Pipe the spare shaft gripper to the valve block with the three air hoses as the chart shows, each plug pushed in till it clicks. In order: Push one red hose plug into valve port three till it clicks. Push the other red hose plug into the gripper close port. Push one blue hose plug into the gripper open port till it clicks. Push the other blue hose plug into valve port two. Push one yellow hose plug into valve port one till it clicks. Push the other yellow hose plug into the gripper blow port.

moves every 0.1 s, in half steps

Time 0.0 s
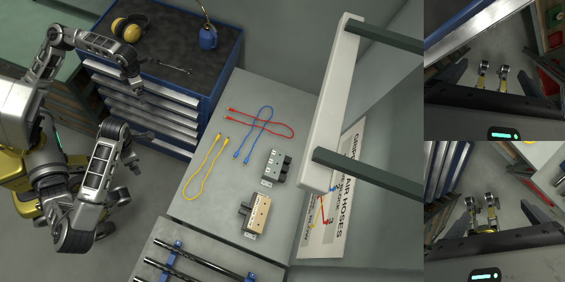C565 R444717328500600500546500411110e424683262 L437733409500600500546500411110e372690437

hold
R500498500 L500498500
R500490500e500490500 L500490500e500490500
R500478500e500476500 L500478500e500476500
R500466500e500466500 L500466500e500466500
R500458500e500460500 L500460500e500462500
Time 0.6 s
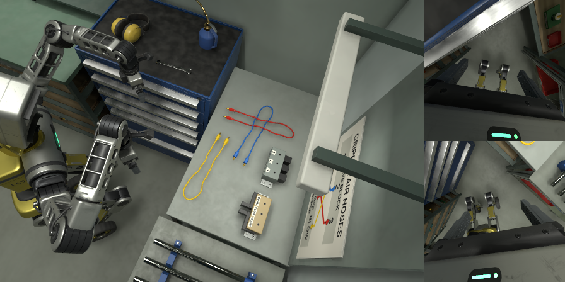C565 R444713328500600500546500411110e424678262 L437728409500600500546500411110e372685437

R500450500e499456502 L500452500e501456498
R500450500e499456502 L500448500e499454497
R500456500e500458500 L500454500e501458498
R500460500e500460500 L500460500e500460500
R500460500e500460500 L500460500e500460500
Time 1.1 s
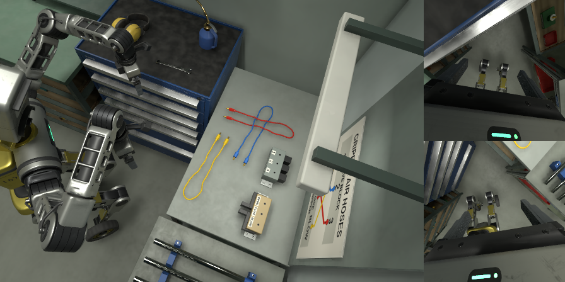C565 R444700328500600500546500411110e424667262 L437716409500600500546500411110e372674437

R500458500e500460500 L500458500e500460500
R500460500e500460500 L500460500e500460500
R500464500e500460500 L500464500e500460500
R500462500e500460500 L500462500e500460500
R500458500e500460500 L500458500e500460500
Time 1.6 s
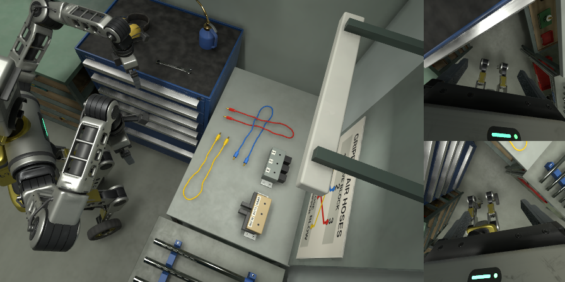C565 R444689328500600500546500411110e424655263 L437705409500600500546500411110e372662437

R500460500e500460500 L500460500e500460500
R500462500e500460500 L500462500e500460500
R500462500e500460500 L500462500e500460500
R500462500e501460498 L500460500e500460500
R500458500e500460500 L500458500e500460500
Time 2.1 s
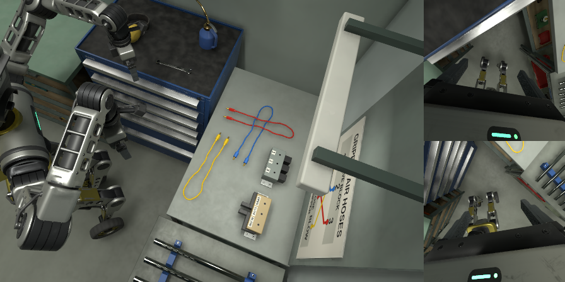C565 R444678328500600500546500411110e424644262 L437694409500600500546500411110e372651437

R500460500e500460500 L500460500e500460500
R500460500e500460500 L500460500e500460500
R500462500e501460498 L500462500e500460500
R500466500e501462498 L500468500e501462503
R500478500e502468496 L500478500e500468504
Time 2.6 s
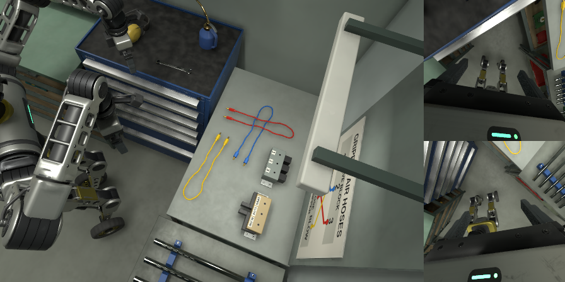C565 R444667328500600500546500411110e424634262 L437683409500600500546500411110e372641437

R500490500e501482498 L500488500
hold
R500498500
hold
hold
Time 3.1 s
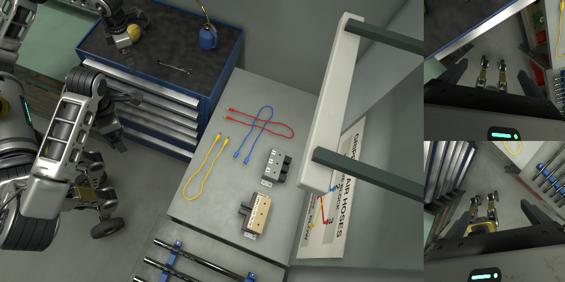C565 R444666328500600500546500411110e424631262 L437682409500600500546500411110e372638437

hold
B505500501
B518500503
B534500506
B545500508
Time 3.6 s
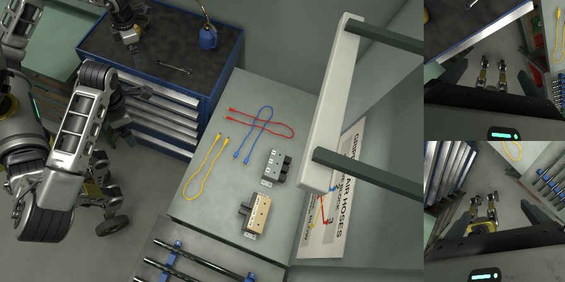C565 R453666334500600500547500412110e431631266 L445682414500600500547500412110e378638441

B548500508
B542501507
B529501505
B512500502
B502500496
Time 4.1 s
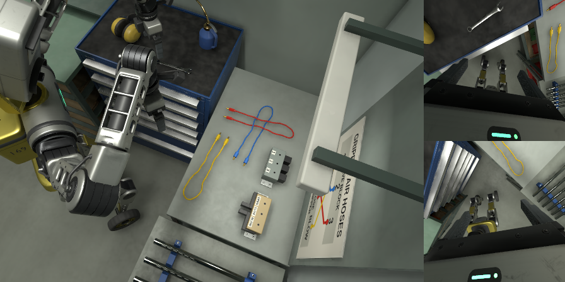C565 R468666344500600500548500413110e449631277 L459682424500600500548500412110e392638451

B500500487
B504500478
L504502500 B508499470
B511499462
B512500454
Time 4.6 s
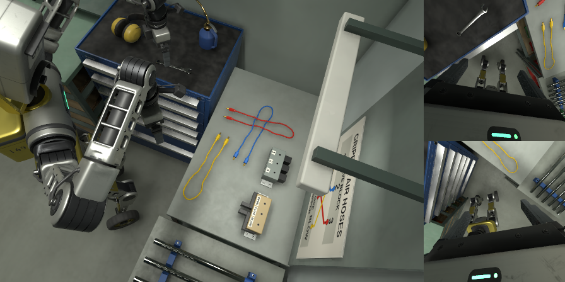C565 R469666334500600500539500408110e445631271 L469682415500600500539500408110e404638449

R499500497 B514500447
B516499441
L503500499 B517499435
B518499429
B519499425
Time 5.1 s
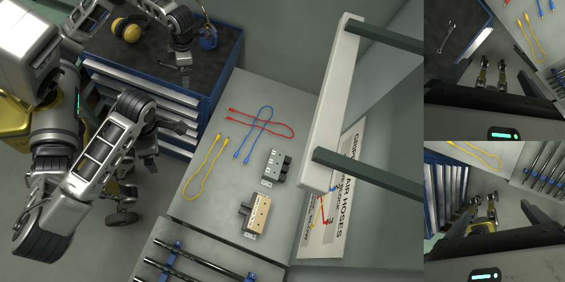C565 R470666311500600500512500401110e428632255 L491682388500600500512500401110e440638438

B520498422
R501500498 B521498420
B521498419
B521499419
L498500499 B521499420
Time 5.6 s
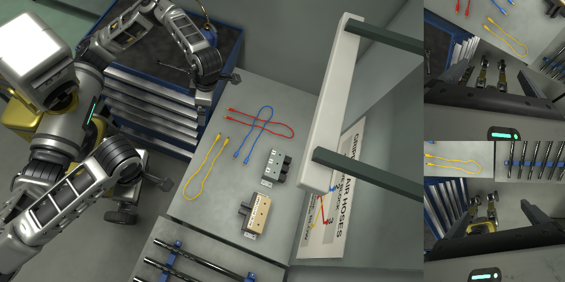C565 R465666287500600500485500401110e411632246 L507682356500600500485500401110e468638420

B520499421
B520498423
B519498427
L500500500 B518499432
B516499437
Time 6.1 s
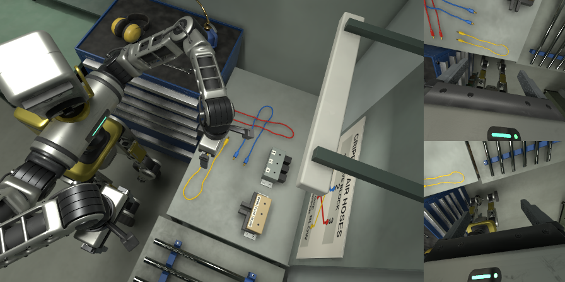C565 R453666266500600500458500409110e390632242 L512682321500600500458500409110e493638392

B514499443
B512500450
B511500457
L501500503 B509500465
R502500501 B507500474
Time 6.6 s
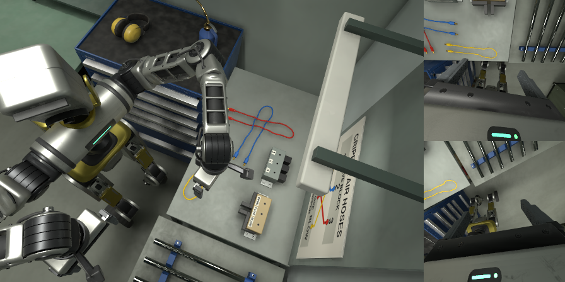C565 R443666256500600500443500418110e376632242 L511682300500600500443500418110e505638372

B505500482
R503498504 L501500503 B503500491
L501500503
hold
hold
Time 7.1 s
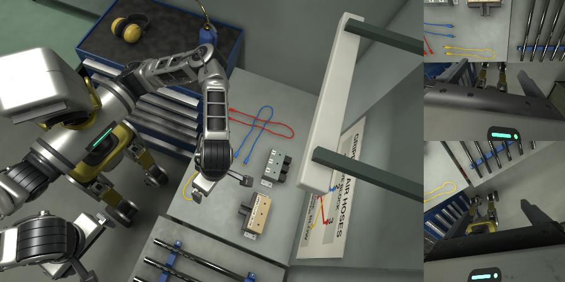C565 R442666255500600500442500419110e374631242 L511682297500600500441500419110e507638368

hold
hold
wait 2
L498500499499498502500
L496502495494492506500
L492506489488486514500
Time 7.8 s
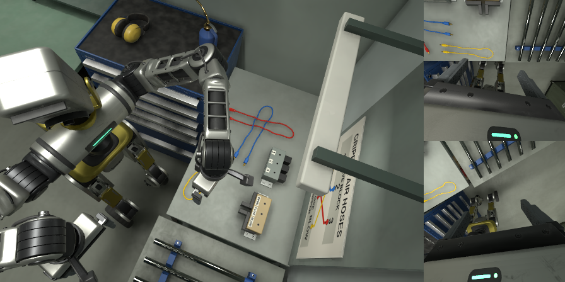C565 R442666254500600500442500419110e374631242 L510682296497600497445496417110e507639369

L488506484483478523500e510508519
L484504480479470530500e512508525
L479498475476460537500e517514532
L481492472473452547500e520518538
L486480467472444556500e521522545
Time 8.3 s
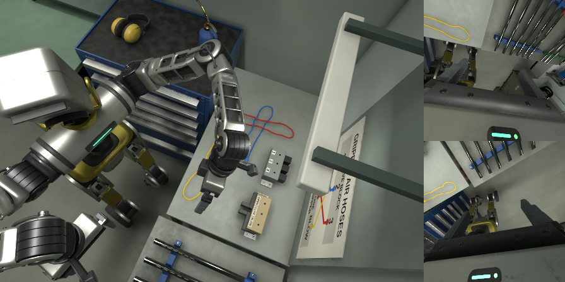C565 R442666254500600500442500419110e374631242 L505682290469590469485464408110e511642376

L492468464472436565500e522526548
L504454463473428576500e521530554
L522442467476424587500e518534560
L547432475479420598500e516538563
L576428486481418608500e514540567
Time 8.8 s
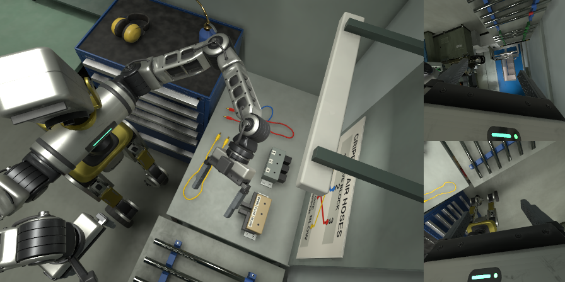C565 R442666254500600500442500419110e374631242 L512667281454543423575472439110e516650390

L605432499480416617500e509540568
L631442518481418624500
L653462541483422629500
L668488563480424635500
L672520586477426635500
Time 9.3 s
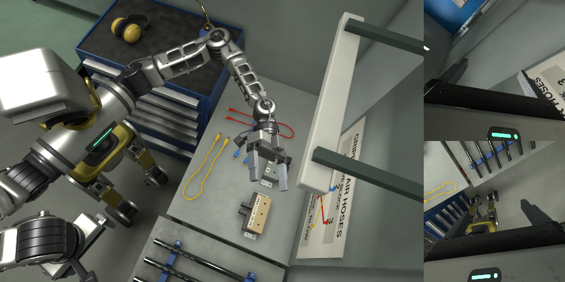C565 R442666254500600500442500419110e374631243 L551657291505497400568573501110e517662409

L666550605474428633500
L650580622471430630500
L627604632470432624500
L597622636471434618500
L567632633471436609500
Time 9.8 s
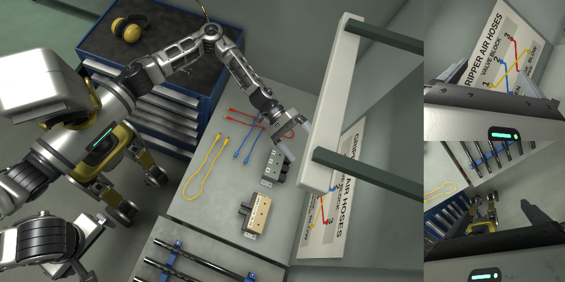C565 R442666254500600500442500419110e374632243 L586684326563515424459590484110e511672426

L538632625471440600500
L514626614474444591500
L495614602481450578500
L480600587485456567500
L474584570486462556500
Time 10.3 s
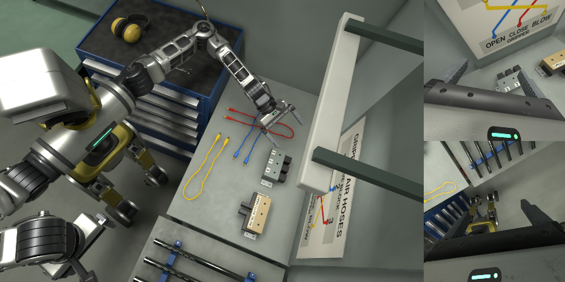C565 R442666255500600500442500419110e374632243 L585717356566556451428530437110e503680438

L474566552490470544500
L477548538495478531500
L485528524497486519500
L493512510498494508500
hold
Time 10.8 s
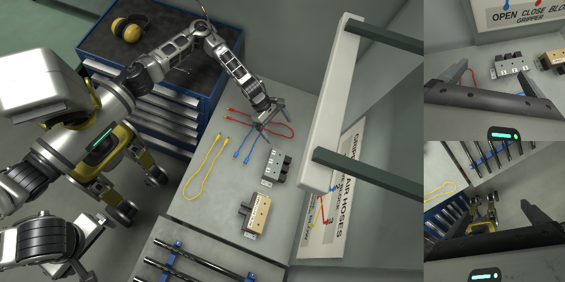C565 R442666254500600500442500419110e374631243 L582724361562565456432516428110e501681440

hold
L499500502501500503493
L495506509504496509500
L488514518508494515484
L478524532514490525500
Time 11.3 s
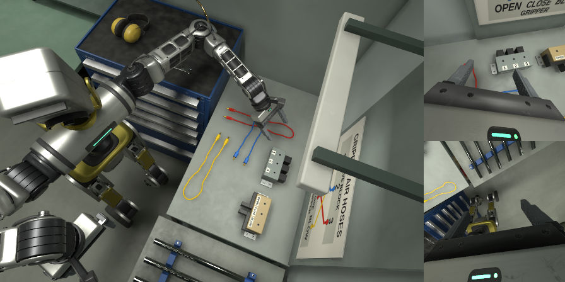C565 R442666254500600500442500419110e374631243 L580726364557572461433513427087e501681440

L467530544519488537480
L462534550521486545500
L458538552524484549482
L455538553525482550500e516484479
L454538557525482550488
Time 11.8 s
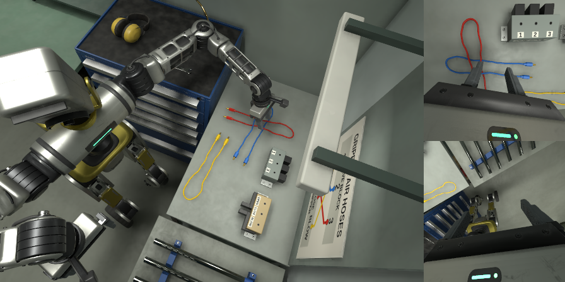C565 R442666254500600500442500419110e374631242 L567737380520597488443501418037e504678436

L453536559525482550500
L450538559524484552495
L450538559524484552500
L449538561525482550500
L448536563524482549500
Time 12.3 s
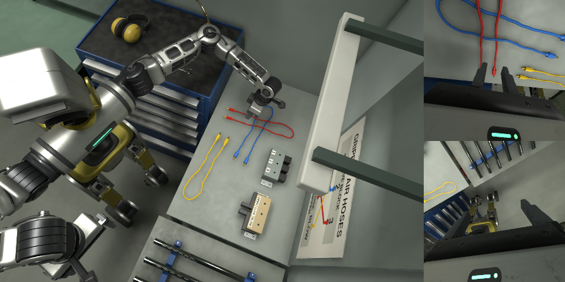C565 R442666254500600500442500419110e374631242 L555746395477597508456497410032e508678431

L446534562524484549500e520506472
L451532558523486546500e519504469
L457526550519486540500
L468520538514490528500
L479514527510494519500
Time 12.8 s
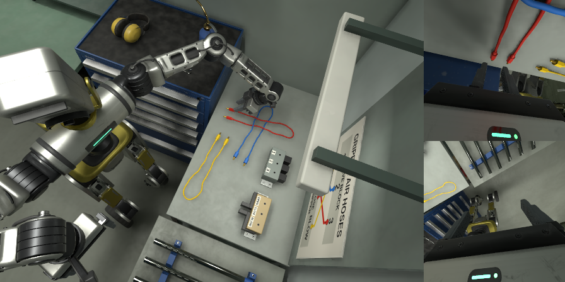C565 R442666255500600500442500419110e374631243 L544753408444580519468499405032e513681424

L489506512506496510500
hold
hold
hold
L497514501500504500500
L494530503498506499500
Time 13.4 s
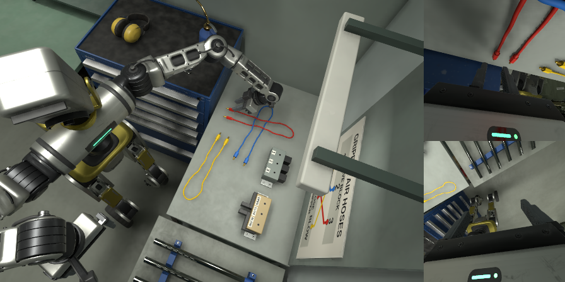C565 R442666254500600500442500419110e374631243 L542755409441578520468500405032e514682423

L494538503498508499500
L494538503500506500500
L496534503501504498500
L499526502
L500514500
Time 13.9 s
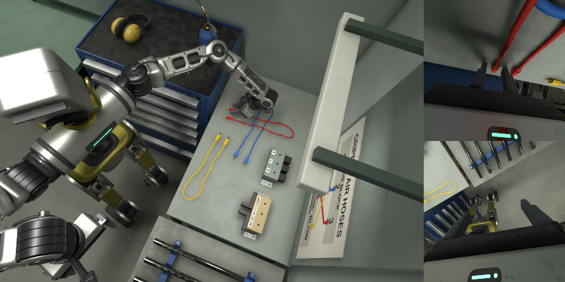C565 R442666254500600500442500419110e374631243 L541764410443579522464500407032e515685422

hold
hold
L500502500500500500468
hold
hold
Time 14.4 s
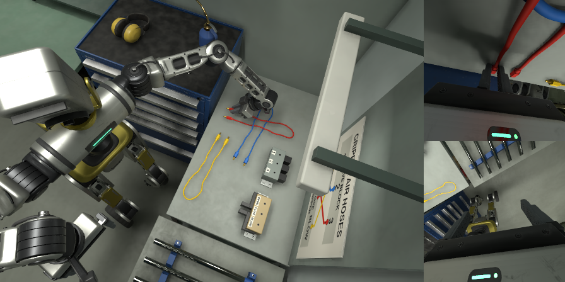C565 R442666254500600500442500419110e374631243 L541764410443579522464500407015e515685421

hold
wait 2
L502484501498500495500
L504462500494500486500
L506434501490500476500
L512414504486500467500
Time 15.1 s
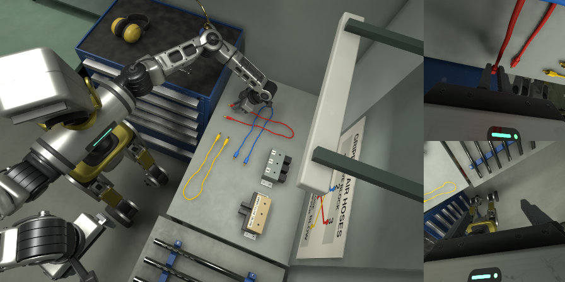C565 R442666254500600500442500419110e374631243 L542754410454587518464500407015e510682430

L518404505482500457500
L524400506480500448500
L528396508479500446500
L528392508479500446500
L529392504479500446500
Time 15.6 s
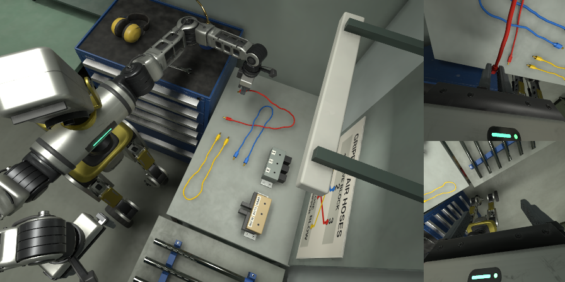C565 R442666254500600500442500419110e374631243 L549726412502600499464500407015e490685449

L531390501479502446500e459534521
L533390488479502446500
L536392476479502450500
L538396464481504456500
L540398451482504458500
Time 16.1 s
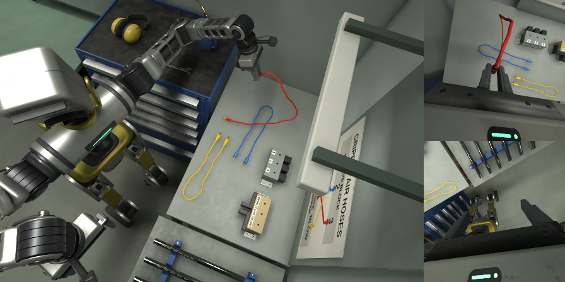C565 R442666254500600500442500419110e374631242 L560694404549585479461500408015e486689451

L542404443482504461500
L540406438484506462500
L540406438484506462500
L538406438485506465500
L536410442484504466500
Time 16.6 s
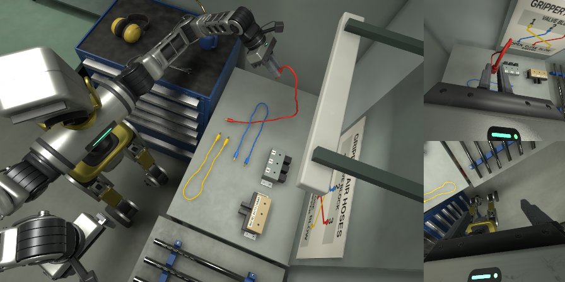C565 R442666254500600500442500419110e374631242 L569670389570563466457500410015e491683448

L533418447485504469500
L524436459490504476500
L516458475493502483500
L508480489
L502494496
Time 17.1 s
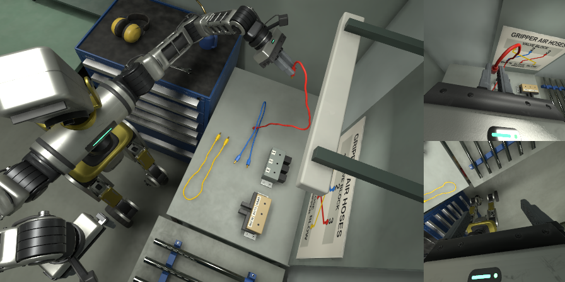C565 R442666254500600500442500419110e374631242 L574658381579548461455501411015e495679445

hold
hold
hold
hold
hold
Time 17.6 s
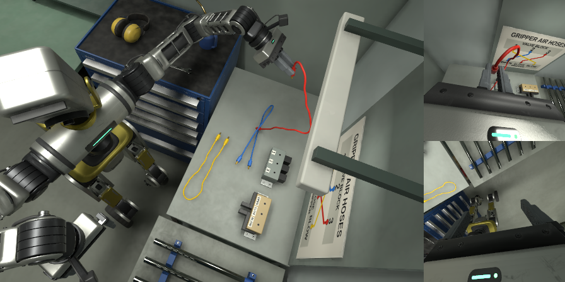C565 R442666254500600500442500419110e374631242 L574658381578548461455501411015e496679444

hold
hold
hold
hold
hold
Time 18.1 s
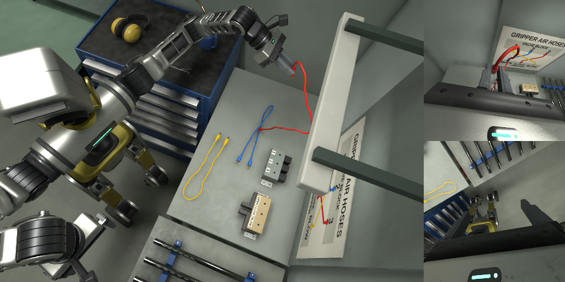C565 R442666254500600500442500419110e374631242 L574658381578548461455501411015e496679444

hold
hold
hold
hold
hold
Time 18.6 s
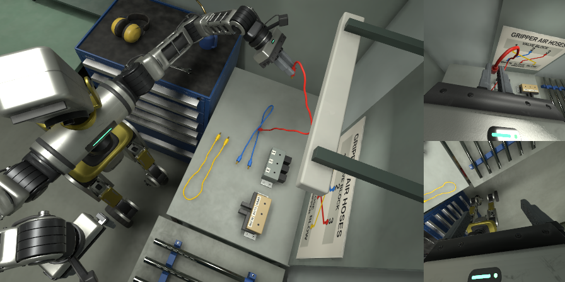C565 R442666254500600500442500419110e374631242 L574658381578548461455501411015e496679444

hold
L502482496498498499500
L505464491498494499500
L506444485501492498500
L508432481501490498500
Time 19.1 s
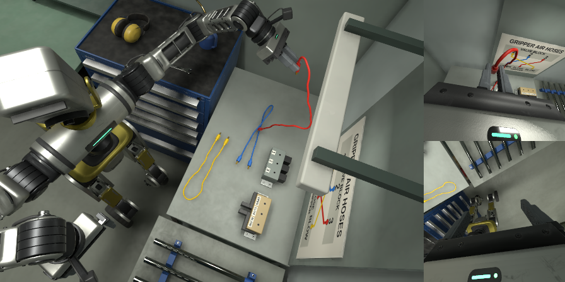C565 R442666254500600500442500419110e374631242 L575649379580548464459501409015e499674441

L507440483500490500500e521452470
L504458488500494500500
L502478496
L501494498
hold
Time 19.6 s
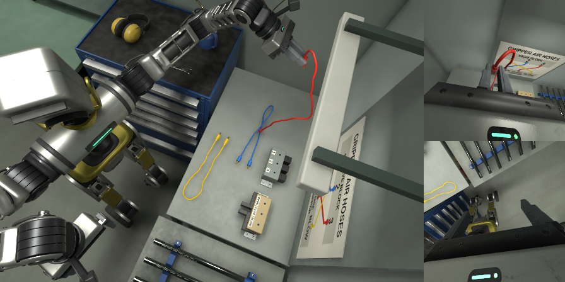C565 R442666255500600500442500419110e374631243 L576642377582548468463501407015e502667436

hold
hold
hold
hold
hold
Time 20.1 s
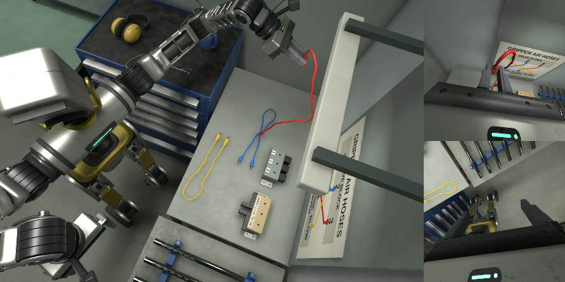C565 R442666254500600500442500419110e374631243 L576641377582548467462501407015e502667436

hold
hold
hold
hold
hold
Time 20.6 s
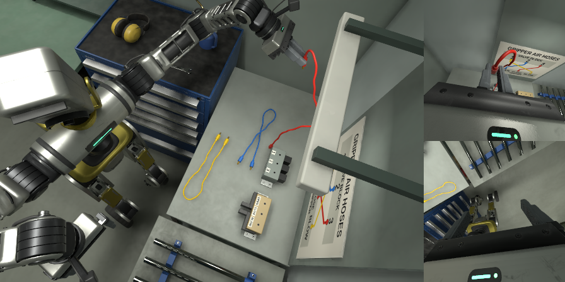C565 R442666254500600500442500419110e374631243 L576642377582548467462501407015e502667436

hold
hold
hold
hold
hold
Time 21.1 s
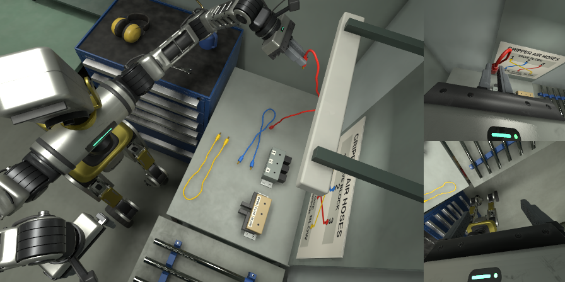C565 R442666254500600500442500419110e374631242 L576642377582548467462501407015e502667436

hold
hold
hold
hold
hold
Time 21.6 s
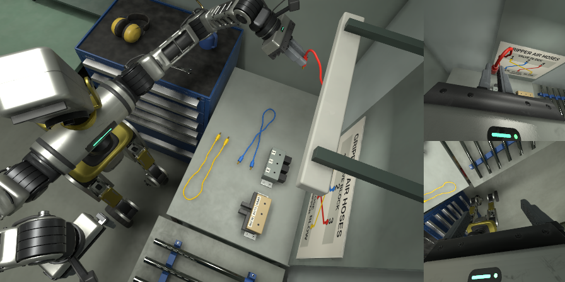C565 R442666254500600500442500419110e374631242 L576642377582548467462501407015e502667436

hold
hold
hold
hold
hold
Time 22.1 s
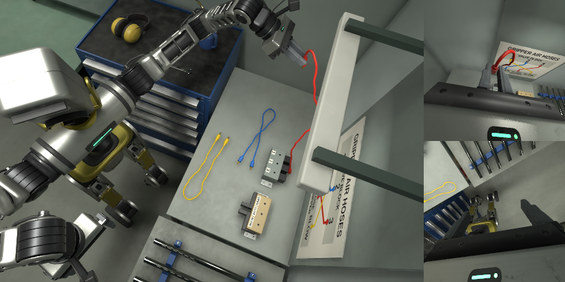C565 R442666254500600500442500419110e374631242 L576642377582548467462501407015e502667436

hold
hold
hold
hold
hold
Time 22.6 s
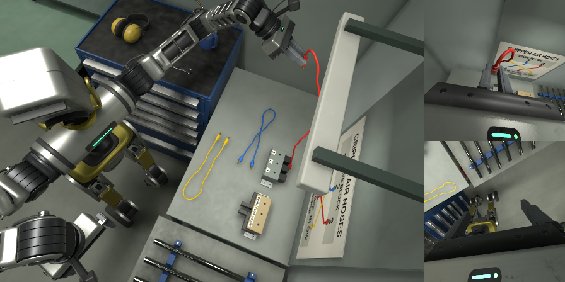C565 R442666254500600500442500419110e374631243 L576642377582548467462501407015e502667436

hold
hold
hold
hold
hold
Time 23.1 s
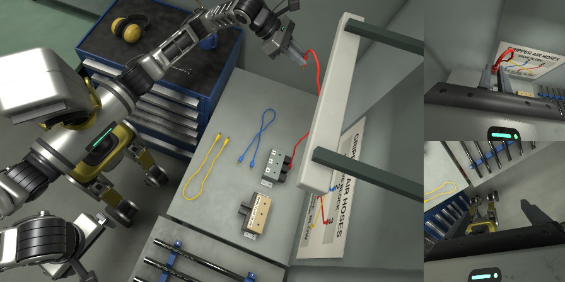C565 R442666254500600500442500419110e374631242 L576642377582548467462501407015e502667436

hold
hold
L501482498
L502462496499502497500
L500436491498504495500
L497420489497506494500
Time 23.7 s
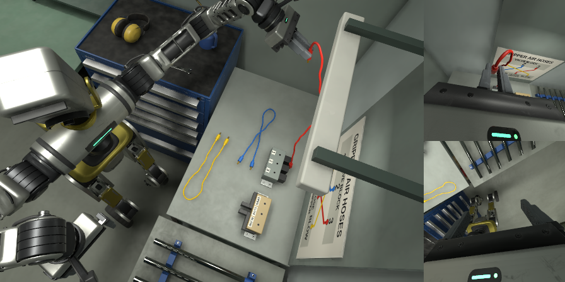C565 R442666255500600500442500419110e374631242 L576631376582545465460501408015e504663433

L478418486495512493500
L456428481493518492500
L432452479494524490500
L415478477495530493500
L407492479495532493500
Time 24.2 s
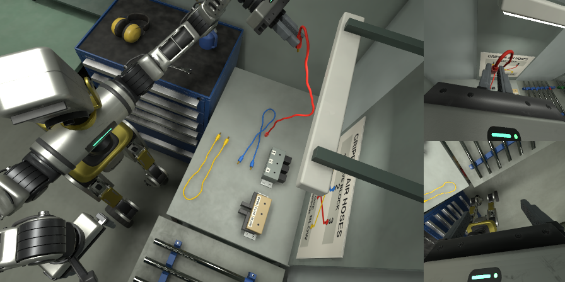C565 R442666254500600500442500419110e374631242 L560618370576537446442500419015e503659432

L405498478495532493500
L405506474494532494500
L408514469497532496500
L415530464501532498500
L427548458502530501500
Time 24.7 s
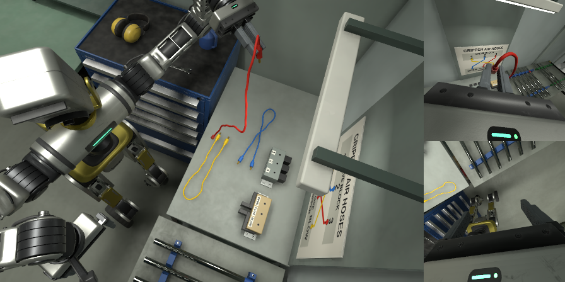C565 R442666254500600500442500419110e374631243 L535622362559533426421502438015e500666438

L445564455504524505500
L461576454508520506500
L475582453511518508500
L486584454512514507500
L490582456512512507500
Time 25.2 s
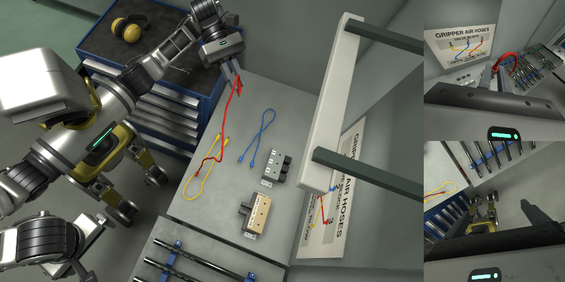C565 R442666254500600500442500419110e374631243 L527643350544542421412502452015e498673442

L491576461511510508500
L494560469510508507500
L495542479507506504500
L497520489
hold
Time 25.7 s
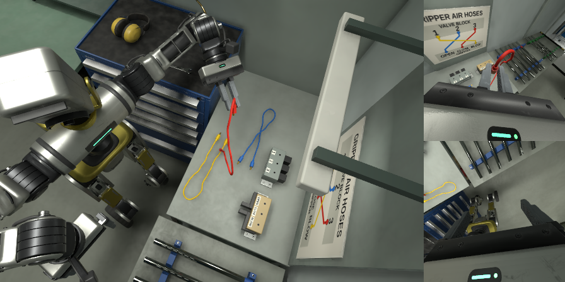C565 R442666254500600500442500419110e374631243 L526655344538549421410501457015e499675442

hold
hold
hold
hold
hold
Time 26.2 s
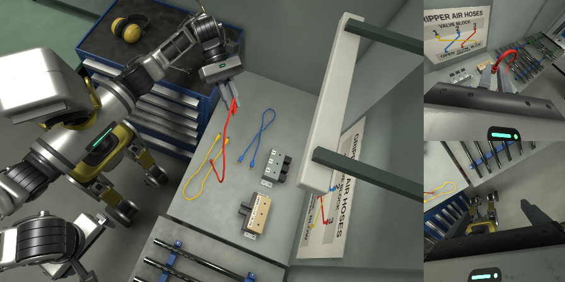C565 R442666254500600500442500419110e374631242 L526655344538549421410501457015e499675442

hold
hold
hold
hold
hold
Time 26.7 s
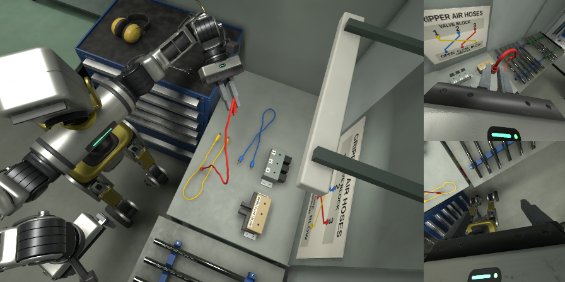C565 R442666254500600500442500419110e374631242 L526655344538549421410501457015e499675442

hold
hold
hold
hold
hold
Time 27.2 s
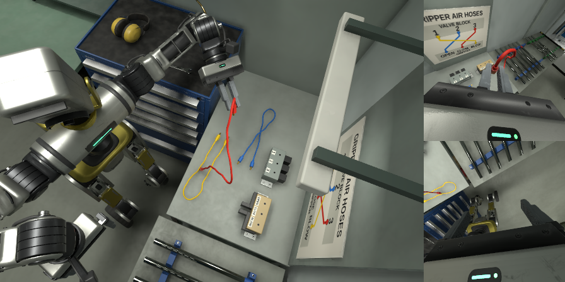C565 R442666254500600500442500419110e374631242 L526655344538549421410501457015e499675442

hold
hold
hold
hold
hold
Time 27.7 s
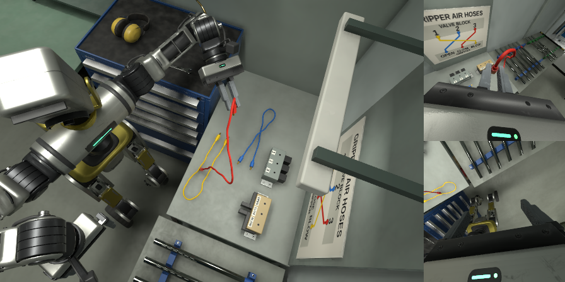C565 R442666254500600500442500419110e374631242 L526655344538549421410501457015e499675442

L517498493500496500500
L536496483502492501500
L560494469501486503500
L581492459501480503500
L592500456504478502500
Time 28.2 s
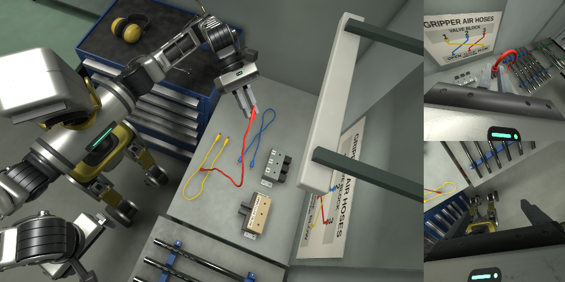C565 R442666254500600500442500419110e374631243 L541654336546551427415500447015e504670435

L595514458505478503500
L590538467507482504500e526486460
L579562475507486504500e517496473
L562584486506490506500
L548596494508494506500
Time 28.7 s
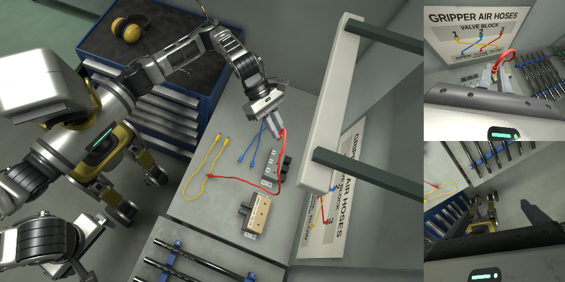C565 R442666254500600500442500419110e374632243 L562669329552558438423500436015e511667425

L542602498508498506500
L539604498508498506500
L536604501508494506500
L531604501506490506500e506514494
L527606501504482505500
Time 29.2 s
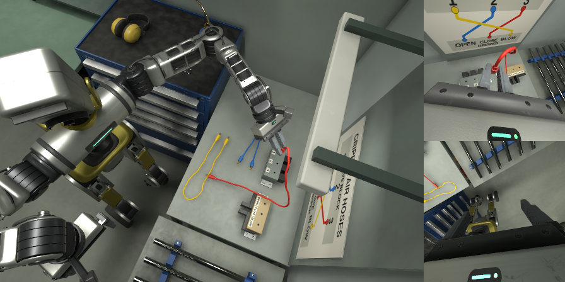C565 R442666254500600500442500419110e374632243 L572698329552566445427500431015e513673424

L521606502503474504500
L514608503503466504500
L510606503502462501500
L509602505500462500500
L510594503500464500500
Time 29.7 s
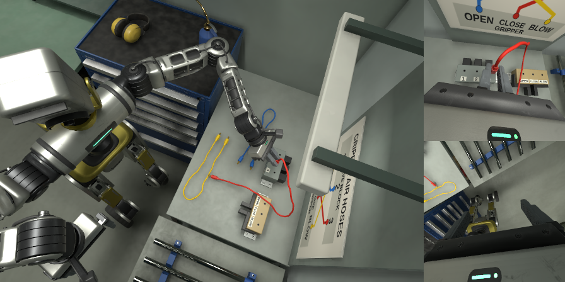C565 R442666254500600500442500419110e374632243 L575727330565567465453500412015e517680418

L514576499500472500500e518518462
L518558496500484500500
L522542493500492500500
L519532494
L512516495
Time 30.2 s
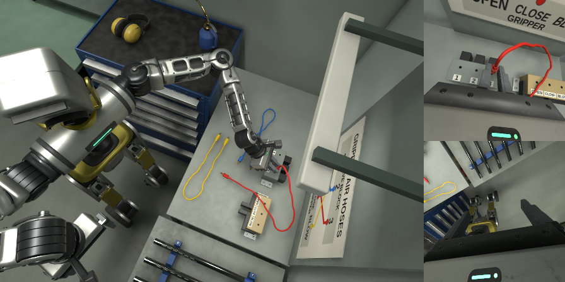C565 R442666254500600500442500419110e374631242 L580740329569567473463501407015e520684410

hold
L500498500
hold
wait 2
L500506500498500499500
L500512500
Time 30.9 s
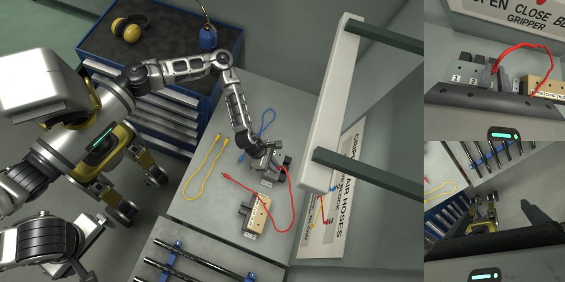C565 R442666254500600500442500419110e374631243 L580740328569567473463500407015e520685409

L499512502499500497500
L500512500
L500516500
L500518500
L500522500
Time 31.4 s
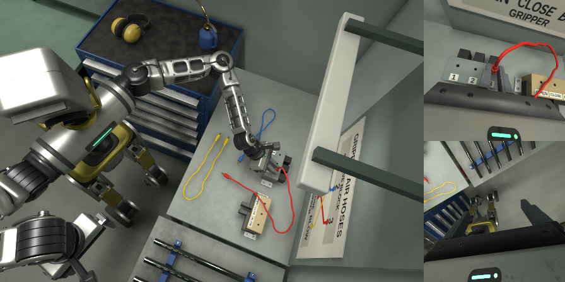C565 R442666254500600500442500419110e374631243 L580744328570566472463500407015e520687409

L500530500
L500538500
L500540500
L500540500
L500530500
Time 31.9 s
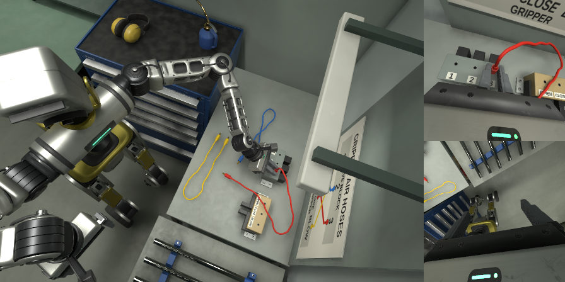C565 R442666255500600500442500419110e374631242 L580747328572564472463500407015e520689409

L500518500
L500506500
L500500500
L500496500
hold
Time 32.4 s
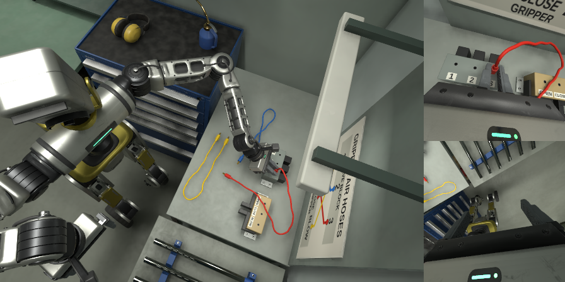C565 R442666254500600500441500419110e374631243 L580747328570566472463500407015e520688409

L500500500e501492498
hold
hold
hold
L500500500500500500510
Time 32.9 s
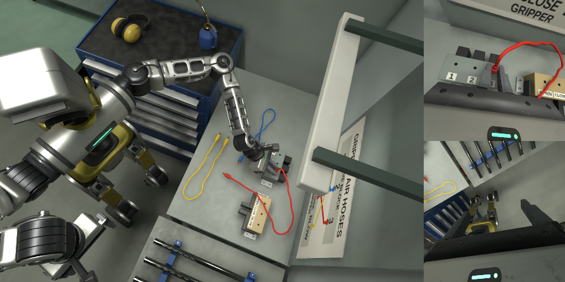C565 R442666254500600500442500419110e374631242 L580747328570566472463500407015e520687408

L500500500500500500506
L500498500
hold
L499500502500500500504
hold
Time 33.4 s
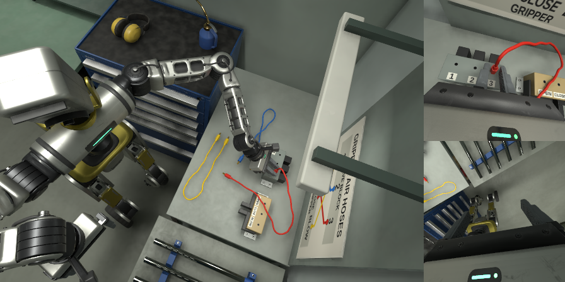C565 R442666254500600500442500419110e374631242 L580746329570566472463500407025e520687409

hold
hold
L495494502
L483484507
L466470509502502505503
L442462510508504515500
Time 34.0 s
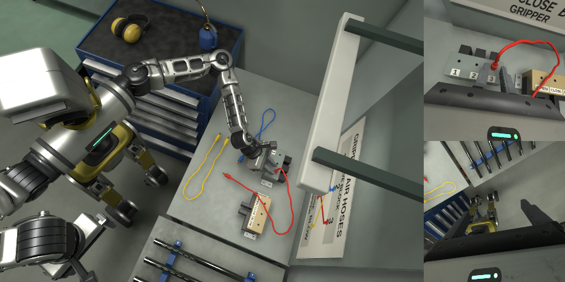C565 R442666254500600500442500419110e374631242 L576743330569567472462500407026e519686412

L432468504517506527506
L430484494524508540500
L430498487528510549500
L426506485531512553500e515474447
L426514485530514555500
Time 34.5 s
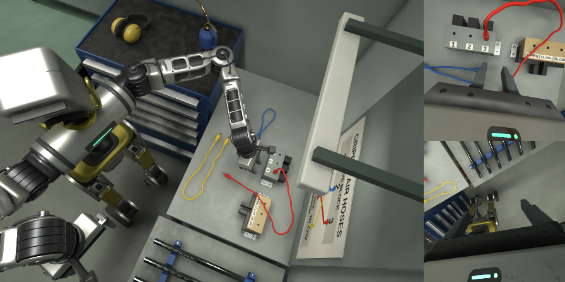C565 R442666254500600500442500419110e374632243 L557739329537592485454505411032e521679406

L430520487530512555500
L433528489531512553500
L439534490531512553500
L448538495530512550500
L460540499527510546500
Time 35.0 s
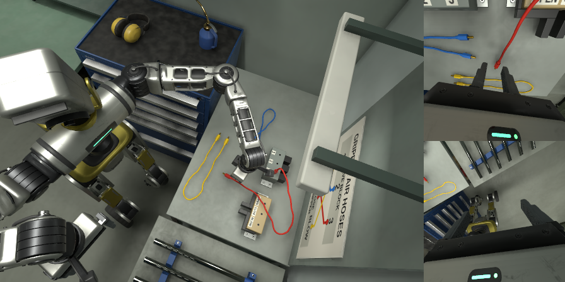C565 R442666254500600500442500419110e374632243 L540747326489599512442503418032e524682387

L470536500522508539500
L482526499515506526500
L491514500509504514500
L497506501
L499502502502500501500
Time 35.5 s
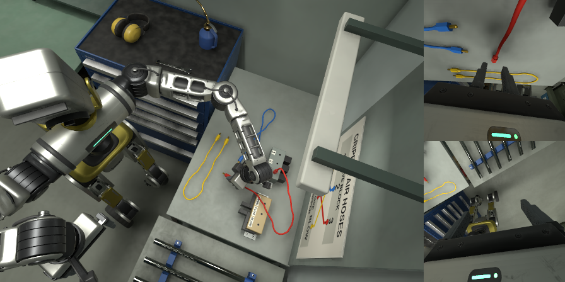C565 R442666254500600500442500419110e374632243 L536753326468592525438500422032e523687376

hold
hold
L499516502e499502502
L495530504500502500500e499506497
L494538506
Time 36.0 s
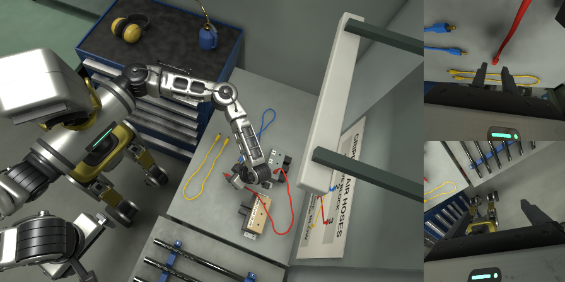C565 R442666254500600500442500419110e374631243 L535756327468591526437500422032e523688376

L495538504
L495534504500502500500
L499524502
L500514500
hold
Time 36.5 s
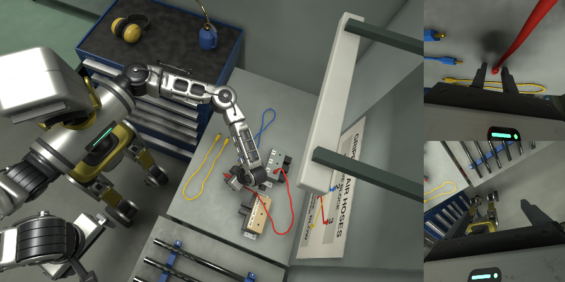C565 R442666254500600500441500419110e374631242 L534764328468591526437500423032e522692375

hold
L500500500500500500468
hold
hold
hold
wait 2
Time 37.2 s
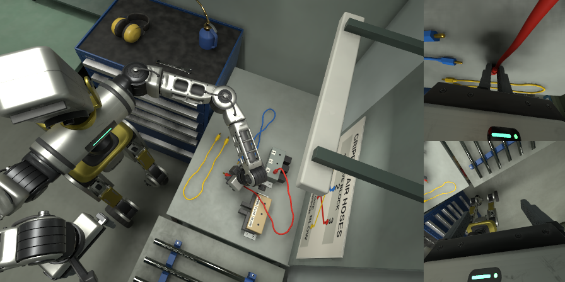C565 R442666254500600500442500419110e374631242 L535764328468591526436500423014e522692375

L501484498497498496500
L502464496493496492500
L508438489487494482500
L517424477484492471500
Re500502500 L530422457478490461500e504446527
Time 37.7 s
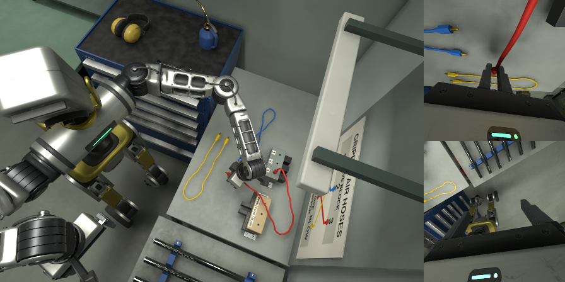C565 R442666255500600500442500419110e374631242 L536752325481597517440502420014e523685382

L539428439473488454500
L544438431470486450500
L546448427468486449500
L551460423468486449500
L552472421469486447500
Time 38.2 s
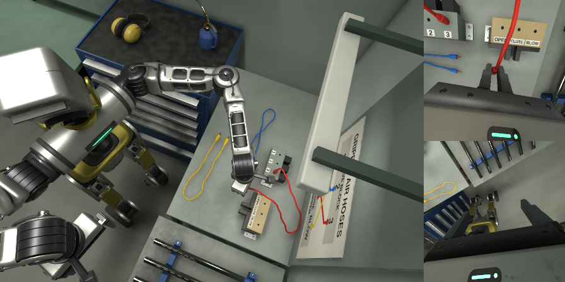C565 R442666255500600500442500419110e374631242 L549736306526596490452504412014e523676382

L552486421470486450500e497496464
L550498424473488454500
L547510441479492464500
L540522460485494476500
L533528477491496486500
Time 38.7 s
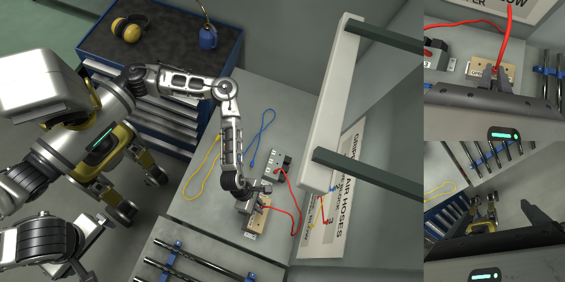C565 R442666254500600500442500419110e374632243 L561736289560576475462500407014e522679373

L525526486496498491500
L514516496
L504506500499500497500
hold
hold
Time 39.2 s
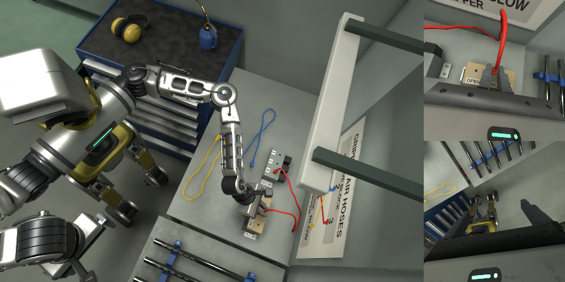C565 R442666255500600500442500419110e374632243 L564740287563573474463499407014e522682371

L500508500
L501514498503500499500
L501514498
L500512500
L501514503
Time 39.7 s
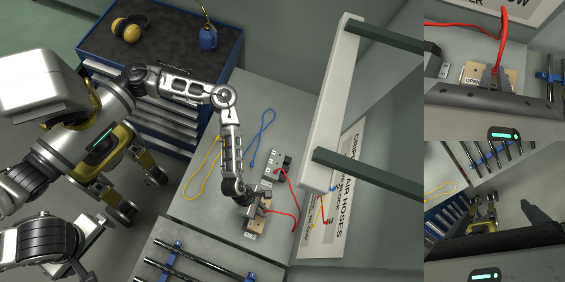C565 R442666254500600500442500419110e374632243 L565743287563573475463500407014e522683370

L502520501
L500524500
L500530500e498510495
L502538501e497508496
L500540500
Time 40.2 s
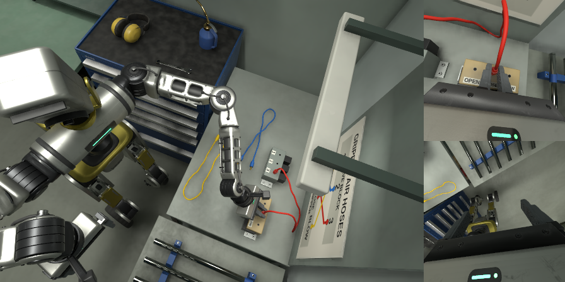C565 R442666255500600500442500419110e374631242 L565746287565572474463500407014e521685369

L499540502
hold
L499520502
L499508502
L500500500
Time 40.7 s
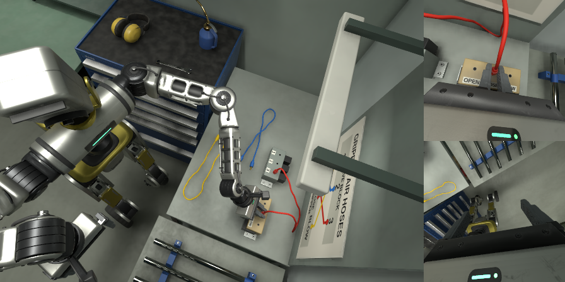C565 R442666254500600500441500419110e374631242 L565747287564572474463500407013e521685369

L499496502
L500498500
L500500500
hold
hold
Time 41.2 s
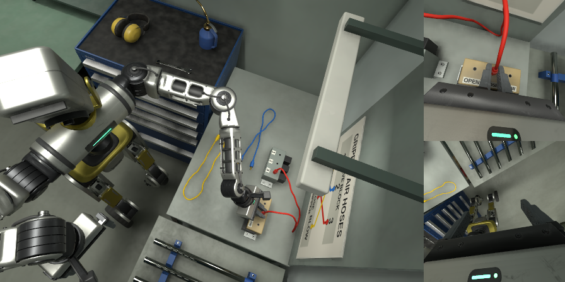C565 R442666254500600500442500419110e374631242 L565747287564573475463500407013e521685369

L499502502500500500510
L499500502500500500508
hold
L500498500500500500503
L498498499
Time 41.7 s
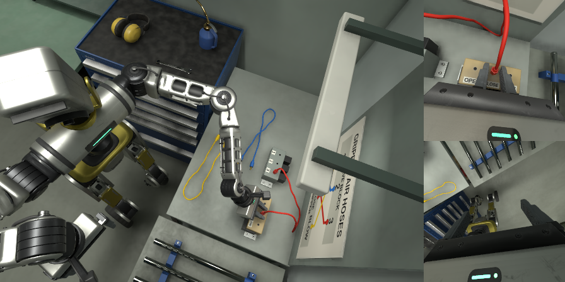C565 R442666254500600500442500419110e374631242 L565747287564573475463500407025e521685369

L489488503
L478476511499498502500
L470464527497494510500
L463460544494488520505
L471474562489478533500e507480558
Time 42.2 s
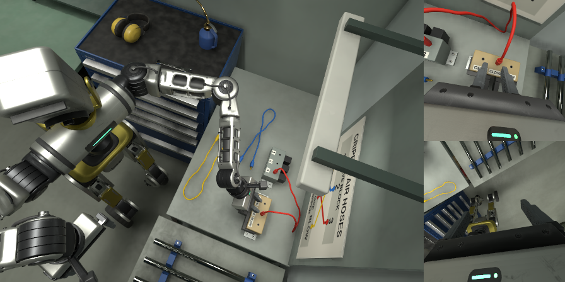C565 R442666254500600500442500419110e374631242 L557739294557578476469493405030e523681376

Re500502500 L484492571486470543500e505488566
L492502575485466549500
L491504577485466549500
L489504576485468549500
L490504574485468549503
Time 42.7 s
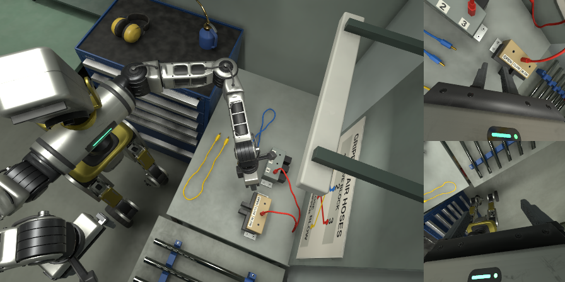C565 R442666255500600500442500419110e374632242 L554739315526594477507474404031e523681395

L491506572485466549500
L490508570485466549500
L490510570485468549500
L490512570485468549500
L491514568486468547500
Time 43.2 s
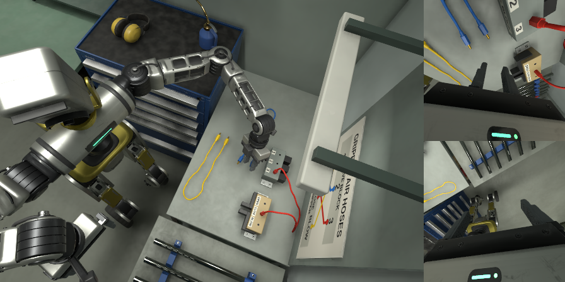C565 R442666254500600500442500419110e374632242 L552742334491593466549474417033e519685412

L492518566486468547500
L491524559485468549500
L493530551483468548500
L494536540485470544500
L496538529488472539500e494516508
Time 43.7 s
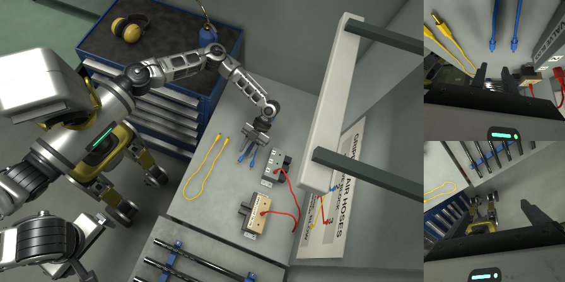C565 R442666255500600500442500419110e374632242 L550749348466577447578492438033e514690421

L495532518491480529500
L497524510494486520500
L498514504497494510500
hold
hold
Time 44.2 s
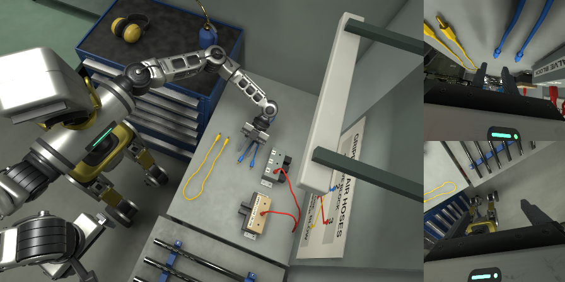C565 R442666254500600500442500419110e374631242 L549754350461571441584500445033e514693421

L497514496
L498528492
L496538491500502500500
L495538493
L497532496500502500500
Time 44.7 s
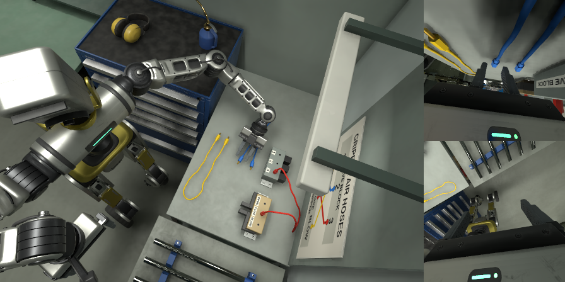C565 R442666254500600500442500419110e374631242 L548762348460571441583500444033e515697418

L500524500
L500514500
hold
hold
L500500500501500498467
hold
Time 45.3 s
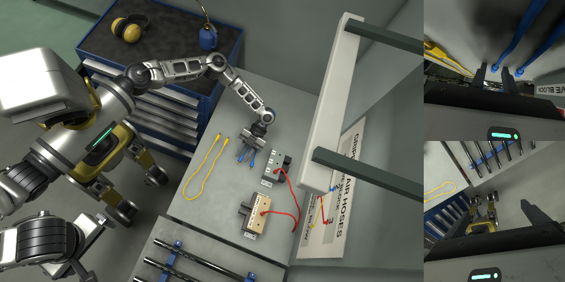C565 R442666254500600500442500419110e374631242 L548764348460571442583500444021e515697418

L500500500500500500500
hold
hold
hold
L500486500503504495500
L501466498505508487500
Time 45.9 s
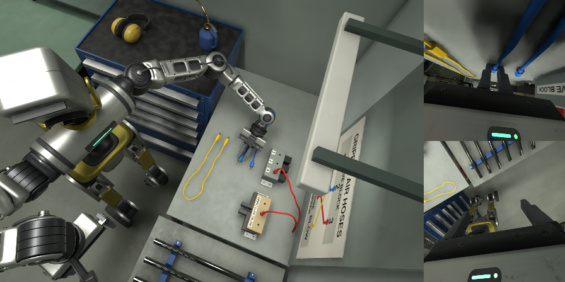C565 R442666254500600500442500419110e374631242 L548763348461572443582499443015e515697418

L506444494506514476500
L507432488509522466500
L510436473514528457500
L512448461516532454500e510466485
L513458450517532452500e518466471
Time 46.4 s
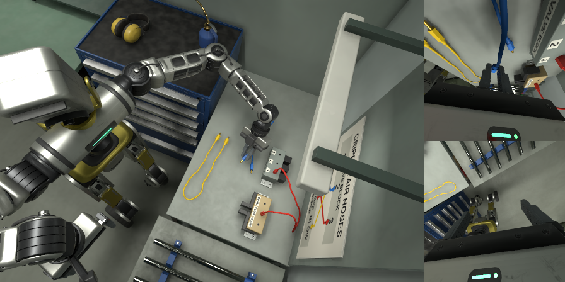C565 R442666255500600500442500419110e374631242 L550747342477588458564481426015e516688419

L515462447515532451500e516474466
L516464445515532451500e517478464
L516466445515532451500
L517472443515530451500
L518474441515530451500
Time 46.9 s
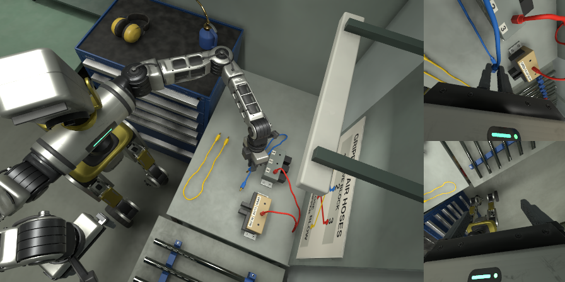C565 R442666254500600500442500419110e374632243 L555738327510596473527471408015e520681408

L517482439515532451500
L516486436515532451500
L517490434515532451500
L518494433513532450500
L518498433512530452500
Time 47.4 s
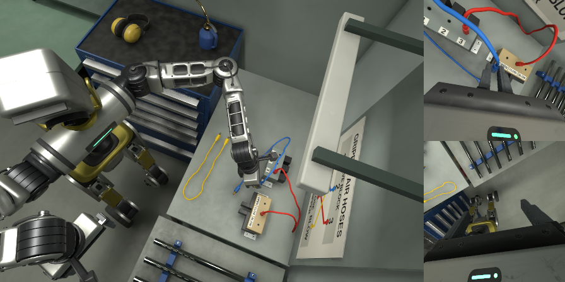C565 R442666254500600500442500419110e374632243 L560735310545586478486482403015e523679393

L518502437513528455500
L522512451511524463500
L526522464508518472500e500510462
L526526477505512482500e499506477
L523522487503506490500e500510484
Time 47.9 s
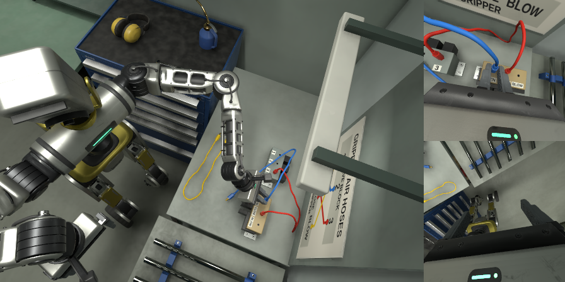C565 R442666254500600500441500419110e374631242 L566738297565571474464498407015e523681381

L514514496503502495500
L503504499501502498500
hold
hold
hold
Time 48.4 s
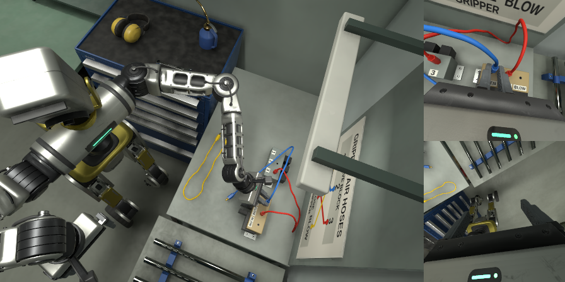C565 R442666254500600500442500419110e374632242 L567740297566570473462500407015e523682381

hold
hold
hold
hold
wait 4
L502506501499500497500
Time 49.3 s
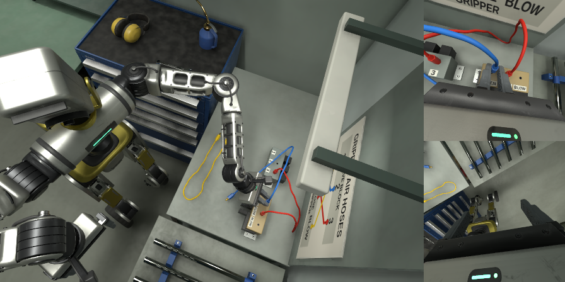C565 R442666254500600500442500419110e374632242 L567740297566570473463500407015e523682381

L502510501
L501512503501498498500
L500512500
L500516500
L500518500
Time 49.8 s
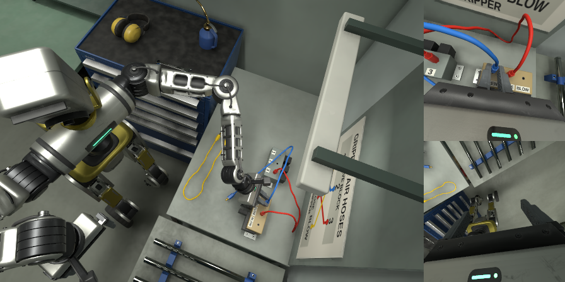C565 R442666255500600500442500419110e374632242 L567743297568569474463500407015e523684380

L500524500
L500536500
L502538501
L500540500
L500540500
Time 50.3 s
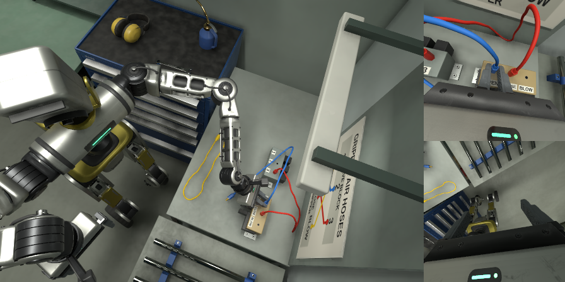C565 R442666255500600500442500419110e374631242 L567747297569567473464500407015e523687379

L499530502
L499518502
L499506502e500492500
L500500500e500488500
L500494500
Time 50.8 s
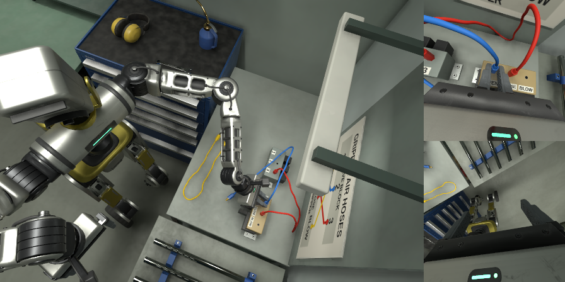C565 R442666254500600500441500419110e374631242 L567747297568569474463500407015e523685379

L500496500
L500500500
hold
hold
hold
L499500502500500500510
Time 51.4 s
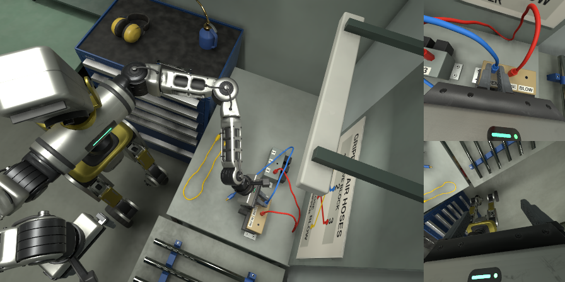C565 R442666254500600500442500419110e374631242 L567747297568569474463500407015e523685379

L499500502500500500506
L499498502
hold
L501500498500500500504
hold
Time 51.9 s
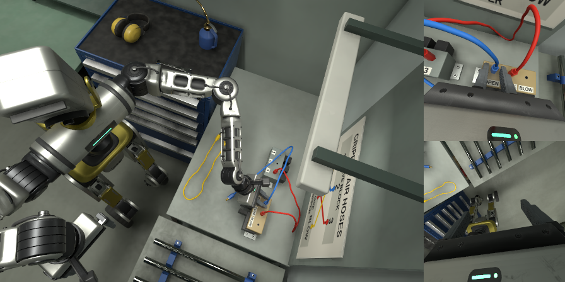C565 R442666254500600500442500419110e374631242 L568747297568569474463500407025e523685379

hold
hold
L494494503
L480482507
L466470513498496508504
L452468522498488521500
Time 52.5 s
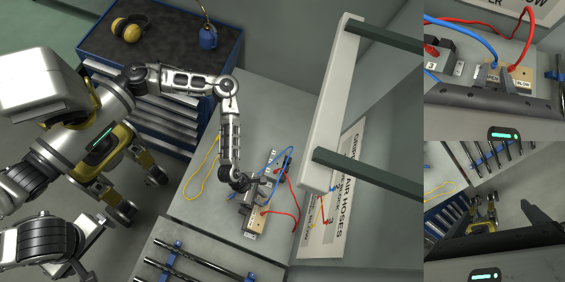C565 R442666254500600500442500419110e374631242 L563743299566570474464499407029e523684382

Re500502500 L450480525495480534503e501478519
L455498524493472546500
L462510520494468554500
L465512520493466555500
L465514518493466555500
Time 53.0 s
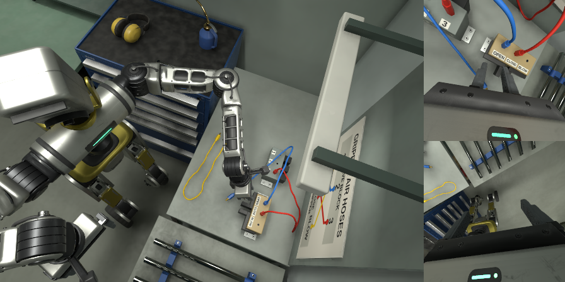C565 R442666254500600500442500419110e374631242 L551742305533593483497483401032e524682386

L467518514493468555500
L469524511493468555500
L472524510491466554500
L473526508491466554500
L476526507493468555500
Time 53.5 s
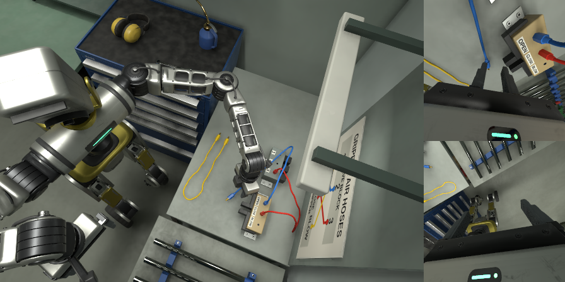C565 R442666254500600500442500419110e374631242 L543748308492598480533484407032e523688386

L478524502492470553500
L482522499494470549500
L488520501494474540500e498520495
L493514501496482529500e498516495
L496506500498490517500
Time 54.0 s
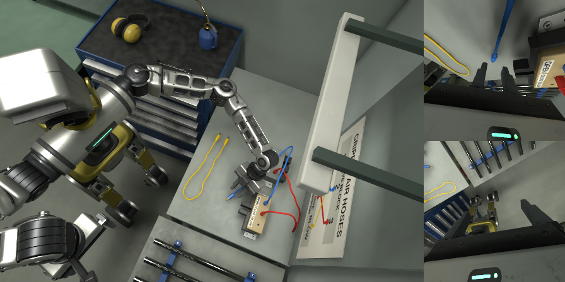C565 R442666254500600500442500419110e374632242 L539753308460586469559498419032e522695385

L496504498
L501502498499500502500
hold
hold
L494514499
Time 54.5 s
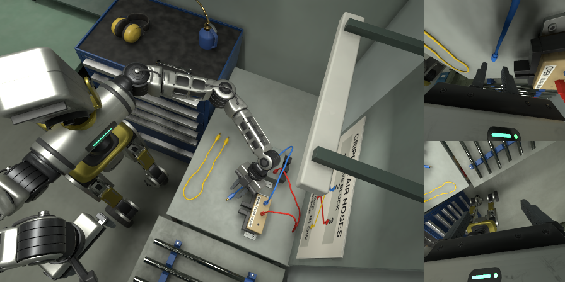C565 R442666254500600500442500419110e374632242 L539754308457585468560500420032e522696385

L490528497
L491536495
L491536495501502498500
L495532497
L498526499500500500500
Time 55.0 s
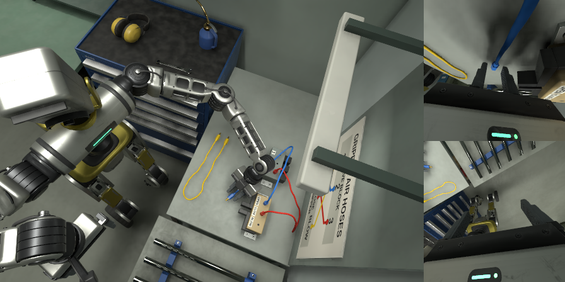C565 R442666254500600500442500419110e374632242 L537762307458585469559500419032e521700383

L500514500
hold
hold
L500500500500500500468
hold
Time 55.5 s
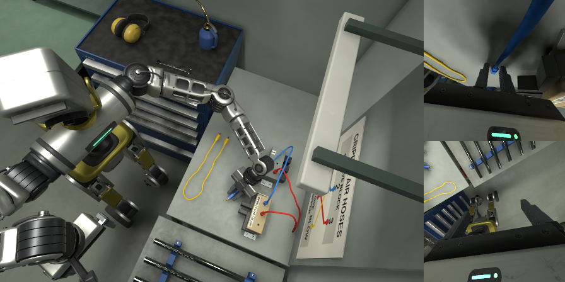C565 R442666254500600500442500419110e374632242 L537764307458585469559500420015e521701383

hold
hold
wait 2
L502484501500502496500
L504466502501506489500
L511444508503514477500
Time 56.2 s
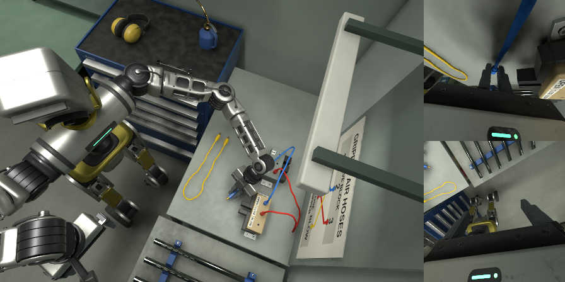C565 R442666254500600500442500419110e374632242 L537759307462588471556497418015e522699384

L518430517504520468500e512448520
L533432527506526460500e507440529
L544442537507528454500
L552450544509530450500
L555456545509530450500
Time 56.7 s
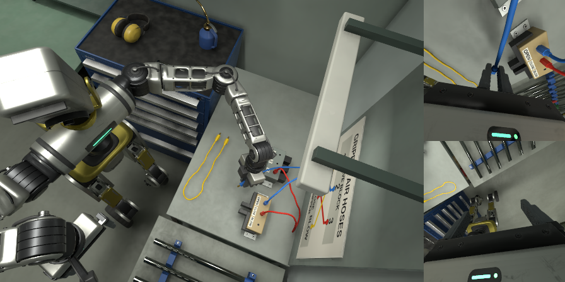C565 R442666254500600500442500419110e374632242 L548743317495598482529484406015e523686392

L558462545506530451500
L560468546506530451500
L561474547507530449500
L561478547507530449500
L561484547509530450500
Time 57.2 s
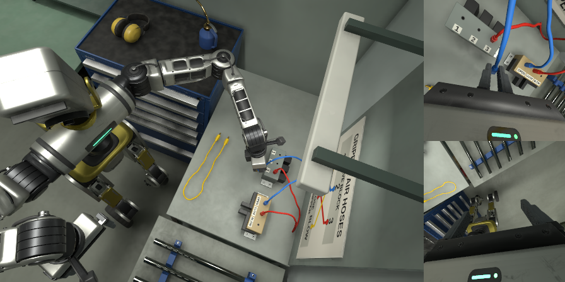C565 R442666254500600500442500419110e374632242 L565735329536592483493484401015e521681405

L563490547508528452500e483496552
L562496545505528453500
L558500540506526455500
L549514526506522464500
L544522510503516474500
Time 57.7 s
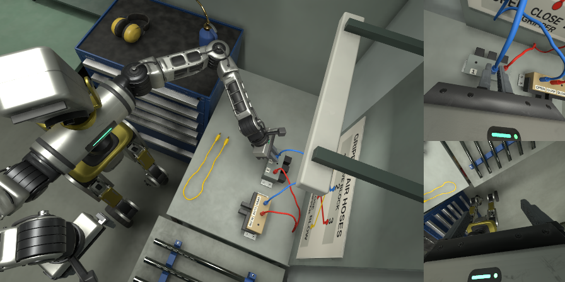C565 R442666255500600500442500419110e374632242 L580736339564573475466498406015e517683417

L534526500502510483500
L525522495500504491500
L512512495500502496500
L504504497
hold
hold
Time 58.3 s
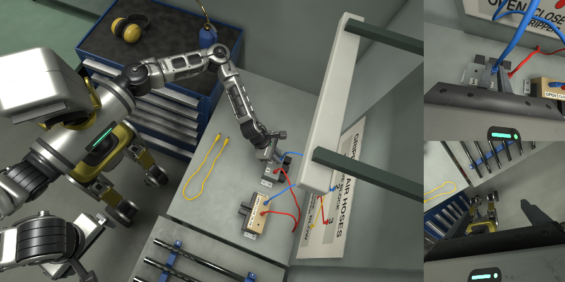C565 R442666254500600500442500419110e374632242 L585740338568569473463501407015e517685416

L500506500
L500512500
L500514500498500499500
L500512500
L501514503
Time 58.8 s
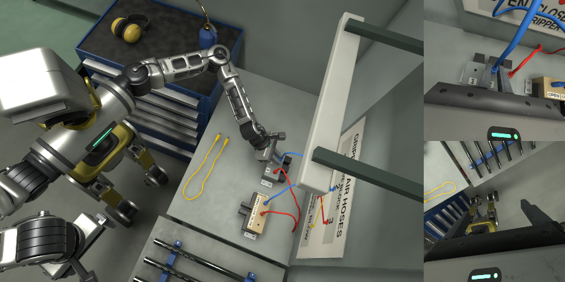C565 R442666254500600500442500419110e374632242 L585743338568568473463500407015e517686416

L500518500
L500522500
L500530500
L500538500
L500542500
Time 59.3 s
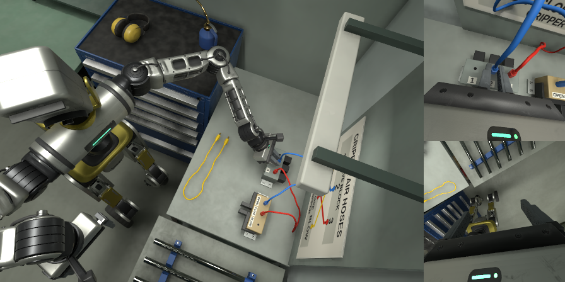C565 R442666255500600500442500419110e374631242 L584746338569567473463500407015e517688415

L500542500
L500530500
L500520500
L500508500e503492495
L500500500
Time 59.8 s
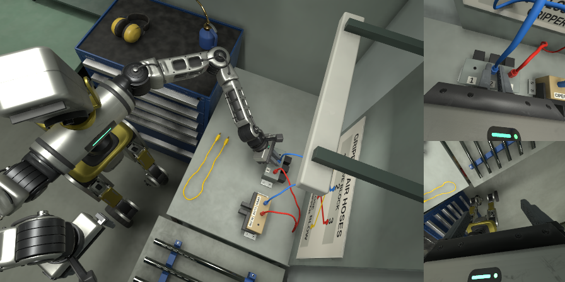C565 R442666255500600500442500419110e374631242 L585747338569567473463500407015e517688415

L500496500
L500498500
L500500500
hold
hold
L500500500500500500510
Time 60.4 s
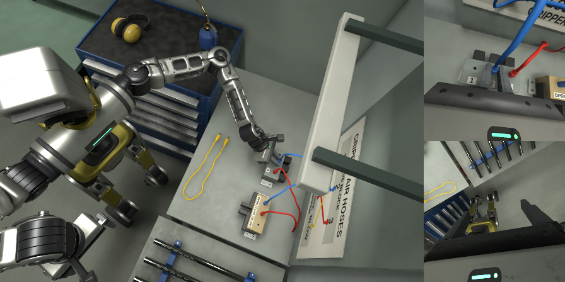C565 R442666254500600500442500419110e374631242 L585747338568568473463500407015e518688415

L500500500500500500506
hold
hold
L499500502502500501504
hold
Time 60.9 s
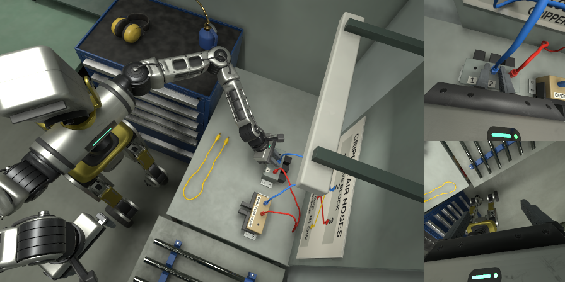C565 R442666254500600500442500419110e374631242 L585747338568569473463501407021e518687415

L500500500500500500500
hold
hold
hold
L492494502
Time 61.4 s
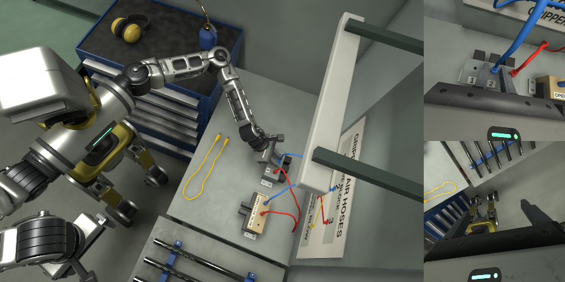C565 R442666254500600500442500419110e374631242 L584747338568569473463501407025e518687415

L481482506
L465468515505504503500
L445462523515512506503
L436468527527522510506
L438484526537532515500
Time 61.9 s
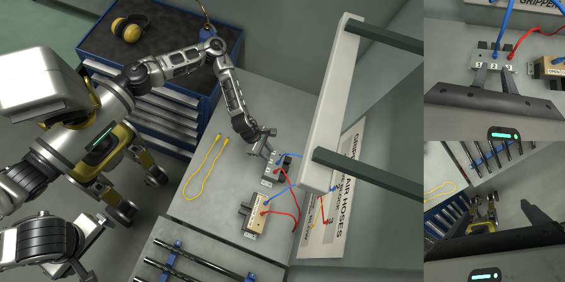C565 R442666255500600500442500419110e374631242 L572739344561576476452511413031e514684423

L443496526545538517500
L442500528547542518500
L441502530547542518500
L441504530547540518500e503484490
L442508528549540519500e508482486
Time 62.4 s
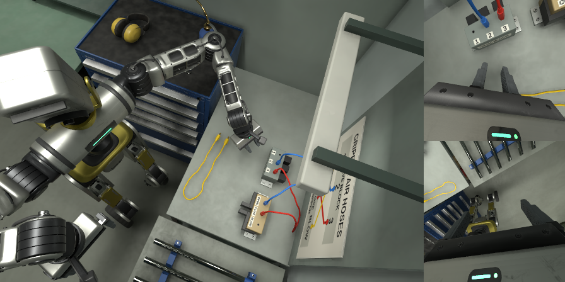C565 R442666255500600500441500419110e374631242 L556739351541591493421532448031e513680424

L445510530549540519500
L444512531547540518500
L445514530547540518500
L448518529547540518500
L451520528547540518500
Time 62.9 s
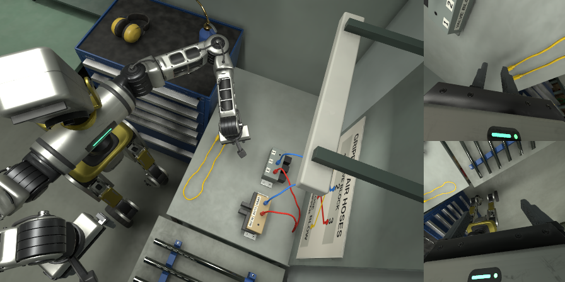C565 R442666254500600500442500419110e374632242 L542743359528594522405530496031e516678419

L455524528547538518500
L463528526547538518500
L470534522545538517500e519500449
L477536517542536516500
L484532512534530514500
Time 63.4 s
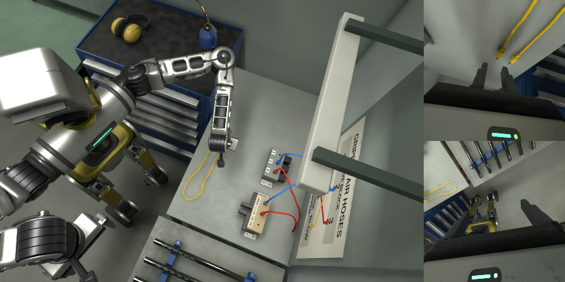C565 R442666254500600500442500419110e374631242 L533751365527583549408507538031e521678406

L491524509524522511500
L495514504515512506500
hold
hold
hold
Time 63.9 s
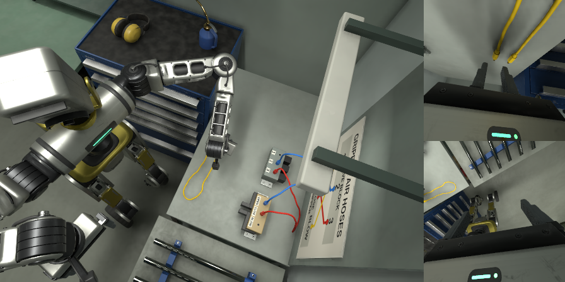C565 R442666254500600500442500419110e374631242 L532754366528579555411499545031e522680401

L503514504
L503530506
L504538509
L503538506
L503532504
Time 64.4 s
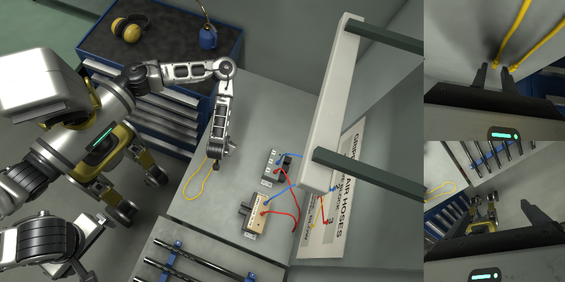C565 R442666254500600500442500419110e374631242 L533762368527579555411500545031e522683401

L500526500
L500514500
hold
L500502500498502499500
L500502500498500499470
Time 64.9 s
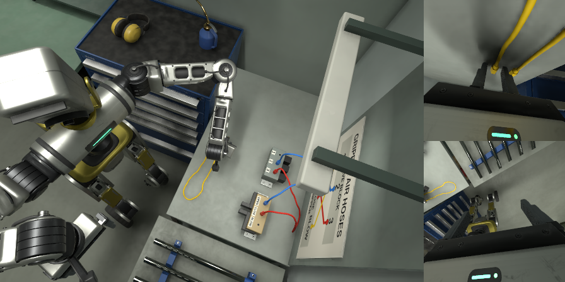C565 R442666254500600500442500419110e374631242 L533764368529579554411500546031e522685400

L499502502500500500500
hold
L502502501
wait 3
L513494498495492497500
L524484493488482493500
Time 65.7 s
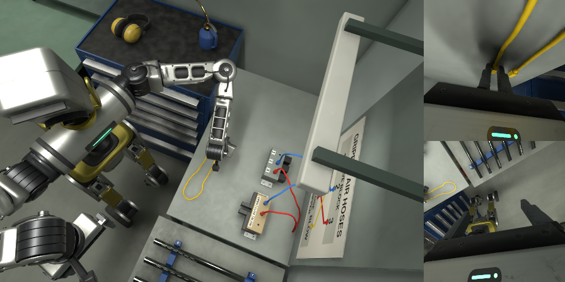C565 R442666254500600500442500419110e374632242 L534764368528579554410502544015e522685401

L533474488478472490500
L540466485473466488500
L538468484468460483500
L531472485464458478500
L525474486463460476500e487488536
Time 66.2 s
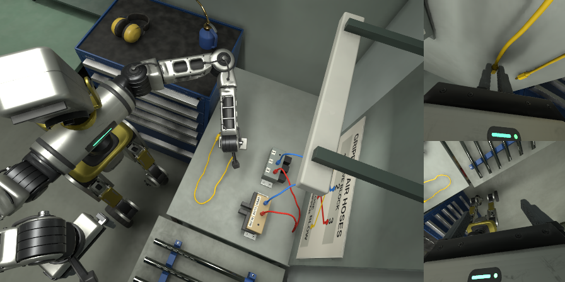C565 R442666254500600500442500419110e374631242 L543756364524589540403522509015e520682409

L523474487463460476500e486488538
L523474487462460477500
L525474486462460477500
L525474486463458476500
L527474487463458476500
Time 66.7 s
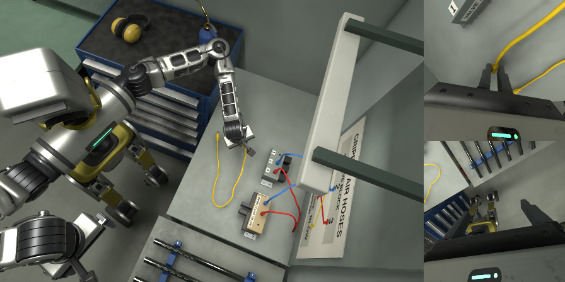C565 R442666255500600500442500419110e374632242 L550749360533593518416538462015e516681419

L527472487462460477500
L531472489462462477500
L540472485459464476500
L552472483455468474500
L569470481453476473500
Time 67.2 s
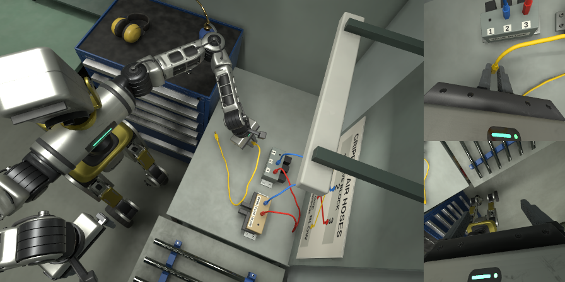C565 R442666254500600500442500419110e374632242 L560741356550586498444531423015e512682426

L582470478452482472500
L587474477451488474500e493504512
L587482478455492474500e496504503
L574496481466492479500
L554512484475494487500
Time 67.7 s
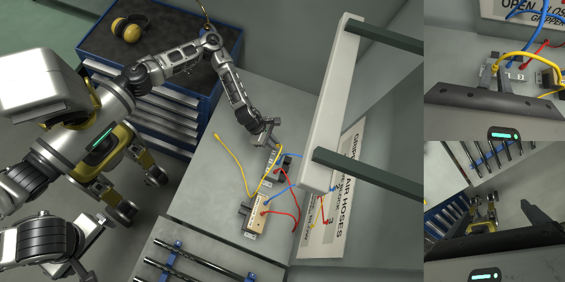C565 R442666255500600500442500419110e374632242 L582736351570566474459507409015e511683427

L537520486484494491500
L524522490489494494500
L513514493
hold
L500500500
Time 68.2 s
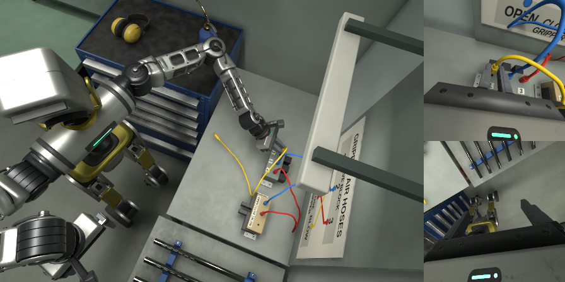C565 R442666254500600500442500419110e374632242 L588740348574561471463500407015e513686424

hold
hold
hold
hold
hold
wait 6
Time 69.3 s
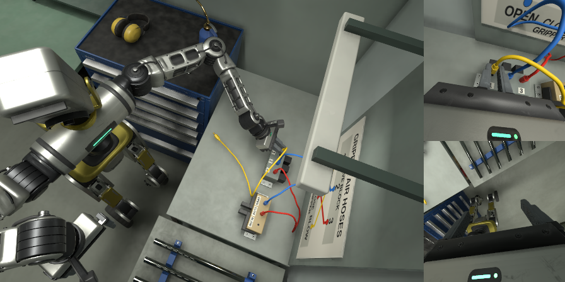C565 R442666254500600500442500419110e374632242 L588740348574561471463500407015e513686424

hold
hold
hold
hold
hold
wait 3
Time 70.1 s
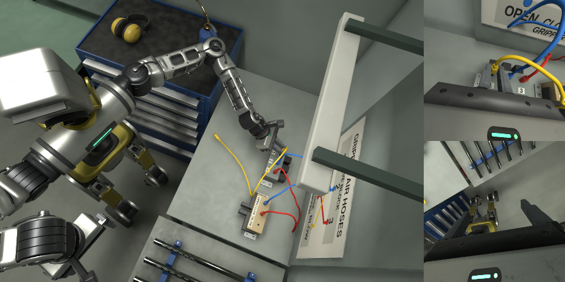C565 R442666254500600500442500419110e374632242 L588740348574561471463500407015e513686424

hold
hold
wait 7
L499506497
L499512497497500501500
L499514497
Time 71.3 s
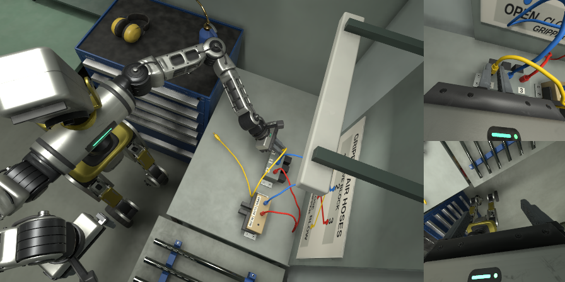C565 R442666254500600500442500419110e374632242 L588741348574561470463500407015e513686424

L500512500
L500514500
L500518500
L500522500
L500532500
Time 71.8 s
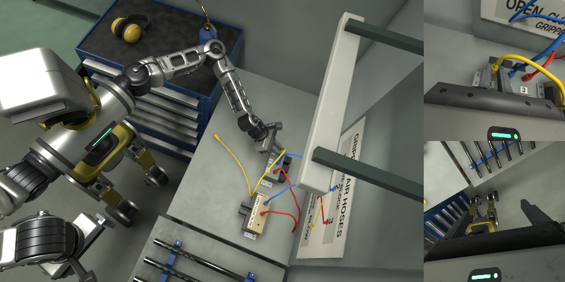C565 R442666255500600500442500419110e374632242 L588745348574560470463499407015e513688423

L500538500
L500542500
L500542500
L500530500
L500520500
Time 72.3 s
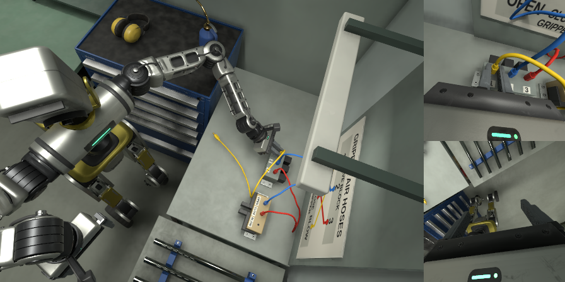C565 R441666255500600500442500419110e374632242 L588747348576558470463499407015e514689423

L500508500
L500500500
L500496500
L500498500
L500500500
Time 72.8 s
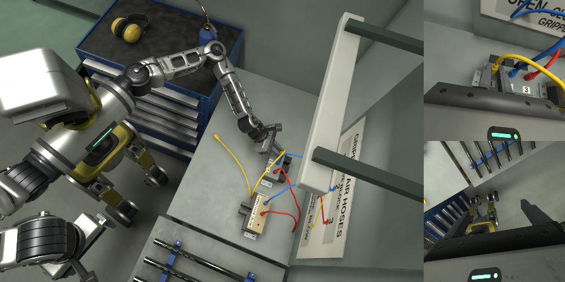C565 R442666254500600500442500419110e374632242 L588747348574561470463499407015e514689423

hold
hold
L500500500500500500510
L500500500500500500506
hold
hold
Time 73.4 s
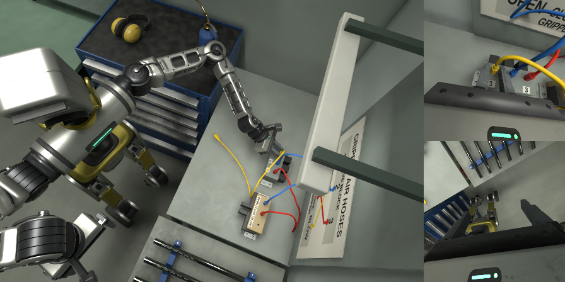C565 R442666254500600500442500419110e374632242 L588747348574560470463499407021e514689423

L499500502500500500504
hold
hold
hold
L492494502
L480484507
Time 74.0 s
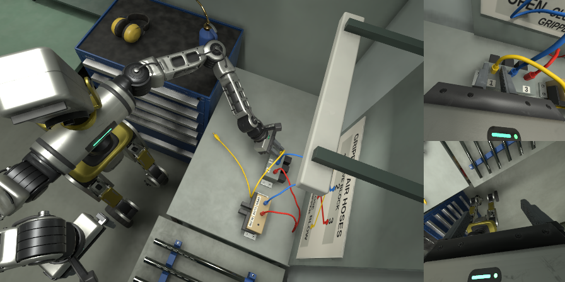C565 R442666254500600500442500419110e374632242 L587746348574560470463499407025e513688424

L460472515504502505503
L436464522512506516500
L421468528521508529503
L417482528530512541500
Re500500500 L413496526537516549500e500476500
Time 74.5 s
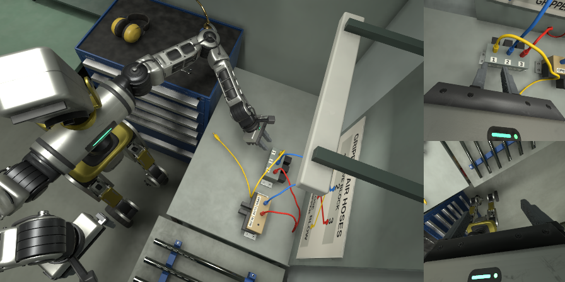C565 R442666255500600500442500419110e374632242 L570739355559577476457505410031e508684432

L411502527540518553500e508480489
L411506527538518552500e512486482
L411510530538518552500e516486475
L411514530540518553500
L413518531541516551500
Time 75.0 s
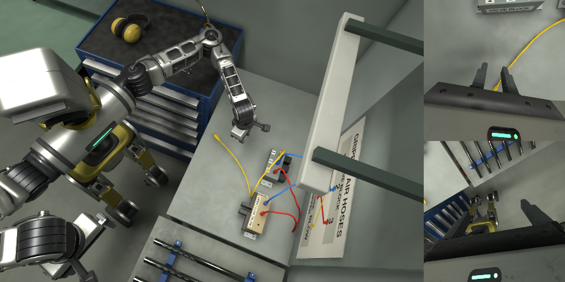C565 R442666254500600500441500419110e374632242 L546741362514599503439511421031e511679427

L416524530541516551500
L423530529540516553500
L434536526538516552500
L447542522535516548500
L462540516529512538500
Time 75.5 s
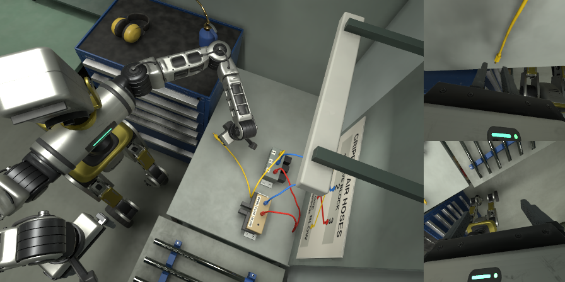C565 R442666254500600500442500419110e374632242 L527749370472588538424504435031e518682414

L476532510522508527500
L488520505512506516500
hold
hold
L500500500500500500500
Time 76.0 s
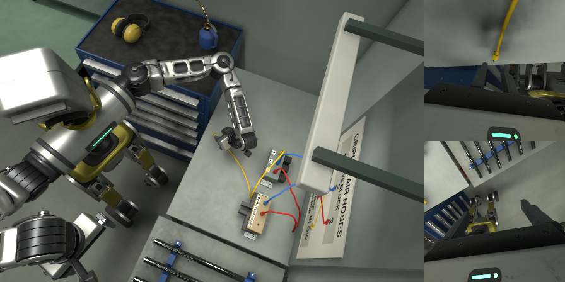C565 R442666255500600500442500419110e374632242 L524754371462579549421500439031e520686408

L500500500
L499508502
L497520505
L494532508e500502500
L493538510e500506500
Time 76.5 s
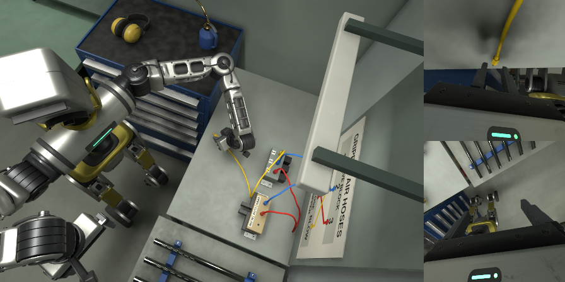C565 R442666254500600500442500419110e374632242 L523759372462579549421500439031e520686407

L494534506
L498528504
L500518500
L500508500
hold
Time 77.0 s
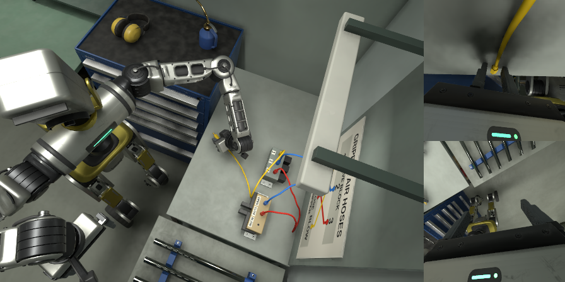C565 R442666254500600500442500419110e374632243 L523764373462579549421500439031e520689407

L500502500500500500469
hold
hold
hold
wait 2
L501486498497498496500
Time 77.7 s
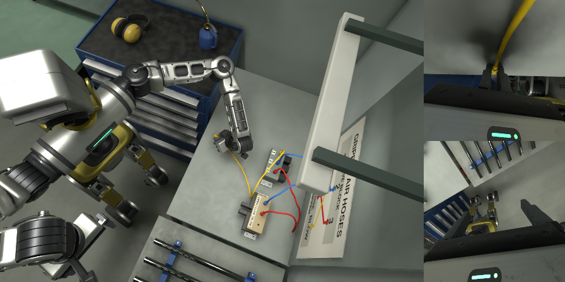C565 R442666254500600500442500419110e374632243 L523764373462579549421500439013e521689407

L503468495492496489500
L509446484485494481500
L513432468480492473500
L521436441476490469500
L527448419475488466500
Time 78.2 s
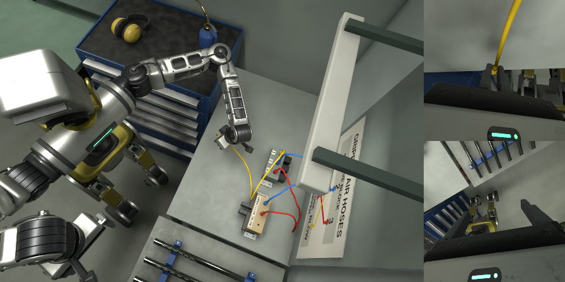C565 R442666255500600500442500419110e374632243 L526749363479593531427507432013e518683414

L532460406475488466500
L533466400473488465500e510476469
L533468400473490465500
L533468400473490465500
L534472398473488465500
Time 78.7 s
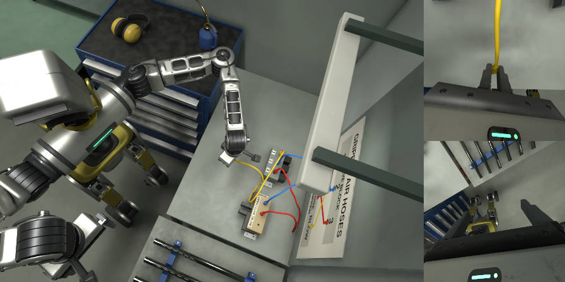C565 R442666255500600500442500419110e374632243 L535740336509599507438511423013e521677405

L534476398473488465500
L537480397473490465500
L537484397473490465500
L535490396473490465500e505500439
L535494396473490465500e502498433
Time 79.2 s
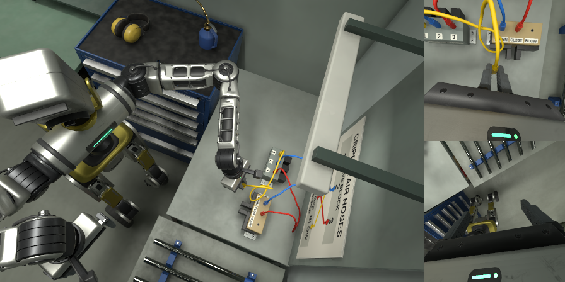C565 R442666255500600500442500419110e374632243 L545735308540590486450509414013e523677389

L536496399473488465500
L536498399473488465500
L535500405475490466500
L534504416479492468500
L533514438482494474500
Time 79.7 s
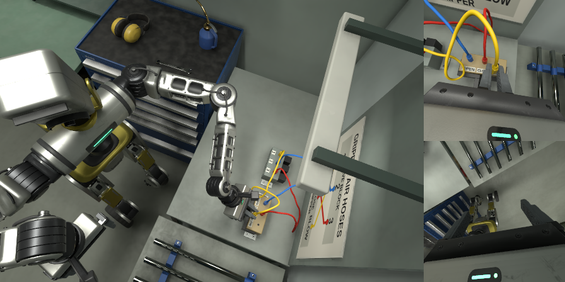C565 R442666254500600500442500419110e374632243 L555736281568568472461502408013e521683367

L532524461487494482500
L530526478491496488500e493520478
L523524487495498493500
L514514496498500495500
hold
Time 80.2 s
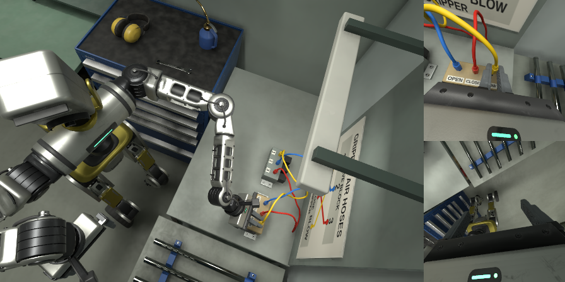C565 R442666254500600500442500419110e374633243 L560740277573562470463500407013e520686363

hold
hold
L500506500
L498512499498498499500
L498512499
L500512500
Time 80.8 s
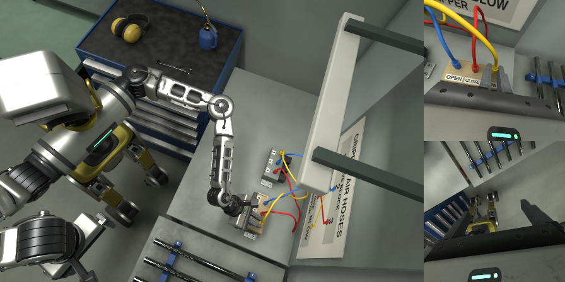C565 R442666254500600500442500419110e374633243 L560742277574561471463499407013e520688363

L502514501
L500518500
L500522500
L500532500
L500540500
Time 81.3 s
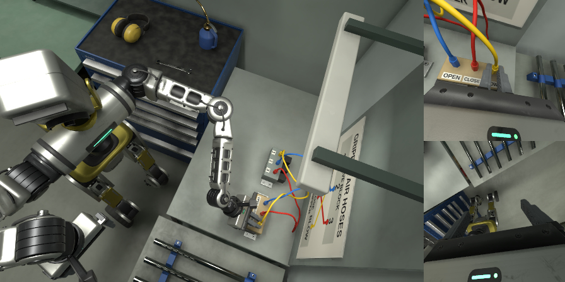C565 R442666255500600500442500419110e374633243 L560746277575560470464499407013e519691362

L500542500
L502540501503502504500
hold
L500520500e499496497
L500508500
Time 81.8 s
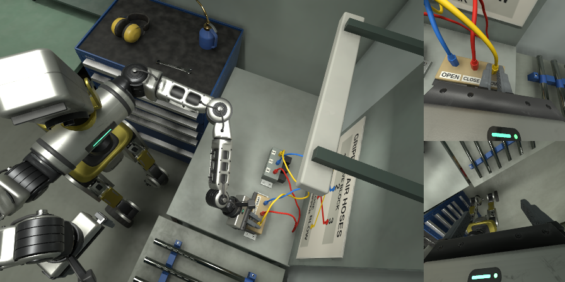C565 R442666255500600500442500419110e374633243 L560747277575559470463500407013e519691362

L500500500
L500496500
L500498500
L500500500
L500502500
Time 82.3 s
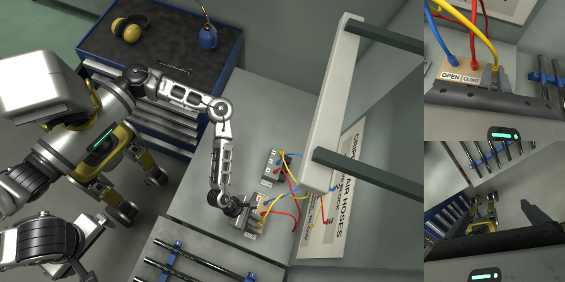C565 R442666254500600500442500419110e374632243 L560747277574561470463500407013e519690362

hold
hold
L499502502500500500510
L499500502500500500508
hold
hold
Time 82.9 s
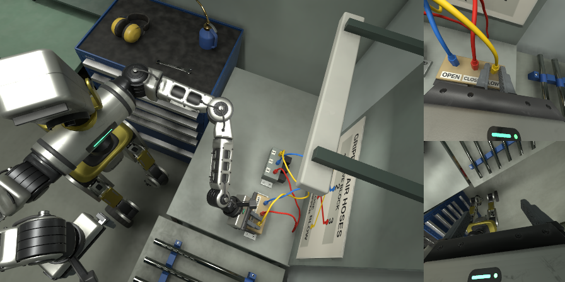C565 R442666255500600500442500419110e374632243 L560747278574560470463500407021e519690362

L501498498500500500504
hold
L500500500
hold
L494496503
L486488506
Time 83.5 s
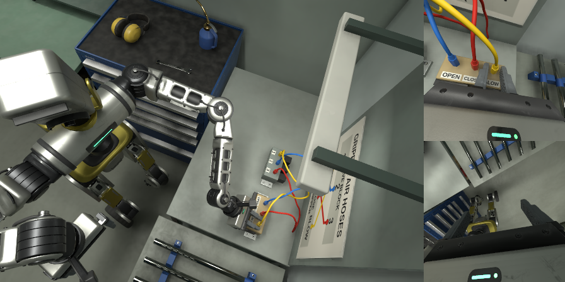C565 R442666254500600500442500419110e374632243 L559746278574561470463500407025e519690362

L471476512
L451470519
L434474526499500497514e506478514
L422484531498498492500
L421496533497498489528
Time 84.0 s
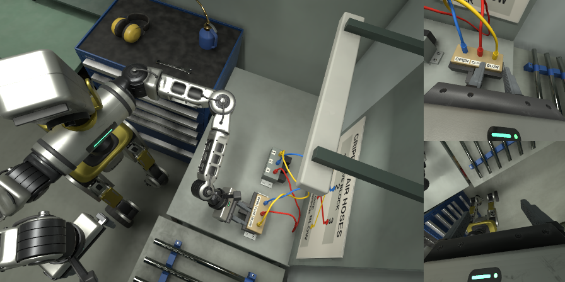C565 R442666254500600500442500419110e374633243 L545740283576558470463500407039e521686366

L428500529497500489500
L442502523497500489513
L457502516496500491500
L475502509498500495500
hold
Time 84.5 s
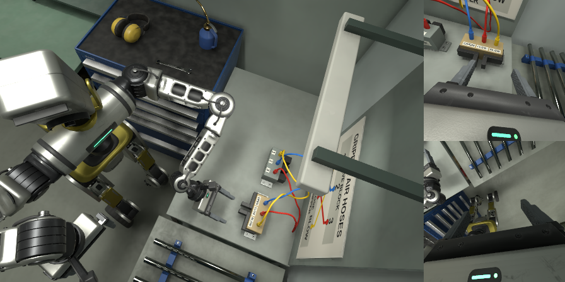C565 R442666254500600500442500419110e374633243 L531740289580550468463500407080e521689366

hold
L500500500
hold
hold
hold
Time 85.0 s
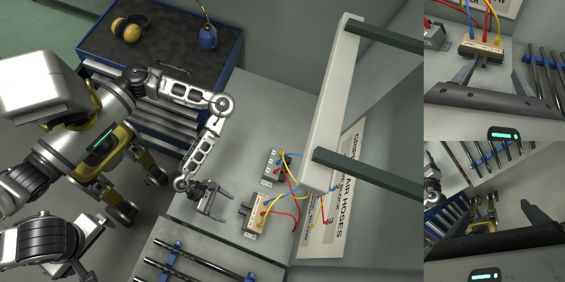C565 R442666254500600500442500419110e374633243 L531740289580550468463500407080e521689366

hold
hold
hold
hold
hold
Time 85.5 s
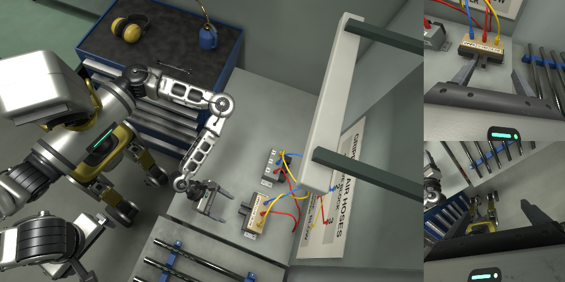C565 R442666254500600500442500419110e374633243 L531740289580550468463500407080e521689366

done
